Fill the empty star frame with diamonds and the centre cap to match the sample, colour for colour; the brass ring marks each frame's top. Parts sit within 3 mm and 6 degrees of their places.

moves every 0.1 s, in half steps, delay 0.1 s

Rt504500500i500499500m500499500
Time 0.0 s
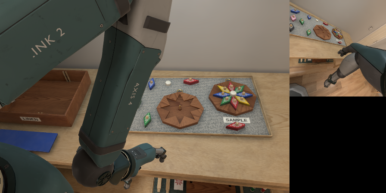C547 R485647324500600500574500567096t515488623i521606624m504606625e498517330

Rt520511500i500498500m500484500
Rt520521502i501485504m500479501
Rt515538502i502479504m499483502
Rt508537499i502478503m500480497
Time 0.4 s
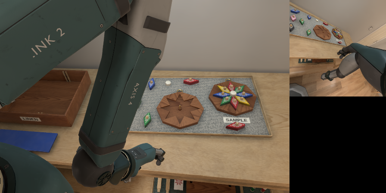C547 R485647324500600500574500567068t534508625i522593628m504588626e498517330

Rt505535496i501478501m500480496
Rt506522495i499479498m501480495
Rt507512496i498479497m501482493
Rt507505497i498479495m501482491
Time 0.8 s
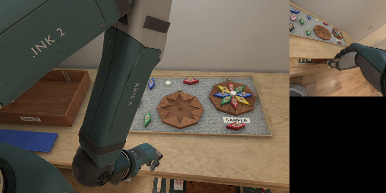C547 R485647324500600500574500567013t541540622i523569628m504567622e498517330

Rt507502498i498482494m500483490
Rt507501498m500485489
Rt507500498m500486488
Rt507500498m500487487
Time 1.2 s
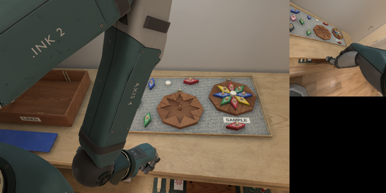C547 R485647324500600500574500567000t550543619i520548621m505546609e498517330

Rm500489486
Rt502500499m501490486 B504500497
Rm501492485 B515500489
Rm501495487 B529499478
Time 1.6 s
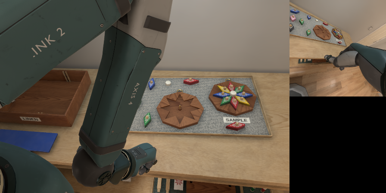C547 R487647325500600501575500566000t555543617i520547621m505530590e500517332

Rm500498490 B542499468
Rm500501492 B552498461
Rm500502494 B558498456
R502500499m500503494 B560498455
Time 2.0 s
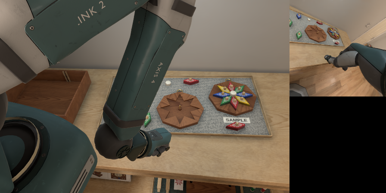C547 R498647338500600500581500558000t555543617i520547621m506529578e509517341

Rm500503495 B558498457
Rm500503495 B551498461
Rm500503495 B542498468
Rm500504495 B530499478
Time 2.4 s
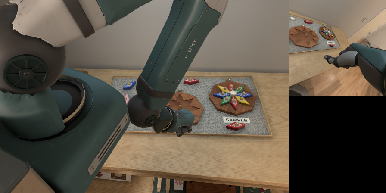C547 R515647352500600500588500548000t555543617i520547621m506533572e527517354

Rm500504496 B515499490
R497498497m500504496
R495498496m500504496
hold
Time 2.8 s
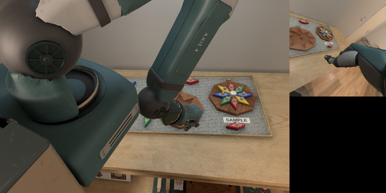C547 R518647355500600500589500545000t555543617i520547621m506539565e533517358

hold
R501500504 B500500500
R488496511501498502500
R477494523502494507500
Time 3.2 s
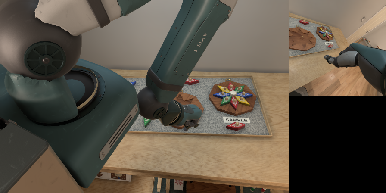C547 R518647356499600501589501546000t555543617i520547621m506540564e532516359

R473494530502492507500
R484498520
hold
R500500500
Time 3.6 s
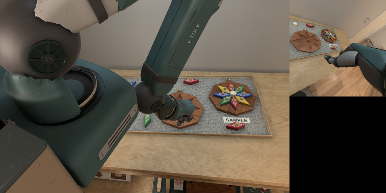C547 R514646360496600502587503549000t555543617i520547621m506540564e529515364

hold
hold
hold
hold
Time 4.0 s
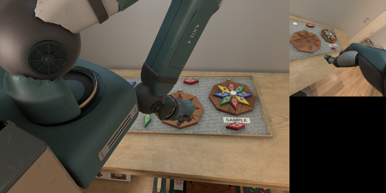C547 R514646360496600502587503549000t555543617i520547621m506540564e529515364

R498500508501500504500
R494500519502500507500
R487500538503500511500
R480498555503500518500
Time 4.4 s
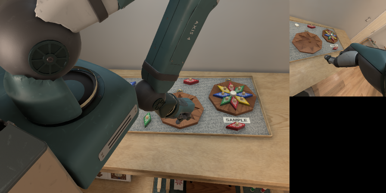C547 R513646363492600503587505549000t555543617i520547621m506540564e527514365

R469494572502500523500
R456490587501500527500
R444484592498502529500
R436478592496502528500
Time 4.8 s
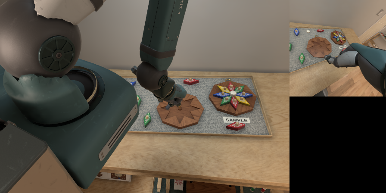C547 R505645379474596504585521549000t555543617i520547621m506540564e514505376

R425470587492504527500
R416466582491504524500
R408462576488504521500
R402458568486504521500
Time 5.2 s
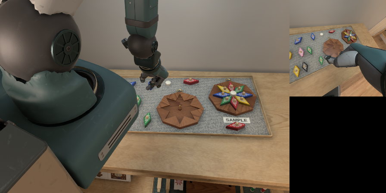C547 R488638397456590499580539545000t555543617i520547621m506540564e494493383

R394450557482506518500
R389446547482506513500
R388442537480506511500
R388442526481506507500
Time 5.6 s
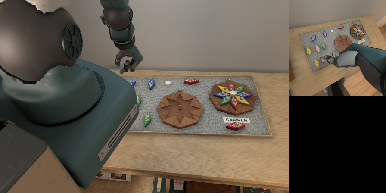C547 R465627408445583490576554535000t555543617i520547621m506540564e472483383

R402448514484504504500
R424456505485504502500
R449468502489502501500
R471482500494502500500
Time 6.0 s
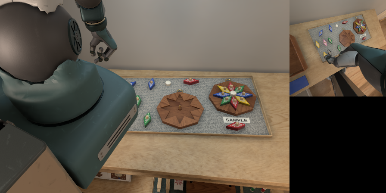C547 R445615411443580482576560525000t555543617i520547621m506540564e456474376

R487492501
hold
R500500500
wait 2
R500504500
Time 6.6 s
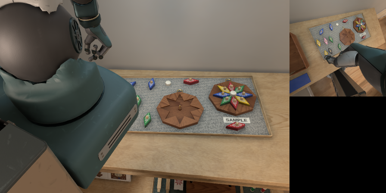C547 R443614411443580481576560524000t555543617i520547621m506540564e455474375

R500510500e500510500
R500518500e501520498
R502526501e501528496
R502532501e501534498
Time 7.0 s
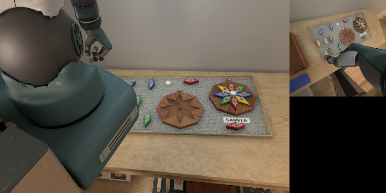C547 R443617411443580481576560524000t555543617i520547621m506540564e455476375

R500540500e500540500
R500546500e499544504
R500552500e500548508
R500550500e500546506
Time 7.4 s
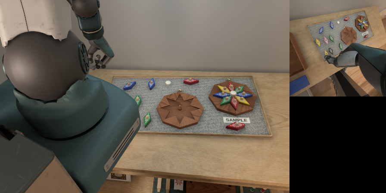C547 R443627411443580481576560524000t555543617i520547621m506540564e455488376

R500542500e500542500
R501538498e501540498
R501540498e500540500
R500542500e499542502
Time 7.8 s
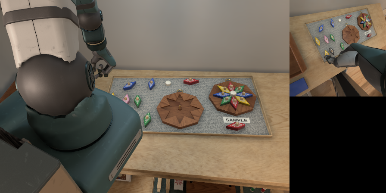C547 R443636411443580481576560524000t555543617i520547621m506540564e455495376

R500540500e501540498
R500540500e501540498
R500542500e500542500
R500540500e500542500
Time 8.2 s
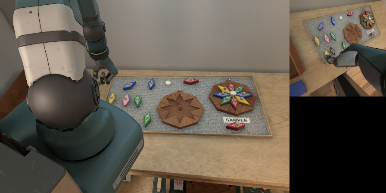C547 R443645411443580481576560524000t555543617i520547621m506540564e455504376

R500538500e501540498
R500542500e500542500
R500544500e499544502
R500542500e500542500
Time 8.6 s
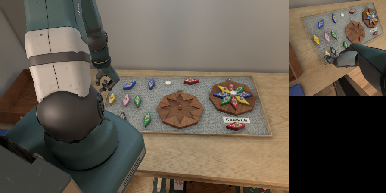C547 R443654411443580481576560524000t555543617i520547621m506540564e455513376

R500538500e501540498
R501540498e500540500
R502540499e500540500
R502542501e500542500
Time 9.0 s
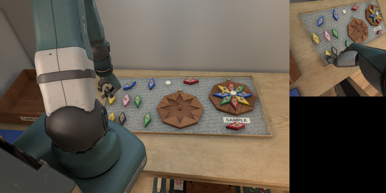C547 R443663411443580481576560524000t555543617i520547621m506540564e455522376

R500542500e500542500
R500542500e500542500
R500540500e500540500
R500538500e500540500
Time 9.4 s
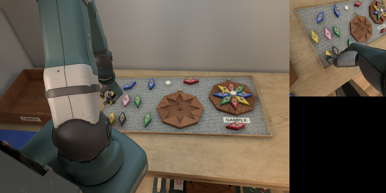C547 R443672411443580481576560524000t555543617i520547621m506540564e455531376

R500538500e501538498
R500542500e500542500
R500540500e501540498
R500540500e500540500
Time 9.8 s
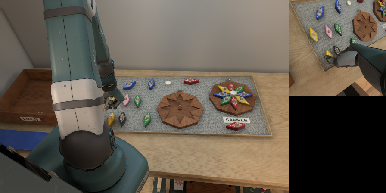C547 R443682411443580481576560524000t555543617i520547621m506540564e455542376

R500538500e500540500
R500538500e501538498
R500534500e500536494
R500528500e501530490
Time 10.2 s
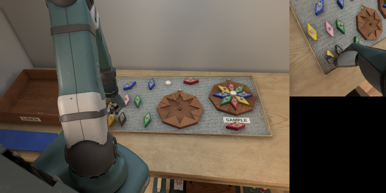C547 R443690411443580481576560524000t555543617i520547621m506540564e455549376

R500518500e500522494
R500510500e501512498
hold
hold
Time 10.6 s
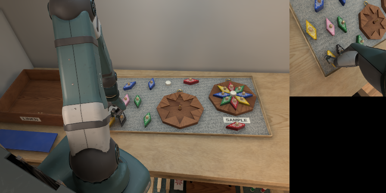C547 R443694411443580481576560524000t555543617i520547621m506540564e455554374

R501512498
R503522497
R502524499
R500522500
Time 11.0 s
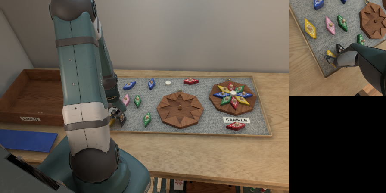C547 R443696410443580481576560524000t555543617i520547621m506540564e455555376

R500518500
R500514500
hold
hold
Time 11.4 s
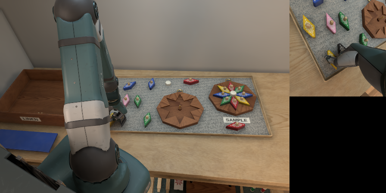C547 R443700410443580481576560524000t555543617i520545620m506540564e455558379

Ri500501501
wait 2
R500498500
R498496499t500499500
hold
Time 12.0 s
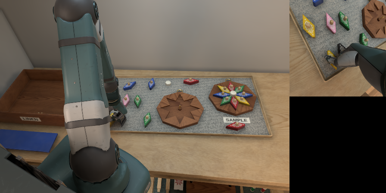C547 R443700410443580481576560524000t555543617i520546621m506540564e455558379

hold
hold
Rt496504500
hold
Rt496504500
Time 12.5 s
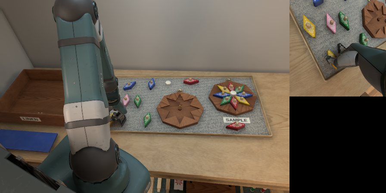C547 R443700410443580481576560524000t552545617i520546621m506540564e455558379

Rt496503500
Rt496502500
Rt496502500
Rt496502500
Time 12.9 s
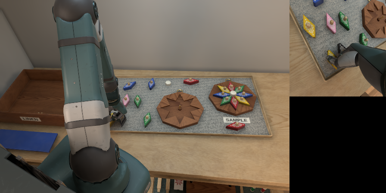C547 R443700410443580481576560524000t548548617i520546621m506540564e455558379

Rt496504499
R501500498
Rt497504499
Rt498504499
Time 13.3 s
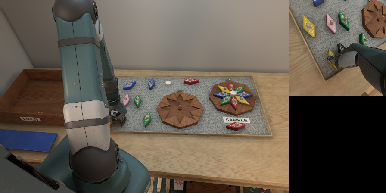C547 R443700410443580481576560524000t546550617i520547621m506540564e455558379

hold
R500498500
R500486500
R502470501
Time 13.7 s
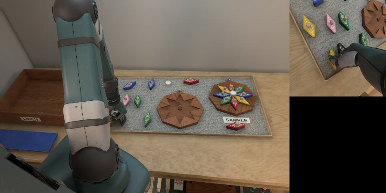C547 R443699410443580481576560524000t546552616i520547621m506540564e455557379

R504450501500498500500
R508440500
R527446501500492500500
R551460502500486500500
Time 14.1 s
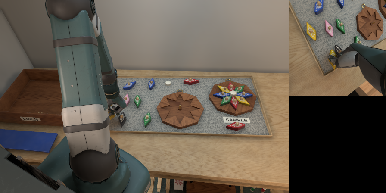C547 R446687410443580480575560527000t546552616i520547621m506540564e457550369

R579480506500480500500
R600494508500472500500
R616500508500466500500
R623500506500464500500
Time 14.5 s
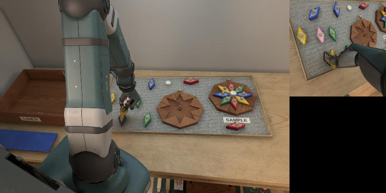C547 R463684411447580471570560539000t546552616i520547621m506540564e465549368

R627502505500462500500
R627502507500460500500
R629500508500458500500
R631500506500456500500
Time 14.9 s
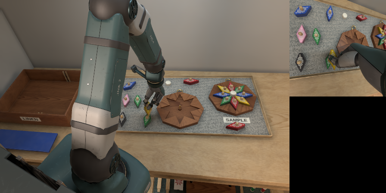C547 R492685412458580457556560557000t546552616i520547621m506540564e479552369

R631502506500452500500
R627504507502452499500
R611510505502458499500
R593520504500464500500
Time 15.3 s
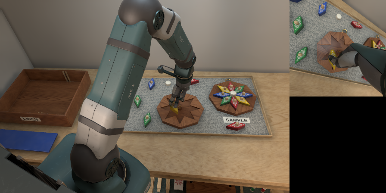C547 R523686413477580445531560574000t546552616i520547621m506540564e495561371

R563528504500474500500
R539532503501484498500
R516526501501492498500
R504518501
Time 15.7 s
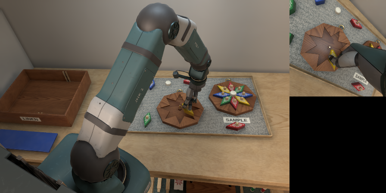C547 R533691414484580442521560577000t546552616i520547621m506540564e501567373

R499510502
hold
hold
hold
R500500500500500500500
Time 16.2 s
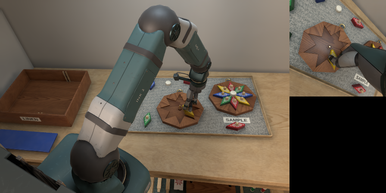C547 R533693414485580442520560577000t546552616i520547621m506540564e502569374

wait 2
R498502499500492500500
R498504499500486500500
R498508499500488500500
R498512499
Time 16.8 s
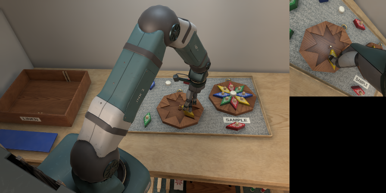C547 R533694414488580441515560578000t546552616i520547621m506540564e502569374

R500512500
R500510500
R502508501
R502506501
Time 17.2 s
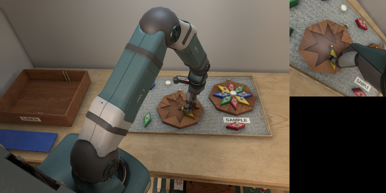C547 R533696414489580441514560579000t546552616i520547621m506540564e503571375

R502504501
R502504501
hold
hold
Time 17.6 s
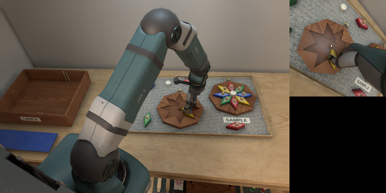C547 R534697414489580441515560579000t546552616i520547621m506540564e503571376

hold
Rt502495502i500501500
hold
Rt502495502
Rt503495501
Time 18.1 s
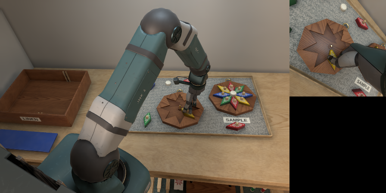C547 R534697414489580441515560579000t548549617i520547621m506540564e503571376

Rt503494501
Rt504494501
Rt504497500
hold
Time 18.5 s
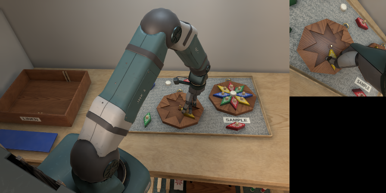C547 R534697414489580441515560579000t552542618i520547621m506540564e503571376

Rt503500499
Rt504500499
hold
Rt504500498
Rt507500497i501500500
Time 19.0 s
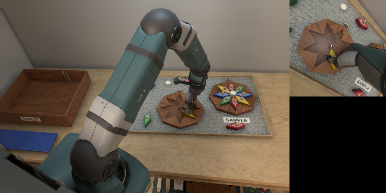C547 R534697414489580441515560579000t556542617i520547621m506540564e503571376

R500490500
R500478500i501499500
R502468501
R505464497500498500500t498501501i499500500
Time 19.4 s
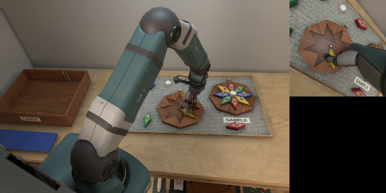C547 R534694414489580441515560579000t563542614i521547621m506540564e502569374

R519470491500492500500t495501502i499500500
R539480486500484500500t494501502
R569490476500470500500t495501501
R595498467500458500500t497501501
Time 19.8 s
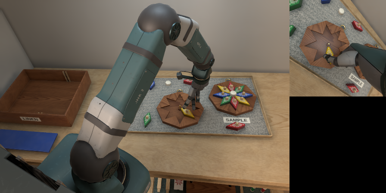C547 R538689412493580440510560579000t559542616i520547621m506540564e503567372

R615500460500450500500t498501501
R626502459500444500500
R621504462500446500500
R605510468500450500500
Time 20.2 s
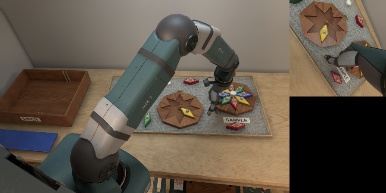C547 R563688404515580442481560578000t556544617i520547621m506540564e513573368

R579518477500462500500
R554524484500474500500
R527522491501486498500
R509516498
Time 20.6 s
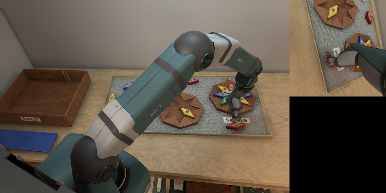C547 R582692399530580448459560568000t555544617i520547621m506540564e522583365

R500508500
R499504502500500500500
R500500500
hold
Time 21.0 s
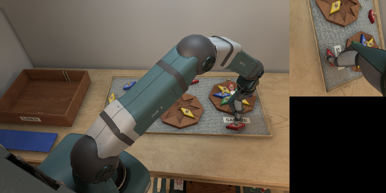C547 R583694399532580449458560568000t555544617i520547621m506540564e523585365

hold
hold
R498508499t500498500
R499516498
R499520498
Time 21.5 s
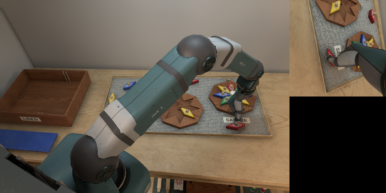C547 R583695399532580449458560568000t555544617i520547621m506540564e523585366

R500520500t501500500
R500514500t500501500
R500508500
R500504500t501500500
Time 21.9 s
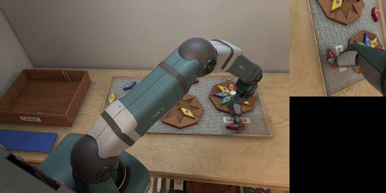C547 R583699399532580449458560568000t556542617i520547621m506540564e524587366

Rt500499500
hold
Rt500499500
Rt496504500
hold
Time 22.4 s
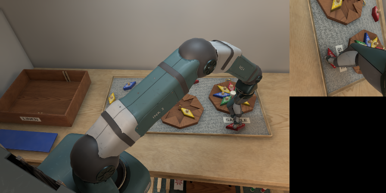C547 R583699399532580449458560568000t556542617i520547621m506540564e524587366

Rt496504500
Rt496502500
Rt496501501
Rt496502500
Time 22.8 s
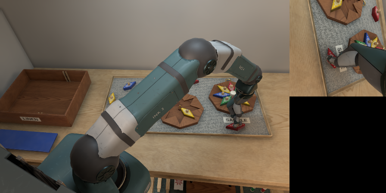C547 R583699399532580449458560568000t550547618i520547621m506540564e524587366

Rt496502500
Rt496502500
Rt496503500
Rt496504499i500501500
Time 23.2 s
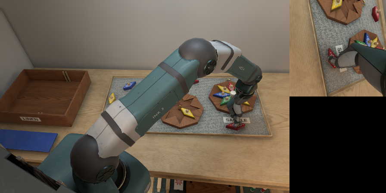C547 R583699399532580449458560568000t546548618i520547621m506540564e524587366

Rt496505498
hold
Rt497504499
R500498500t498503499
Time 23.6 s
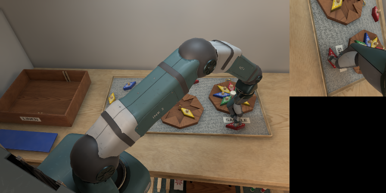C547 R583699398532580449458560568000t545550617i520548621m506540564e524587366

R500486500
R500470500
R498452501500498500500
R491442502500494500500
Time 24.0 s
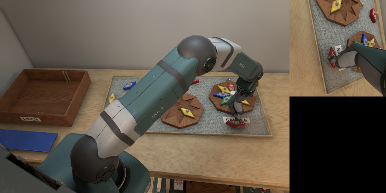C547 R583693399532580449457560568000t545552616i520549621m506540564e522583365

R476446504500484500500
R459460507500470500500
R437478511500452500500
R416492516499438502500
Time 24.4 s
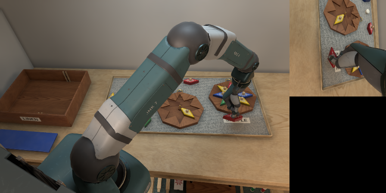C547 R576685400541580456447560560000t545552616i520549621m506540564e518575364

R401498519498428501500
R395500524500422500500
R392500527500418500500
R390500529498416501500
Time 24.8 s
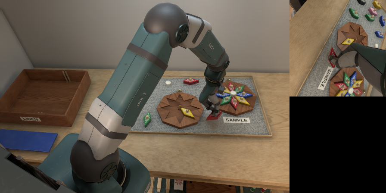C547 R555684406558580484424561522000t545552616i520549621m506540564e506564366

R387500532498416501500
R389502533500418500500
R402504528500426500500
R418508524500438500500
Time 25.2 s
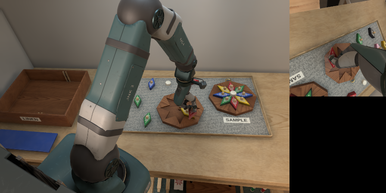C547 R529685415555580525427561468000t545552616i520549621m506540564e490556368

R443512519500456500500
R466514511498474501500
R484512504498488501500
R496508501500496500500
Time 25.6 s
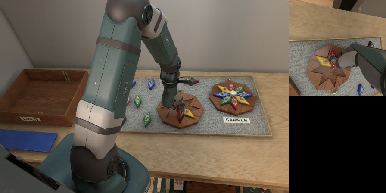C547 R519687418548580536436560451000t545552616i520549621m506540564e486556371

R500504500
hold
hold
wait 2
R501506502500504500500
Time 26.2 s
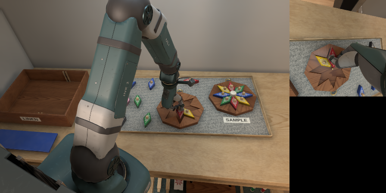C547 R519688418548580536437560451000t545552616i520549621m506540564e486556371

R502514507500506500500
R500518506
R499518502
R501514498
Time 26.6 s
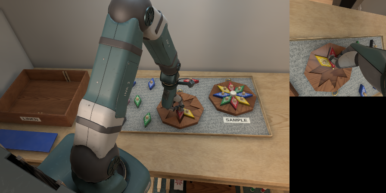C547 R519690419549580535435560453000t545552616i520549621m506540564e487558373

R501514498
R500514500
R500514500
R500514500
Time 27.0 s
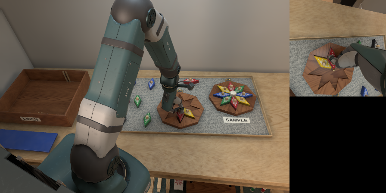C547 R519693419549580535435560453000t545552616i520548621m506540564e488560374

R502514501
R502512501
R502512499
R501510498t498499501
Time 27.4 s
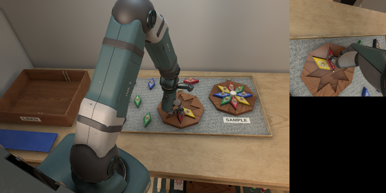C547 R519695419549580535435560453000t545553615i520548621m506540564e488561375

R501510496t499499501i500501500
hold
hold
hold
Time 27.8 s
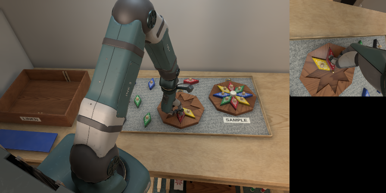C547 R519696418549580535435560453000t545552615i520548621m506540564e489561375

R502500499
R502490499
R502476499
R502464501
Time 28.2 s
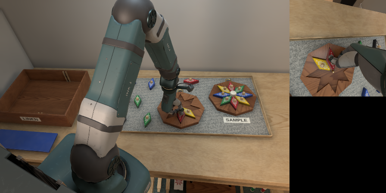C547 R519694418549580535435560453000t545552616i520548621m506540564e488561375

R500466500
R500476500
hold
hold
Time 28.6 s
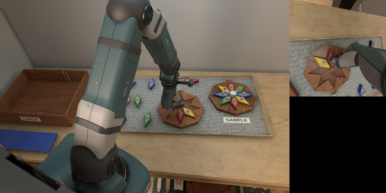C547 R519688418549580535435560453000t544552616i520549621m506540564e486557371

hold
Rt499498501i500499500
Rt501495502
Rt501495502
Rt501495502i500499500
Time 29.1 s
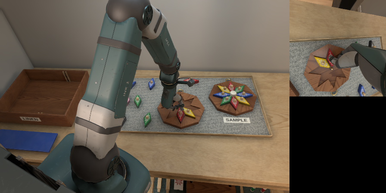C547 R519688418549580535435560453000t544549617i520548621m506540564e486557371

hold
Rt501497501
Rt501498501
Rt501498501
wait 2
Rt508500498
R500500500500502500500
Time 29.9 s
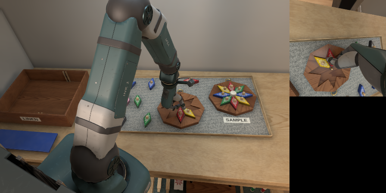C547 R519688418549580535435560453000t547543620i520547621m506540564e486557371

R499500502500508500500t507500498
R499500502500512500500t504500498
R501502504500516500500t502500499
R501506504500520500500
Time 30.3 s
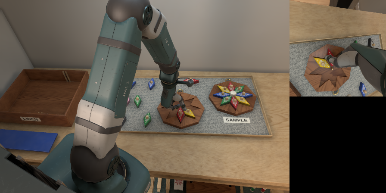C547 R519688418552580531431560459000t555544617i520547621m506540564e486557372

R501510504500518500500
R499512502500512500500
R499510502500506500500
R500508500
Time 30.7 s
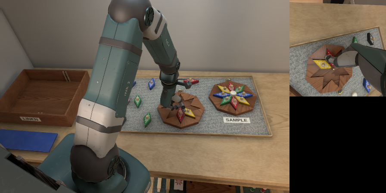C547 R519690419554580526428560466000t555543617i520547621m506540564e487559373

R500506500
hold
hold
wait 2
R502508499t500499500
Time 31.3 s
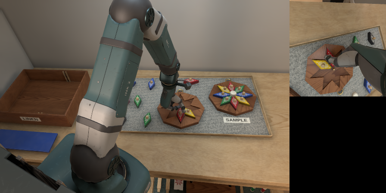C547 R519691419554580526428560466000t555543617i520547621m506540564e487559374

R504516499
R504520501
R502518501
R500514500
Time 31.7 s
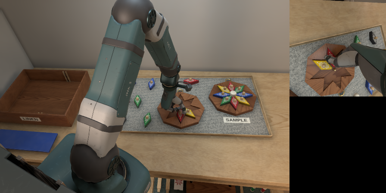C547 R520694419554580526428560466000t555542617i520547621m506540564e488561375

R500510500t500501500
hold
hold
Rt500499500
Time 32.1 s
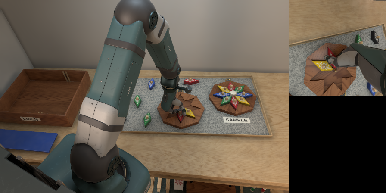C547 R520696419554580526428560466000t555543617i520547621m506540564e489563377

hold
Rt496503500
hold
Rt496504500
Rt496503500
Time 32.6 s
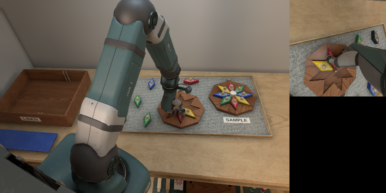C547 R520696419554580526428560466000t552545617i520547621m506540564e489563377

Rt496502500
Rt496502500
Rt496502500
Rt496503500
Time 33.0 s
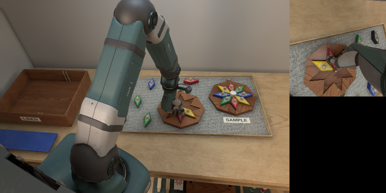C547 R520696419554580526428560466000t547548617i520547621m506540564e489563377

Rt496504499
Rt497504499
Rt497504499
Rt498504499i500501500
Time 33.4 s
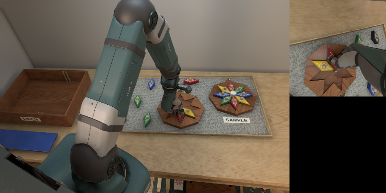C547 R520696419554580526428560466000t545549617i520547621m506540564e489563377

hold
R500500500
R500488500i500499500
R500476500
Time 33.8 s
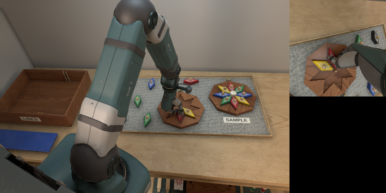C547 R520696419554580526428560466000t545551617i520548621m506540564e489563377

R500462500
R501454498500496500500
R501460496500484500500
R501476496500476500500
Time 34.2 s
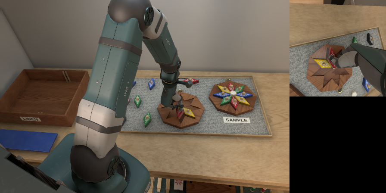C547 R520688419554580527429560464000t545552616i520548621m506540564e487558373

R499496496500478500500
R499508496500482500500
R501512498
R502508501
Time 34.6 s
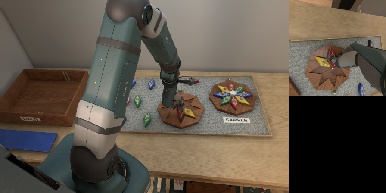C547 R520687418549580535435560453000t545552616i520548621m506540564e487556371

R502504501500500500500
hold
hold
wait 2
R499506502500502500500
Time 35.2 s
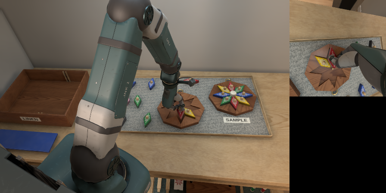C547 R520688418549580535435560453000t545552616i520548621m506540564e487557371

R498512501500504500500
R498516499
R500518500
R500516500
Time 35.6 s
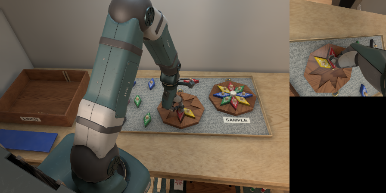C547 R520691418549580534434560454000t545552616i520548621m506540564e487558372

R500514500
R500514500
R500512500
R500510500
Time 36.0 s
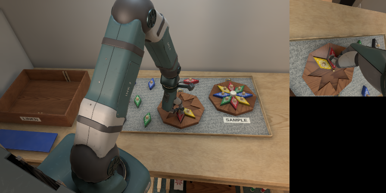C547 R520694418549580534434560454000t545552616i520548621m506540564e488560374

R501510498
R501508498
R502508501
R501506502
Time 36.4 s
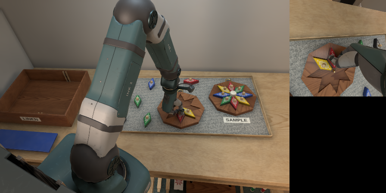C547 R520696418549580534434560454000t545552616i520548621m506540564e489562376

R501504502
hold
hold
Rt502495502
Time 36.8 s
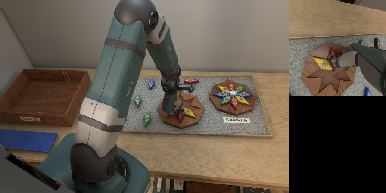C547 R520697419549580534434560454000t545552616i520547621m506540564e489562376

Ri500501500
Rt502495502
Rt503494501
Rt503495501
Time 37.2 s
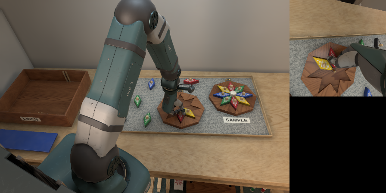C547 R520697419549580534434560454000t547547618i520548621m506540564e489562376

Rt501497501
Rt500499500i500499500
Rt501500500
Rt501500500
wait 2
R500490500t505501498i501500500
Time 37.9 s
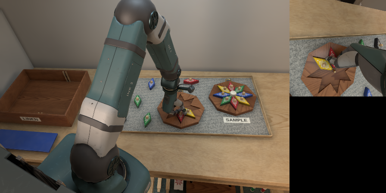C547 R520697419549580534434560454000t550543619i520547621m506540564e489562376

R500480500
R500470500
R498466501
R485472508500496500500
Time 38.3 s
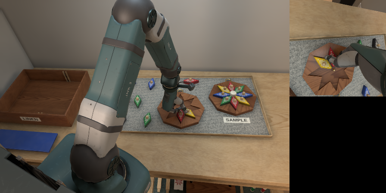C547 R520693419549580534434560454000t554544617i521547621m506540564e488560374

R466482515500492500500
R444490530500488500500
R424498541500482500500
R407500550500478500500
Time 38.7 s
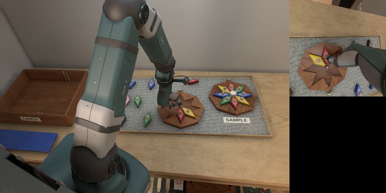C547 R511688424547580538438560450000t555544617i521547621m506540564e481557374

R397502556500476500500
R392502557500474500500
R392500557500476500500
R402504551500480500500
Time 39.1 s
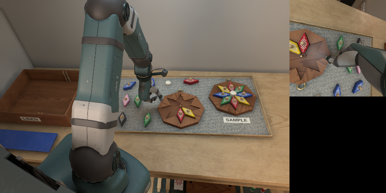C547 R491688434540580545447560440000t555544617i521547621m506540564e472558379

R415510544500482500500
R436518534500486500500
R459524521500490500500
R480522511
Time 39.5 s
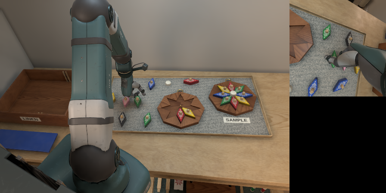C547 R472691444534580549455560434000t555544617i521547621m506540564e462563384

R493516504
R500508500
hold
hold
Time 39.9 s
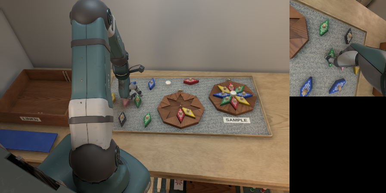C547 R469694446533580550456560433000t555544617i521547621m506540564e461565386

R500500500
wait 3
R498508499t500499500
R498516499
R498520501
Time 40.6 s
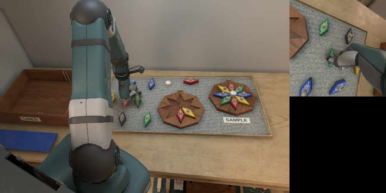C547 R469696445533580550456560433000t555543617i521547621m506540564e460566387

R498520501
R500516500t500501500
R501510498
hold
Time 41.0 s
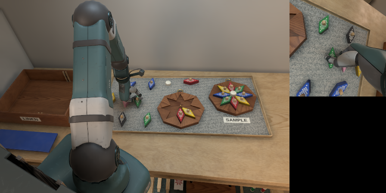C547 R469699446533580550456560433000t555543617i521547621m506540564e460569389

Rt500499500
R500500500
hold
Rt496504500
hold
Rt496504500
Rt496502500
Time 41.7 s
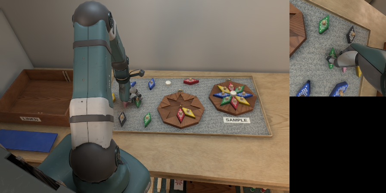C547 R468700446533580550456560433000t552546617i521547621m506540564e460569389

Rt496501500
Rt496502500
Rt496504500
Rt496504499
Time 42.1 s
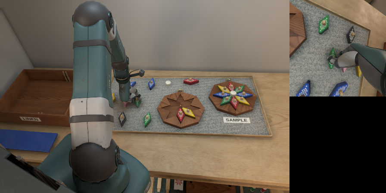C547 R469700446533580550456560433000t548547617i521547621m506540564e460569389

Rt496504499i500501500
Rt497504499
hold
hold
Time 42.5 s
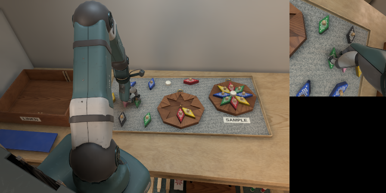C547 R469700446533580550457560433000t546549617i521548621m506540564e460569389

R500486500i500499500
R500468500
R502448499
R507440498502502501500
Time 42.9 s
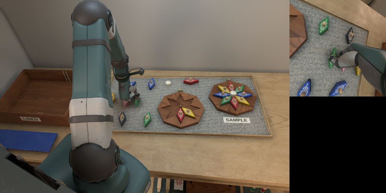C547 R468696446533580550457560433000t546551617i521548622m506540564e460567387

R521446491500510500500
R540460482500518500500
R564478473500526500500
R579492462500534500500
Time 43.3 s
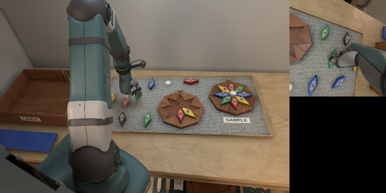C547 R473685443536580548452560436000t546551617i521548621m506540564e463559381

R589500457500540500500
R594500454500544500500
R595500452500544500500
R592502454500542500500
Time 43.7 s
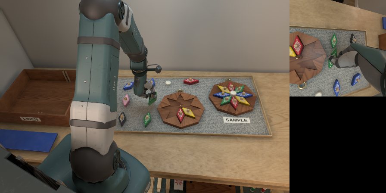C547 R495684433550580534434560455000t546551617i521548621m506540564e475556376

R580504460500538500500
R563508468500532500500
R544512477500522500500
R527514487500514500500
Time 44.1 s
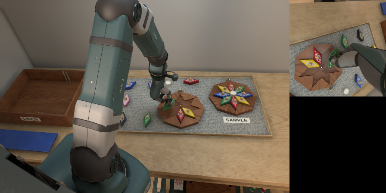C547 R511685425557580521425560473000t546551617i521548621m506540564e481557374

R512512493
R502508499
hold
hold
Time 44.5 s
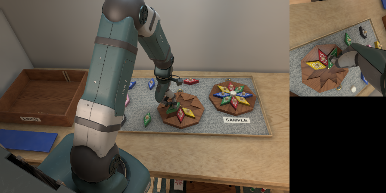C547 R514688423558580517423560477000t546551617i521548621m506540564e484558375

hold
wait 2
R499508502
R498516501500498500500
R498518501
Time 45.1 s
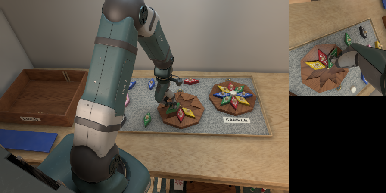C547 R514688423558580517424560477000t546551617i521548621m506540564e484559375

R498518499
R500516500
R500514500
R500514500
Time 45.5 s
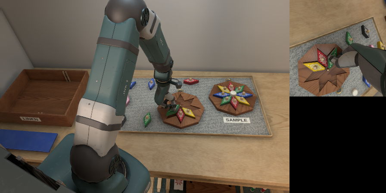C547 R514693423558580518424560477000t546551617i521548621m506540564e485561377

R501512498
R501510498
R500510500
R500508500
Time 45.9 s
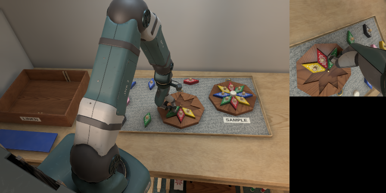C547 R514695423558580518424560477000t546551617i521547621m506540564e485563378

R498508499
R498506499
R498504499
hold
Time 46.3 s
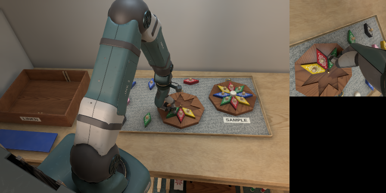C547 R514697423558580518424560477000t546551617i521547621m506540564e485564379

hold
Rt502495502
hold
Rt503494502
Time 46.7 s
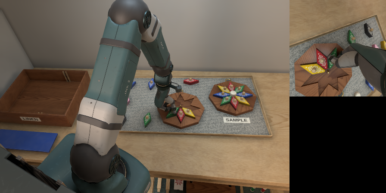C547 R514697423558580518424560477000t546550617i521547621m506540564e485564379

Rt503494501i500501500
Rt503495501
Rt503496500
Rt503498499
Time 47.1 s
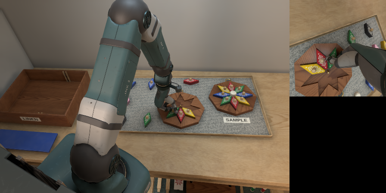C547 R514697423558580518424560477000t550543619i521547621m506540564e485564379

Rt503500499
hold
Rt500501500
Rt500502500
hold
Rt502501499
R500490500
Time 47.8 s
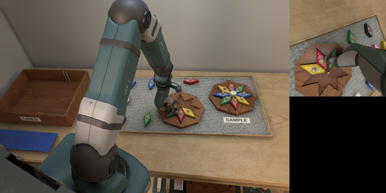C547 R514697423558580518424560477000t554543618i521548621m506540564e485564379

R500478500
R498468499
R496464499
R482470497
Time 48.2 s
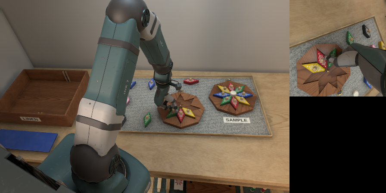C547 R513692423558580518424560477000t555543617i521548621m506540564e484560376

R464480494500498500500
R436492490
R414498488500496500500
R405504483498494499500
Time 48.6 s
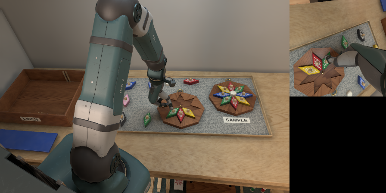C547 R505688421557580518424560476000t555543617i521548621m506540564e479557374

R409510484
R429518488500496500500
R454524493500496500500
R476524495
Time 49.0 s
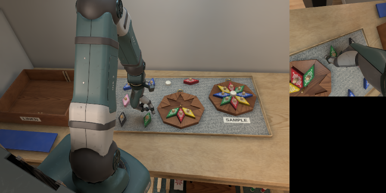C547 R485691418557580521425560473000t555543617i521548621m506540564e468555376

R492518500
R500510500
hold
hold
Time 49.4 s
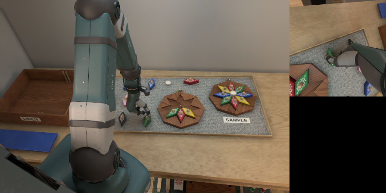C547 R483694418557580520425560473000t555543617i521548621m506540564e468557378

hold
hold
R500508500t500499500
R500516500
R500520500
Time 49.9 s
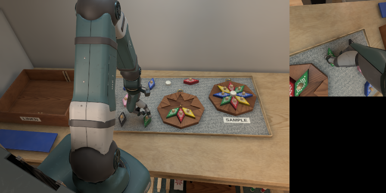C547 R483696418557580520425560472000t556542617i521548621m506540564e468558379

R500518500
R500514500t500501500
R500510500
hold
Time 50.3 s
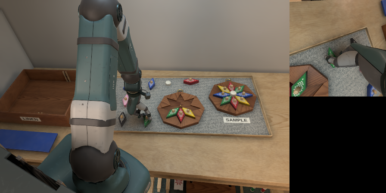C547 R483699418557580520425560473000t555543617i521548621m506540564e469560381

Rt500499500
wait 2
Rt496504500
hold
Rt496504500
Rt496503500
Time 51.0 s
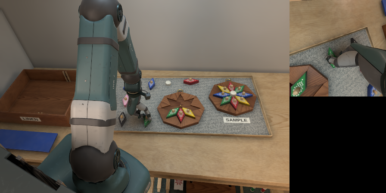C547 R483699418557580520425560472000t553545617i521548621m506540564e469560381

Rt496502500
Rt496502500
Rt496502500
Rt496503500
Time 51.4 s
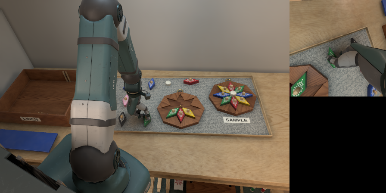C547 R483699418557580520425560472000t548548617i521548621m506540564e469560381

Rt496504499i500499500
hold
Rt497504499
R500502500
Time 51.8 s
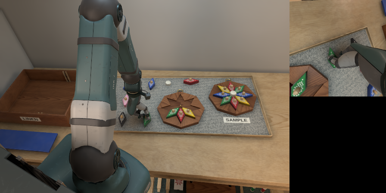C547 R483699418556580520425560472000t546549617i521548621m506540564e469560381

R500498500
R500486500i500498499
R500470500
R501450498500502500500
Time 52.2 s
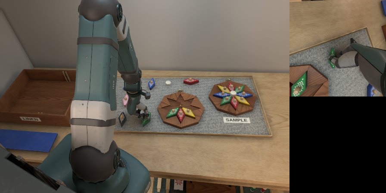C547 R483697418557580520425560472000t546551617i521547621m506540564e468558379

R502440499500506500500
R511446497500520500500
R521460493500538500500
R530480490500558500500
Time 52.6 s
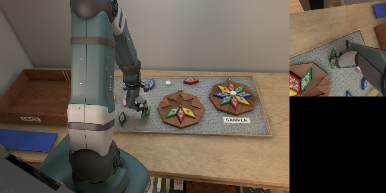C547 R484687417558580517423560478000t546551616i521547621m506540564e468553372

R536494490500576500500
R540500491500586500500
R540500491500590500500
R538500492500592500500
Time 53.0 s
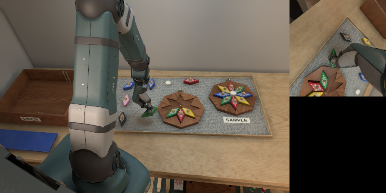C547 R492684414558580485423560520000t546551616i521546621m506540564e472552371

R537500496500592500500
R537500502500594500500
R534500504500592500500
R535500508500592500500
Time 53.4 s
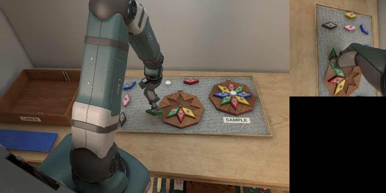C547 R499684412535580451454560565000t546551616i521546621m506540564e479554371

R536500512501590498500
R537500515500590500500
R541500518500590500500
R543500523501590498500
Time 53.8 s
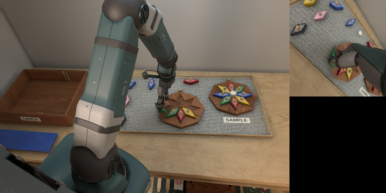C547 R505684414495579439506561579000t546551616i521546621m506540564e485557372

R543500523501590498500
R549500524501590498500
R553500526501590498500
R555500526501588498500
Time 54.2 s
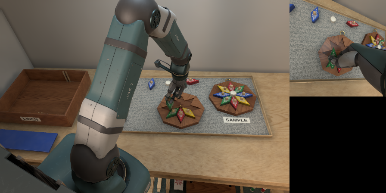C547 R515684420455580460560561552000t546551616i521546621m506540564e493561372

R555502524500584500500
R552510521500574500500
R544518519501562498500
R532524513501544498500
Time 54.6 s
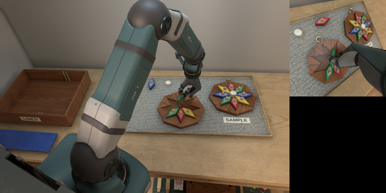C547 R525685426440580489578561514000t546551616i521546621m506540564e497564373

R519526507501526498500
R508522502
R502516501500502500500
R502508501
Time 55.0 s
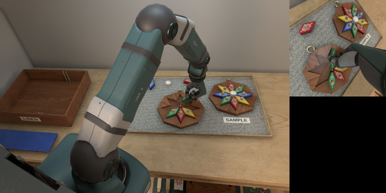C547 R530691428440580503580560496000t546551616i521546621m506540564e501569375

hold
hold
hold
hold
R498508499500494500500
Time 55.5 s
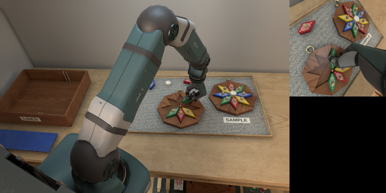C547 R530691429440580503580560496000t546551616i521546621m506540564e501569375

R498514499500490500500
R500516500500492500500
R500512500
R501510498
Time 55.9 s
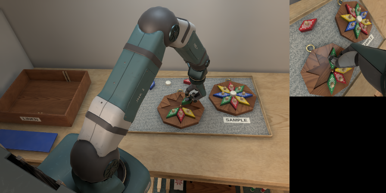C547 R530694428440580500580560500000t546551616i521546621m506540564e502571376

R501510498
R501508498
R501506498
R501506498
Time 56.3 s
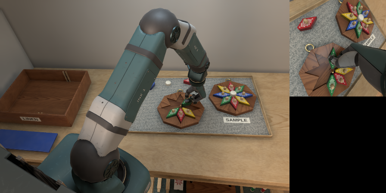C547 R530696428440580500580560500000t546551616i521546621m506540564e502572377

R501506496
hold
hold
hold
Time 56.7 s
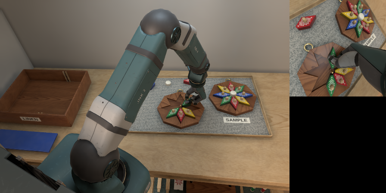C547 R530697428440580500580560500000t546551617i521546621m506540564e503572377

Rt502495502i500502501
Ri500503501
Rt503494501
Rt503494501
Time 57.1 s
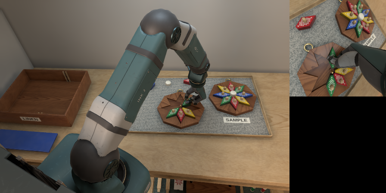C547 R530697428440580500580560500000t548546618i521548621m506540564e503572377

Rt504494501i500500501
Rt504497500i500499500
Rt504499499
Rt504500499i500499499
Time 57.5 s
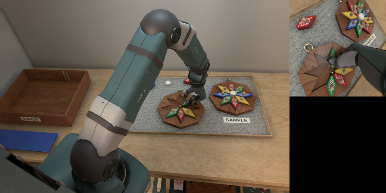C547 R530697428440580500580560500000t553542618i521547622m506540564e503572377

Rt504500498
Rt502500499
hold
Rt500501500
R502498501
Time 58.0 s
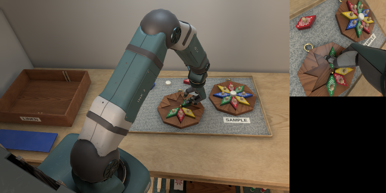C547 R530697428440580500580560500000t556542617i521547621m506540564e503572377

R502490501t500502500
R500478500
R498468499
R496464501t499500500
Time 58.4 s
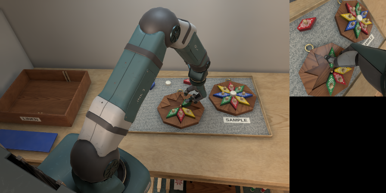C547 R530694428440580500580560500000t556543617i521547621m506540564e502571376

R485470508
R470482516
R446490528
R426498539500498500500
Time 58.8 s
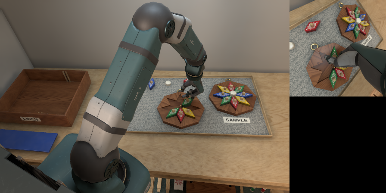C547 R524688431440580500580560500000t555543617i521547621m506540564e497566376

R412500547
R402500553
R399500554500498500500
R397500554
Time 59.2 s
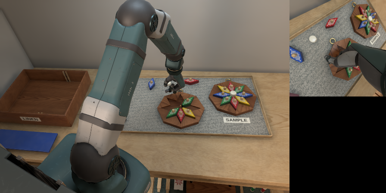C547 R505688441440580499580560501000t555543617i521547621m506540564e489566380

R399500554
R397500554
R397500554
R402500553
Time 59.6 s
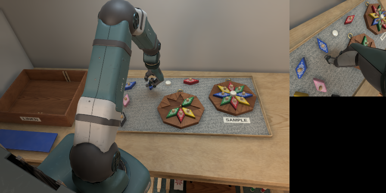C547 R483688452440580498580560502000t555543617i521547621m506540564e477568386

R409504549
R419510543
R441518533500502500500
R460524522
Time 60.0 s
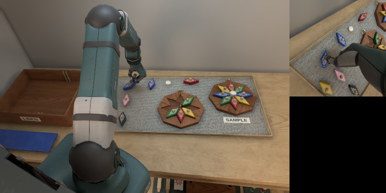C547 R464690463440580498580560501000t555543617i521547621m506540564e467573391

R480522511
R495516505
hold
R502502499
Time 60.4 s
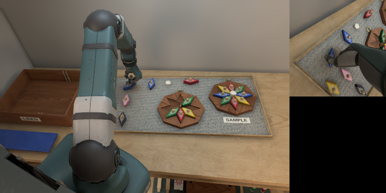C547 R460694465440580499580560501000t555543617i521547621m506540564e464577394

R501500498
hold
hold
R501508498t500499500
R499516498
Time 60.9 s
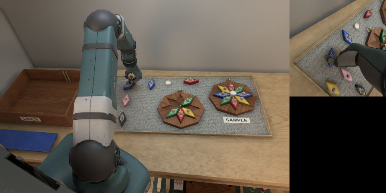C547 R460695465440580499580560501000t555543617i521547621m506540564e464578394

R499520498
R501520498
R502516501t500501499
R502510501
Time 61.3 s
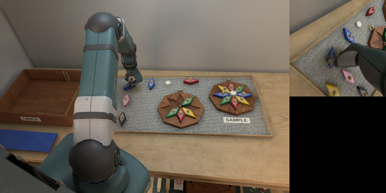C547 R460699464440580499580560501000t555542617i521547621m506540564e464580396

hold
Rt500501499
Rt500502499
hold
Rt496504500
Rt496504500
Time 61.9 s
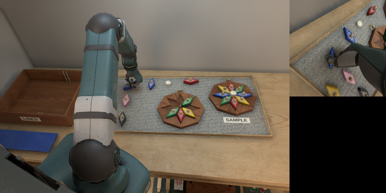C547 R460700464440580499580560501000t555545615i521547621m506540564e464580396

Rt496504500
Rt496503500
hold
Rt496501501
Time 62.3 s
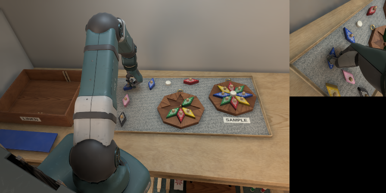C547 R460700464440580499580560501000t549549616i521547621m506540564e464580396

Rt496500501
Ri500501501
Rt496499501
Rt496499501
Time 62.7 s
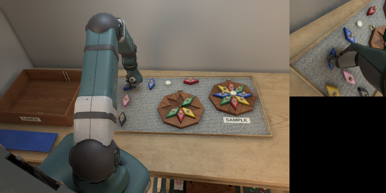C547 R460699464440580499580560501000t547549616i521547621m506540564e464580396

Ri500501500
Rt496501500
Rt496504499
R500498500
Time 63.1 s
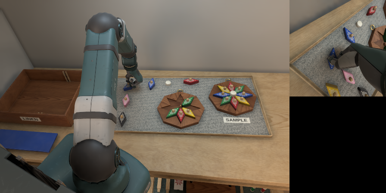C547 R460699464440580499580560501000t545548616i521547621m506540564e464580396

R500486500
R500470500
R502450499
R508440494
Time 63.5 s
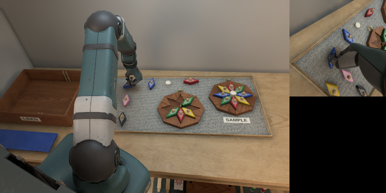C547 R460693464440580499580560501000t544551616i521549622m506540564e464576394

R523444486500504500500
R541458474500508500500
R563478460500510500500
R581494448500514500500
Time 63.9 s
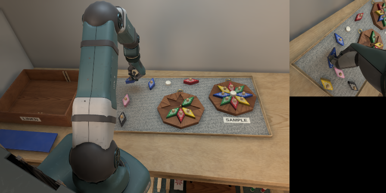C547 R467684460440580502580560498000t544551616i521549622m506540564e466570389

R594500440500516500500
R600500435500518500500
R602500434500520500500
R602500435498522499500
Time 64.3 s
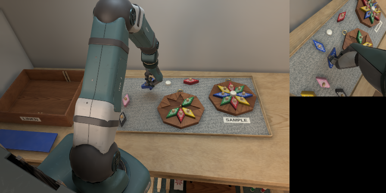C547 R490684446441580511579560486000t544551616i521549622m506540564e479562380

R604500436498522499500
R604500436500522500500
R602500434500522500500
R599500437500522500500
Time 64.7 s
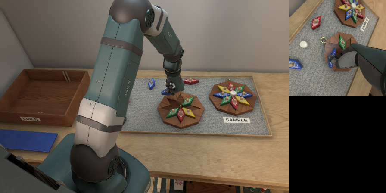C547 R510684433443580519576560474000t544551616i521549622m506540564e487560375

R589504444500520500500
R571510454500516500500
R549512468500510500500
R530512482500506500500
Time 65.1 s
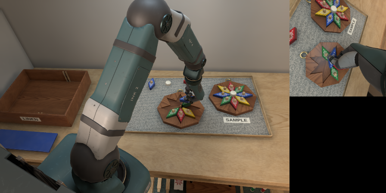C547 R528686422446580527571560464000t544551616i521549622m506540564e497560369

R512512493
R502510499
hold
hold
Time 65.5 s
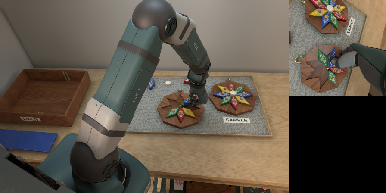C547 R531688421447580528571560463000t544551616i521549622m506540564e500562369

hold
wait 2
R498500499500510500500
R497502497500518500500
R495508496500520500500
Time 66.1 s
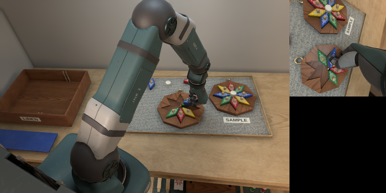C547 R531688421448580531569560460000t544551616i521549622m506540564e499562369

R495514496500520500500
R496516499
R500516500500504500500
R500516500
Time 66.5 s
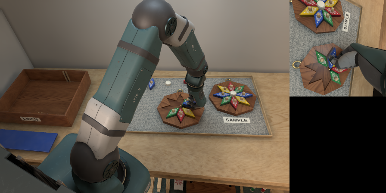C547 R530691421452580536564560452000t544551616i521549622m506540564e499562369

R500516500
R500514500
R500512500
R501510498
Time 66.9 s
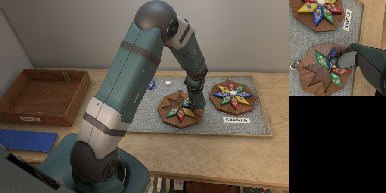C547 R530694421452580536564560452000t544551616i521549622m506540564e501565371

R501510498
R502508501
R502506501
R504506501
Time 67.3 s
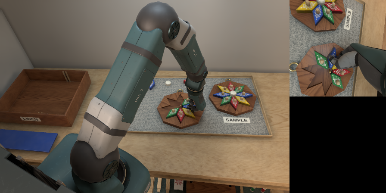C547 R530696421452580536564560452000t544551616i521549622m506540564e501566371

R504504501
R502502501
R500502500
hold
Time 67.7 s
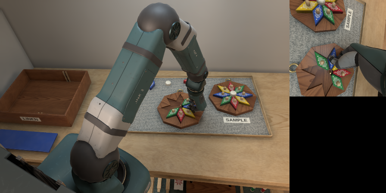C547 R531697421452580536564560452000t544551616i521548621m506540564e502566372

hold
Rt502495502i500499500
hold
Rt502495502
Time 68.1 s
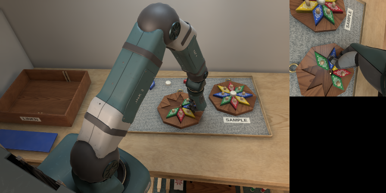C547 R531697421452580536564560452000t546548617i521547621m506540564e502567372

Rt502495502
Rt503494501
Rt504494501
Rt504495501
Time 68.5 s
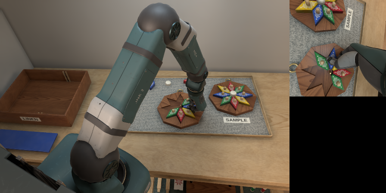C547 R531697421452580536564560452000t549543618i521547621m506540564e502567372

Rt504498500
Rt504499499
Rt504500499
Rt504500499
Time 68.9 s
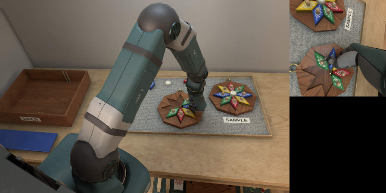C547 R531697421452580536564560452000t554539618i521547621m506540564e502567372

Rt504500499
R500498500t508502496
R500490500
R500480500
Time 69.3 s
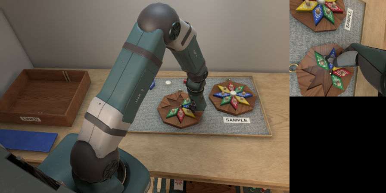C547 R531697421452580536564560452000t561540616i521547621m506540564e502566372

R500468500t501500499
R501464504t497501501
R503470520500498500500t495502502
R505482539500496500500t494502503
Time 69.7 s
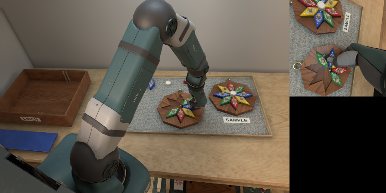C547 R531689423452580536564560453000t561541615i521547621m506540564e499563370

R510492567500494500500t495502502
R513498591500492500500
R516500611500490500500
R517502621500490500500
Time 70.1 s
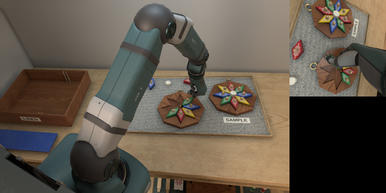C547 R533688438450580533566560456000t556543617i521547621m506540564e500568375

R516504617500492500500
R515510602500494500500
R512518576502496499500
R509524550502498499500
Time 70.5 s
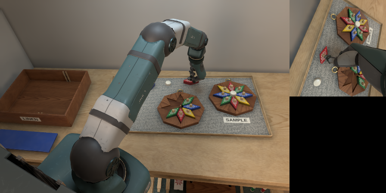C547 R536690463448580530569560459000t556544617i521547621m506540564e501590389

R505522526
R502518509
R501508502
hold
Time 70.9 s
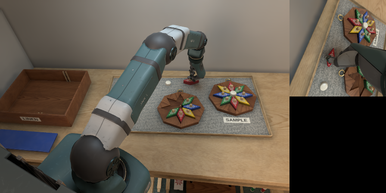C547 R537694467448580530569560460000t556544617i521547621m506540564e502596391

hold
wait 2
R500508500t500499500
R500518500
R500522500
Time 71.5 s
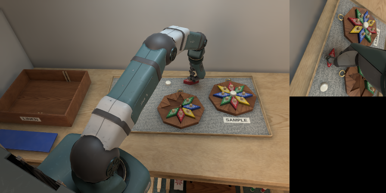C547 R537696467448580530569560460000t556543617i521547621m506540564e502597391

R500518500
R498514499t500501500
R500510500
R500506500
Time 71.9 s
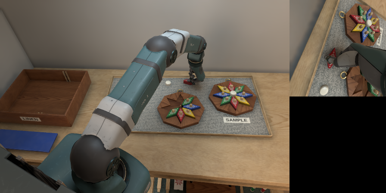C547 R537699467448580530569560460000t556543617i521547621m506540564e502599391

Rt500499500
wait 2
Rt496504500
hold
Rt496504500
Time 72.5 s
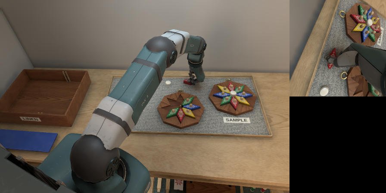C547 R537700467448580530569560460000t555543617i521547621m506540564e502599391

Rt496503500
Rt496502501
Rt496502501
Rt496501501
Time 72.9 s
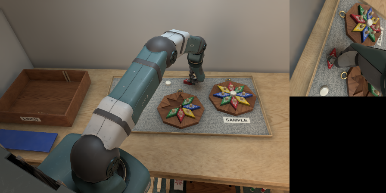C547 R537700467448580530569560460000t550547617i521547621m506540564e502599391

Rt496500501
Rt497499501
hold
Rt498500500i500499500
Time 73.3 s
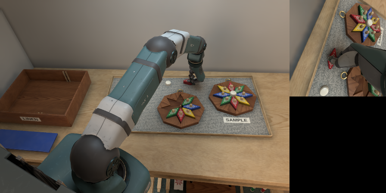C547 R537699467448580530569560460000t546547619i521547621m506540564e502599391

hold
R500498500t498502499
R500484500t498504499
R500468500
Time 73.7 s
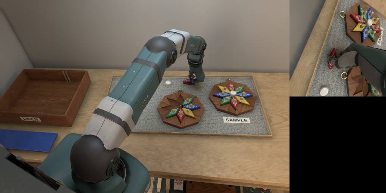C547 R537699467448580530569560460000t546546619i521547622m506540564e502599391

R499450498500498500500
R497440497500492500500
R493446490500480500500
R487460482500464500500
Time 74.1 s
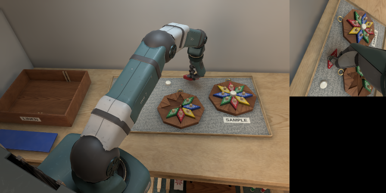C547 R537690466447580529570560462000t546549618i521547622m506540564e501593390

R481478472500444500500
R477494462500430500500
R475500455498420499500
R476500452498412501500
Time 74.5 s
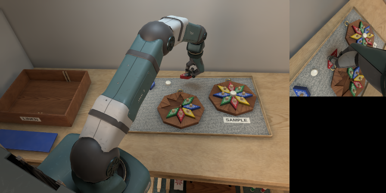C547 R532684459440580507580560492000t546549618i521547622m506540564e500584387

R479500448500410500500
R482498447500412500500
R484498446500412500500
R488502447500414500500
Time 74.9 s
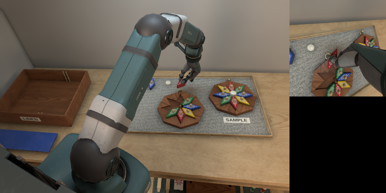C547 R528684447449580469568560542000t546549618i521547622m506540564e498578384

R494506455500424500500
R497508466498436501500
R498512477498456501500
R500512485500474500500
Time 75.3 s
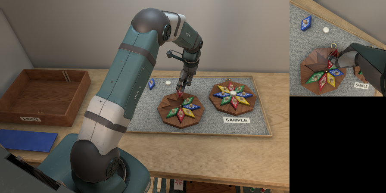C547 R527685436474580446534560572000t546549618i521547622m506540564e497573381

R500510492500488500500
R499508498
R500506500
hold
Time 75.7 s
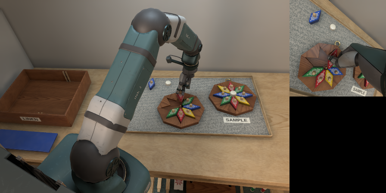C547 R527688434481580443525560576000t546549618i521547622m506540564e497574381

hold
hold
hold
R502508501500508500500
R502514501500516500500
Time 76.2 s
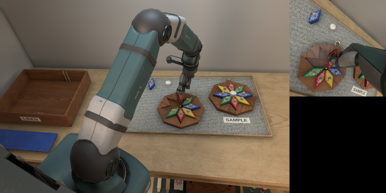C547 R528688434481580443525560576000t546549618i521547622m506540564e497574381

R502518499500512500500
R501516498
R500516500
R500516500
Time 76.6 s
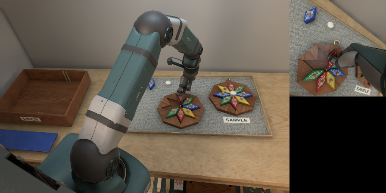C547 R528691434477580444531560574000t546549618i521547622m506540564e498576382

R500514500
R500512500
R500510500
R500508500
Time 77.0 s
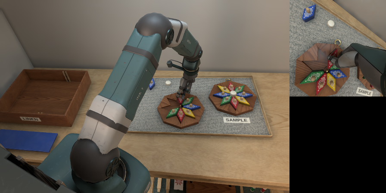C547 R528695434477580444531560574000t546549618i521547622m506540564e499578383

R502508501
R502508501
R501506502
R501504502
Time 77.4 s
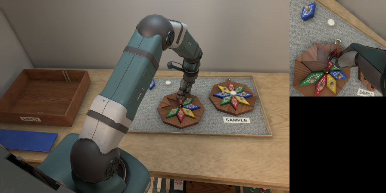C547 R528696434477580444531560574000t546549618i521547622m506540564e499579384

hold
hold
hold
Rt502494501i500501500
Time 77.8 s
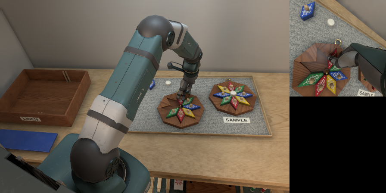C547 R528697434477580444531560574000t546549618i521547622m506540564e500580384

hold
hold
Rt502498500i500501500
Rt502501500
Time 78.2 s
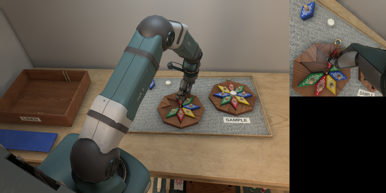C547 R528697434477580444531560574000t549543619i521547621m506540564e500580384

Rt500501500
Rt501500500
hold
Rt500499500
Rt500499500
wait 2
R500490500t506500498
R500478500
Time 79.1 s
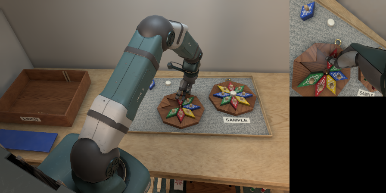C547 R528697434477580444531560574000t550543619i521548621m506540564e499579384

R500468500
R496464501500502500500
R484470512500510500500
R468480526500518500500
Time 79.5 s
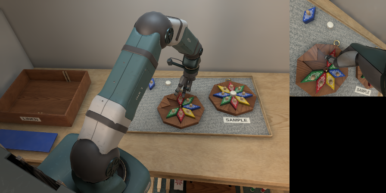C547 R527690435476580445532560573000t555543617i521548621m506540564e497575382

R448490545500530500500
R429498561500544500500
R413500573500554500500
R405502579500558500500
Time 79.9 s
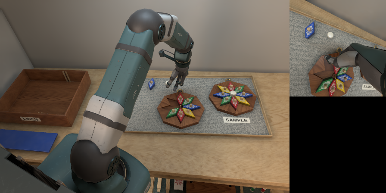C547 R516688444465580451547560565000t555543617i521548621m506540564e493575385

R412506577500556500500
R424510570500550500500
R444518551500538500500
R463524533502526501500
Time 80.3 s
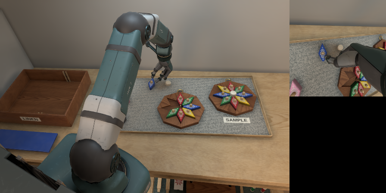C547 R497689461448580469569560540000t555543617i521548621m506540564e483580392

R482522518502514501500
R494516507
R500508500
R501504498500500500500
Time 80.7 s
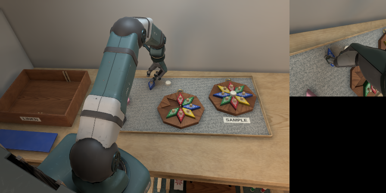C547 R491694466445580476573560532000t555543617i521548621m506540564e481585395

R500500500
hold
hold
hold
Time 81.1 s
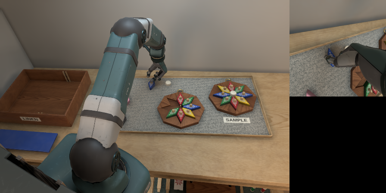C547 R491694466445580476573560532000t555543617i521548621m506540564e481585395

R501508498
R500516500
R500520500
R500520500
R500514500
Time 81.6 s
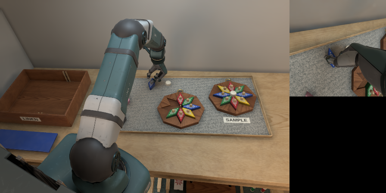C547 R491697466445580476573560532000t555543617i521548621m506540564e481587396

R500510500
hold
hold
hold
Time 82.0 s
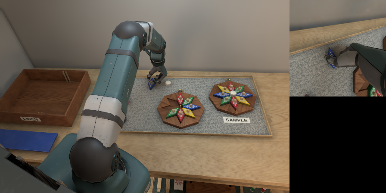C547 R491699466445580476573560532000t555543617i521548621m506540564e481588397

Rt496504500
hold
Rt496504500
Rt496502501
Rt496501501
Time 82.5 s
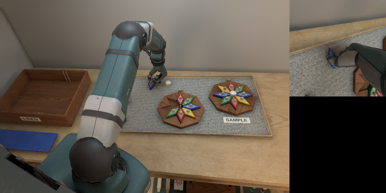C547 R491699466445580476573560532000t551547617i521548621m506540564e481588397

Rt496501501
Rt496501501
Rt496501501
Ri500499500
Rt497502500
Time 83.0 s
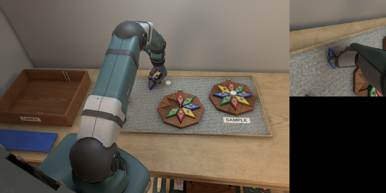C547 R491699466445580476573560532000t546547619i521548621m506540564e481588397

Ri500498499
hold
R501498498i500499499
R501486498
R500468500
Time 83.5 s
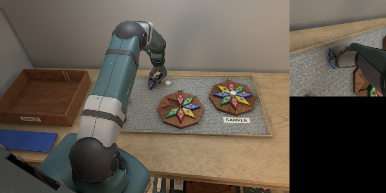C547 R491699466445580476573560532000t546548619i521547621m506540564e481588397

R501450498500498500500
R502440494500492500500
R504446485500478500500
R508460471500462500500
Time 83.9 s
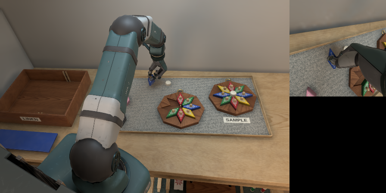C547 R491690465445580475572560534000t546548619i521547621m506540564e480582394

R515478454500442500500
R521494441500424500500
R527500435498414499500
R532500430498408499500
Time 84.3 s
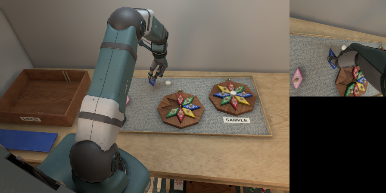C547 R495684455461580455553560560000t546548618i521547621m506540564e481574389

R534500431500404500500
R538498434500404500500
R540498439498406499500
R541502443498408499500
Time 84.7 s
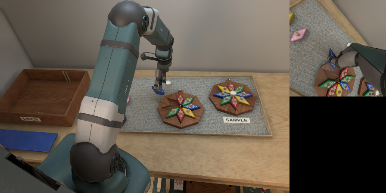C547 R505684438505580441494560580000t546548618i521547621m506540564e484567383

R538506453498420499500
R531508463500434500500
R521510477500454500500
R512512487498472499500
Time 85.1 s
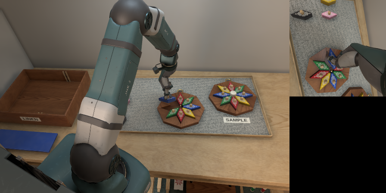C547 R514685429534580451456560567000t546548618i521547621m506540564e486565380

R505512495498488499500
R502510499500496500500
hold
hold
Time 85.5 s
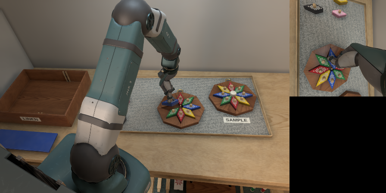C547 R516688428540580455447560560000t546548618i521547621m506540564e487565380

hold
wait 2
R500500500500510500500
R500502500500520500500
R500508500500526500500
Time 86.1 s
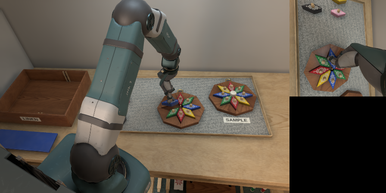C547 R515688428538580453450560563000t546548618i521547621m506540564e487565380

R500514500500524500500
R500516500500514500500
R500516500
R501516498
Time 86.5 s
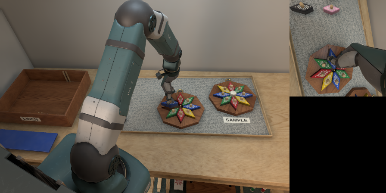C547 R515691428531580448459560569000t546548618i521547621m506540564e488568382

R500514500
R500514500
R500512500
R500510500
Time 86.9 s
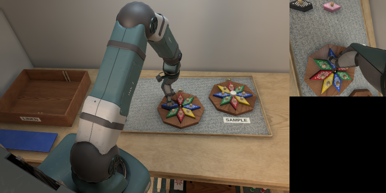C547 R515694428531580448459560569000t546548618i521547621m506540564e489570383

R500510500
R500508500
R501506502
R501506502
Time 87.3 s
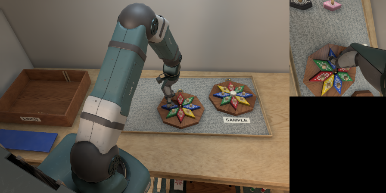C547 R515696428531580448459560569000t546548618i521547621m506540564e489571383

R501506502
hold
hold
R500500500
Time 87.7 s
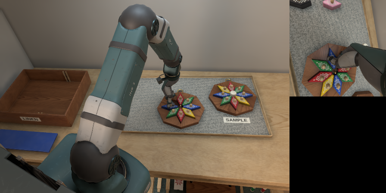C547 R516697428531580448459560569000t545548619i521547621m506540564e490572384

hold
Rt501496501i500500501
hold
Rt501495501
Rt501496501i500501500
Rt501496501
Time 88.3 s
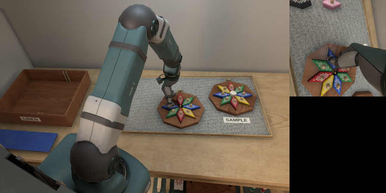C547 R516697428531580448459560569000t547544619i521547622m506540564e490572384

Rt500499500
Rt500501500
Ri500499500
hold
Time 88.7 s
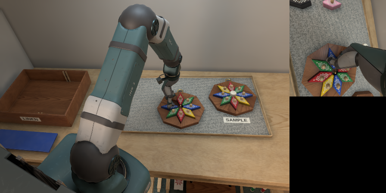C547 R516697428531580448459560569000t547542620i521548622m506540564e490571384

hold
Ri500501500
Ri500501500
hold
R500498500t508501497
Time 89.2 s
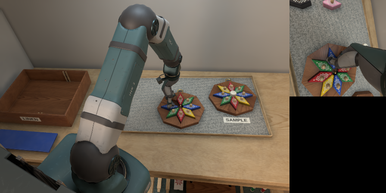C547 R516697428531580448459560569000t547543620i521548622m506540564e490571384

R500490500
R500480500i500499500
R500468500
R496462501500502500500
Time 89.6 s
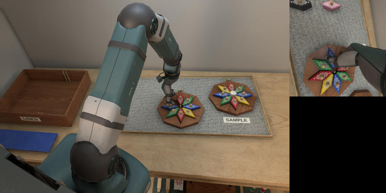C547 R516694428531580449459560569000t555544617i521548622m506540564e489570383

R480470503500510500500
R463482506500520500500
R437492511500532500500
R412496516500544500500
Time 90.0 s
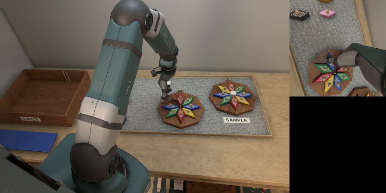C547 R507688429523580445470560574000t555544617i521547622m506540564e484565381

R393500519498554501500
R381500522498560499500
R378500526500562500500
R378500527500562500500
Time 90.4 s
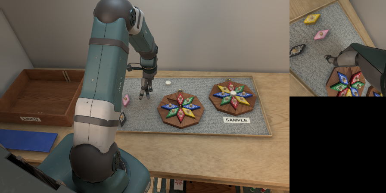C547 R484688433501580439499561580000t555544617i521547622m506540564e476564383

R379500530500562500500
R383502531500562500500
R394504528502558501500
R408510524502550501500
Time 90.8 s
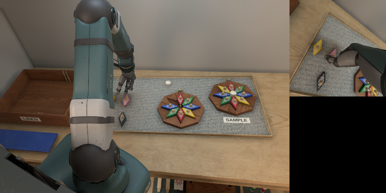C547 R457689440474580445534561572000t555544617i521547622m506540564e464565385

R432518518500538500500
R457524513500526500500
R479522509500514500500
R493518502
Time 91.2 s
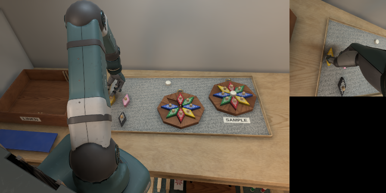C547 R444693444462580453551560561000t555544617i521547622m506540564e456568388

hold
R500502500
hold
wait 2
R501508498i500501500
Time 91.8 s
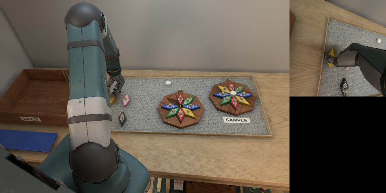C547 R443694444461580454552560561000t555544617i521547622m506540564e455569389

R501516498
R500520500
R499518502
R500514500
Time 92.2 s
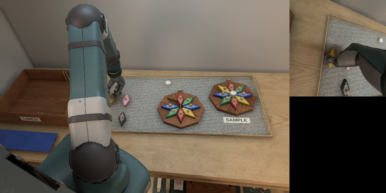C547 R443697444461580454552561561000t555544617i521548622m506540564e455571390

R500510500
hold
hold
R501500498
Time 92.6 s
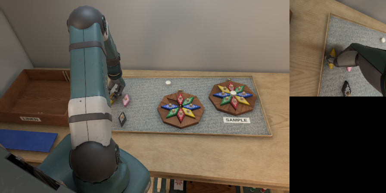C547 R443699444461580454552560561000t555544617i521548622m506540564e455573391

hold
Rt496503500
Ri500499499
Rt496503500
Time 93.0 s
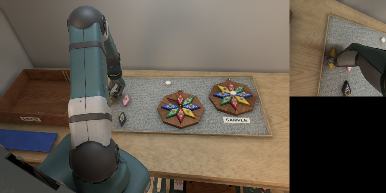C547 R443700444461580454552560561000t553545617i521548621m506540564e455572391

Rt496503500
Rt496502500
Rt496502500
Rt496502500
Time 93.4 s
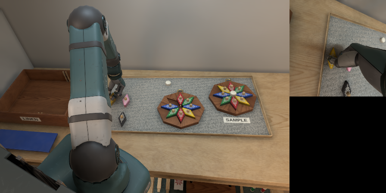C547 R443700444461580454552560561000t549548617i521547620m506540564e455572391

Rt496502500
Rt496503500
Rt496504499
Ri500499500
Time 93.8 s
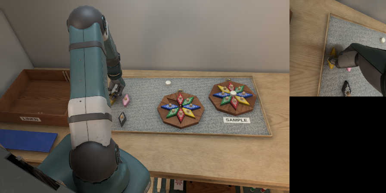C547 R443699444461580454552560561000t546549617i521547621m506540564e455572391

hold
Rt497504499
R500498500
R500486500
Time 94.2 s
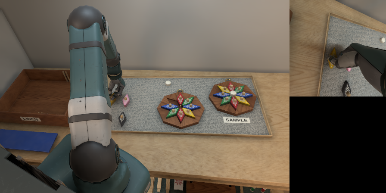C547 R443699444461580454552560561000t545550617i521547621m506540564e455572391

R502468501
R504450499
R509440498500496500500
R526448495500488500500
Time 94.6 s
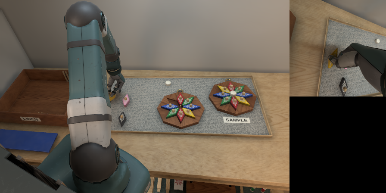C547 R444690444462580454551560562000t545552616i521547621m506540564e456566387

R550460491500482500500
R580478488500472500500
R602492485500462500500
R618500482500454500500
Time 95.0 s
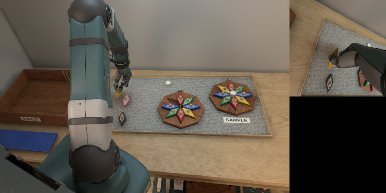C547 R461684441472580447537560571000t545552616i521547621m506540564e464563384

R626502482500452500500
R628500482500452500500
R630500483500450500500
R630500483500450500500
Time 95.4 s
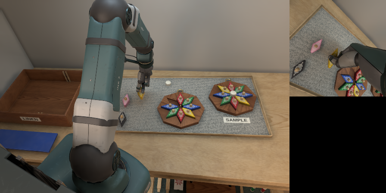C547 R486684438490580441513560579000t545552616i521547621m506540564e474563383

R627500484500452500500
R612504486500456500500
R593508489500462500500
R564512493500474500500
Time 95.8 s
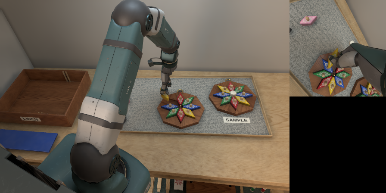C547 R512685434511580441486560579000t545552616i521547621m506540564e486567382

R538514496500484500500
R517512499
R504508499
hold
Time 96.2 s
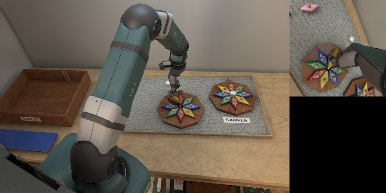C547 R520688434517580442478560577000t545552616i521547621m506540564e491571383

hold
hold
R500500500
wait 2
R498508499500488500500
R498516501500476500500
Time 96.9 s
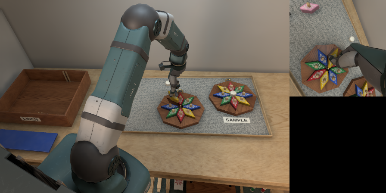C547 R520688434519580443475560576000t545552616i521547621m506540564e491571383

R499520502500482500500
R500518500
R500516500
R500514500
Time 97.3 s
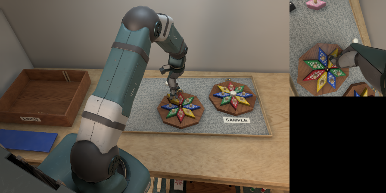C547 R520692434523580445469560574000t545552616i521547621m506540564e491573385

R500514500
R500512500
R500510500
R500508500
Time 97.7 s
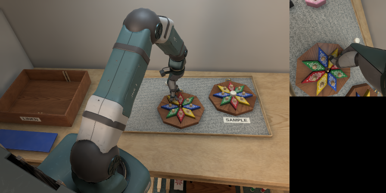C547 R520695434523580444469560574000t545552616i521547621m506540564e492575385

R500508500
R501508502
R501506502
R499504502
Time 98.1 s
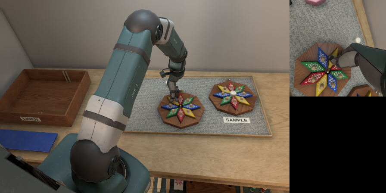C547 R520697434523580445470560574000t545552616i521547621m506540564e492576386

R499502502
hold
hold
Rt502495502i500501500
hold
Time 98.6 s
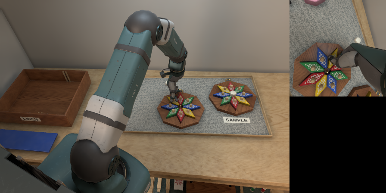C547 R520697435523580444469560574000t545552616i520546621m506540564e492577386

Rt502495502
Rt503494501
Rt504494501
Rt504494501
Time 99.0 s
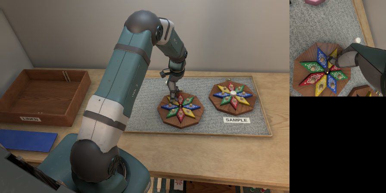C547 R520697435523580444470560574000t548545618i520547621m506540564e492577386

Rt503497500
Rt504498499
Rt504500499
hold
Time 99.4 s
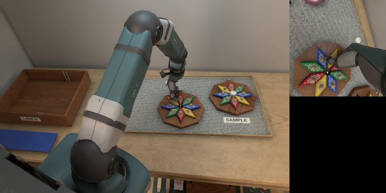C547 R520697435523580444470560574000t553541618i520547621m506540564e492577386

Rt503501498
Rt504500498
Rt508499497
R500494500
R500486500t504499499
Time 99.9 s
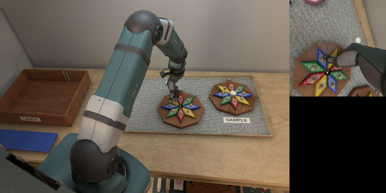C547 R520697435523580444470560574000t561541615i520547621m506540564e492576386

R500478500
R500474500t498501501
R500476500t495502502
R500482500t494503502
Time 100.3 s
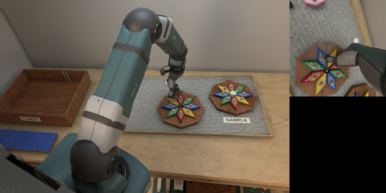C547 R520693435523580445470560574000t563540615i520547621m506540564e491574385

Rt495502501
hold
R500498500t498501500
hold
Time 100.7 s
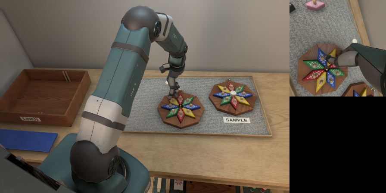C547 R520691435523580444470560574000t557543617i520547621m506540564e491573384

R500498500t488494505i501517505m500496515
R499492502500502500500t466476508i501527505m499516552
R500480508504506499500t468476507m499530556
R498470522512514495500t476482503
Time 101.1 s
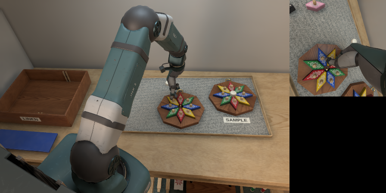C547 R520690435523580444470560574000t544536622i521561625m506536583e491572384

R493468540521526491500t486493500m499526516
R488476563534540491500
R483488582544550492500
R479496594553556496500
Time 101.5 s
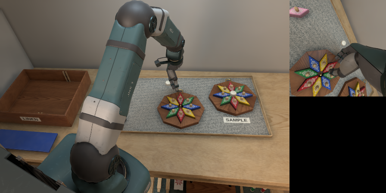C547 R518684444517587454489548587039t517519625i522574626m504572625e488568382

R475504595558554502500m500501500
R476518583552546507500
R480534563541534508500
R486544542529520506500
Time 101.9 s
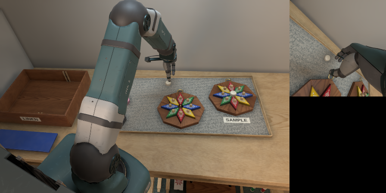C547 R513686466503599489528509596041t516519625i522574626m504575625e484570385

R492546521516510502500
R496540507508504502500
R497528503
R498514499
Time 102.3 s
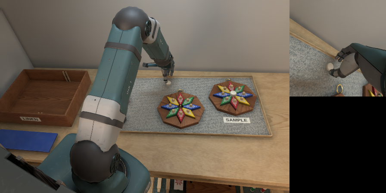C547 R511694471500600500535500594041t516519625i522574626m504575625e485575388

hold
hold
hold
hold
R501506502
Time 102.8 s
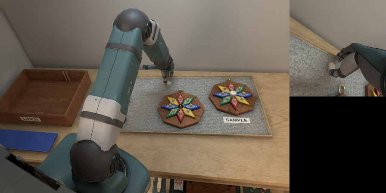C547 R511696471500600500535500594041t516519625i522574626m504575625e485576389

R501514504
R501520502
R499522502
R500522500
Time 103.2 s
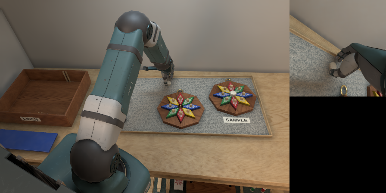C547 R511700472500600500535500594041t516519625i522574626m504575625e486579391

R500518500500500500500
R500512500
R500508500
hold
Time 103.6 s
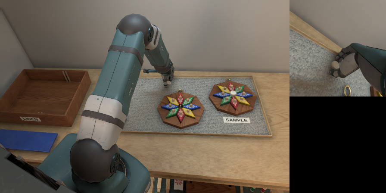C547 R511703472500600500535500594041t515519625i521574626m504575625e486581392

hold
Rt500506500i500494500m500495500
hold
Ri500493500m500495500
R501506498t500506499i500493499m500495500
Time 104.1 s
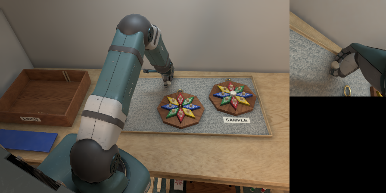C547 R511703472500600500535500594035t515521625i521571626m504571625e486581392

Ri500493499m500495500
Rt500506500i500494500m500495500
Ri500496500m500495500
Rt499500500i500501500m500495500
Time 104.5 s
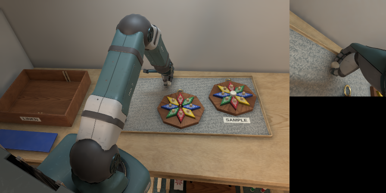C547 R511703472500600500535500594026t515523625i522563626m504565625e486581392

Rt500503499i500499500m500499500
Rt500508498i499496499
Rt500513498i499493499m500499499
Rt501514497i499492497m500497498
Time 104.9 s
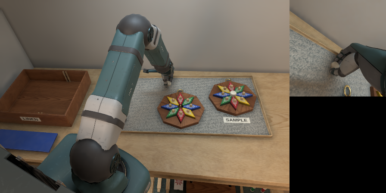C547 R511703472500600500535500594025t515523625i522563626m504564626e486581392

R501496498m500496498
R501480498i500491497
R501454496i500492498
R503434490
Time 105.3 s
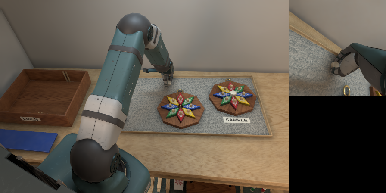C547 R511701472500600500535500594023t515526624i521562625m504564625e486580391

R505434476500502500500
R510446459500504500500
R514464437499508502500
R520484416499510502500
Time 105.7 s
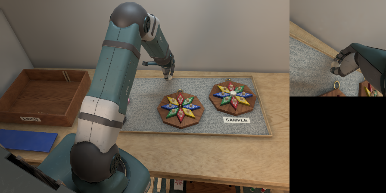C547 R512688467500600501536499593022t515526624i522562626m504564625e484569384

R524496403498510499500
R525500397498512499500
R527502399500514500500
R526502401500514500500
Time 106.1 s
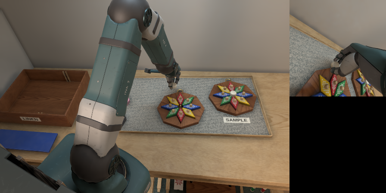C547 R517686444500600501545499589022t515526624i522562626m504564625e487558373

R524504415498514501500
R521510435498510501500
R515518456498506499500
R509524477500504500500
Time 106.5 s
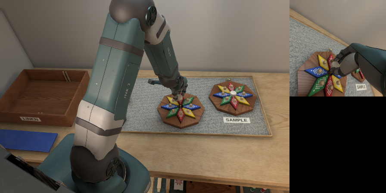C547 R522687428500600500553500585022t515526624i522562626m504564625e490556368

R505524491500502500500
R503520497
R502514499
hold
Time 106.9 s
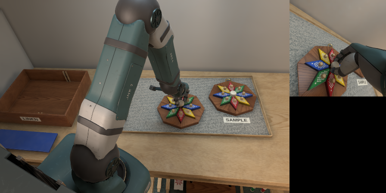C547 R522692426500600500554500584022t515526624i522562626m504564625e491558370

hold
hold
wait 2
R499504502
R499506504
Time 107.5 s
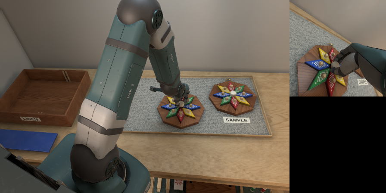C547 R522693426500600500554500584022t515526624i522562626m504564625e492559371

R499508504
R499510502
R500510500
R500508500
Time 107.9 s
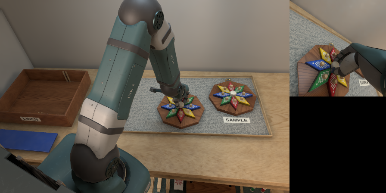C547 R522695426500600500554500584023t515526624i522562626m504564625e493560372

R500506500
R500504500
hold
hold
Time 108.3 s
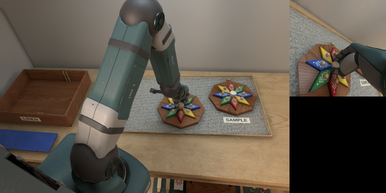C547 R522696426500600500554500584023t515526624i522562626m504564625e493561373

Rt500509498i499493498
Rt500503500i500498500m500499500
Rt500499500i500501500m500501500
Rt500497500i500503500m500503500
Rt500495500i500505500m500505500
Rt500495500i500510500m500508500
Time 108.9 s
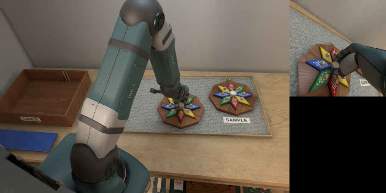C547 R522696426500600500554500584026t515523625i522564626m504565625e493561373

Rt500498500i500508500
Rt500501500m500507501
Ri499501500
Rm501505501
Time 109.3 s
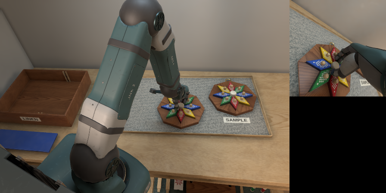C547 R522695426500600500554500584037t515520625i522573626m504570625e493561373

hold
R500492500m500505501
R500480500
R500464500m499499500
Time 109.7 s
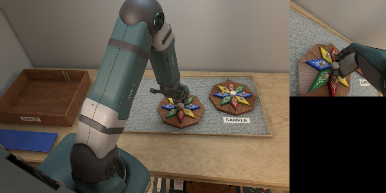C547 R522694426500600500554500584038t515521625i521573626m505575626e492559371

R500452500m500497500
R497444495
R493438488
R483440472
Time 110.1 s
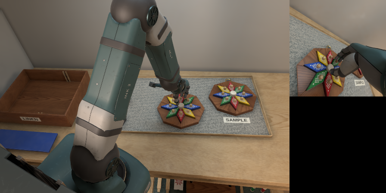C547 R522685426500600500554500584037t515521625i521572626m504573626e489554366

R474446459
R469460449
R469474448
R476488460
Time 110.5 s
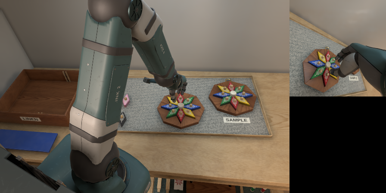C547 R517674417500600500554500584036t515521625i521572626m504572626e481544354

R484496475
R493500488
hold
hold
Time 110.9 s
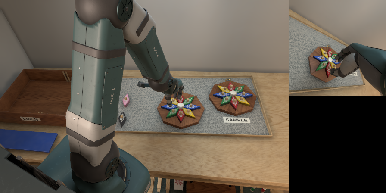C547 R513672411500600500554500584036t515521625i521572626m504572626e478542350

hold
hold
hold
hold
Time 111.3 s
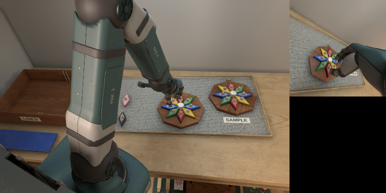C547 R513672411500600500554500584036t515521625i521572626m504572626e478542350

hold
hold
hold
hold
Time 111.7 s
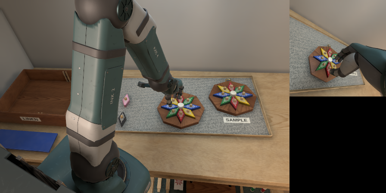C547 R513672411500600500554500584036t515521625i521572626m504572626e478542350

done
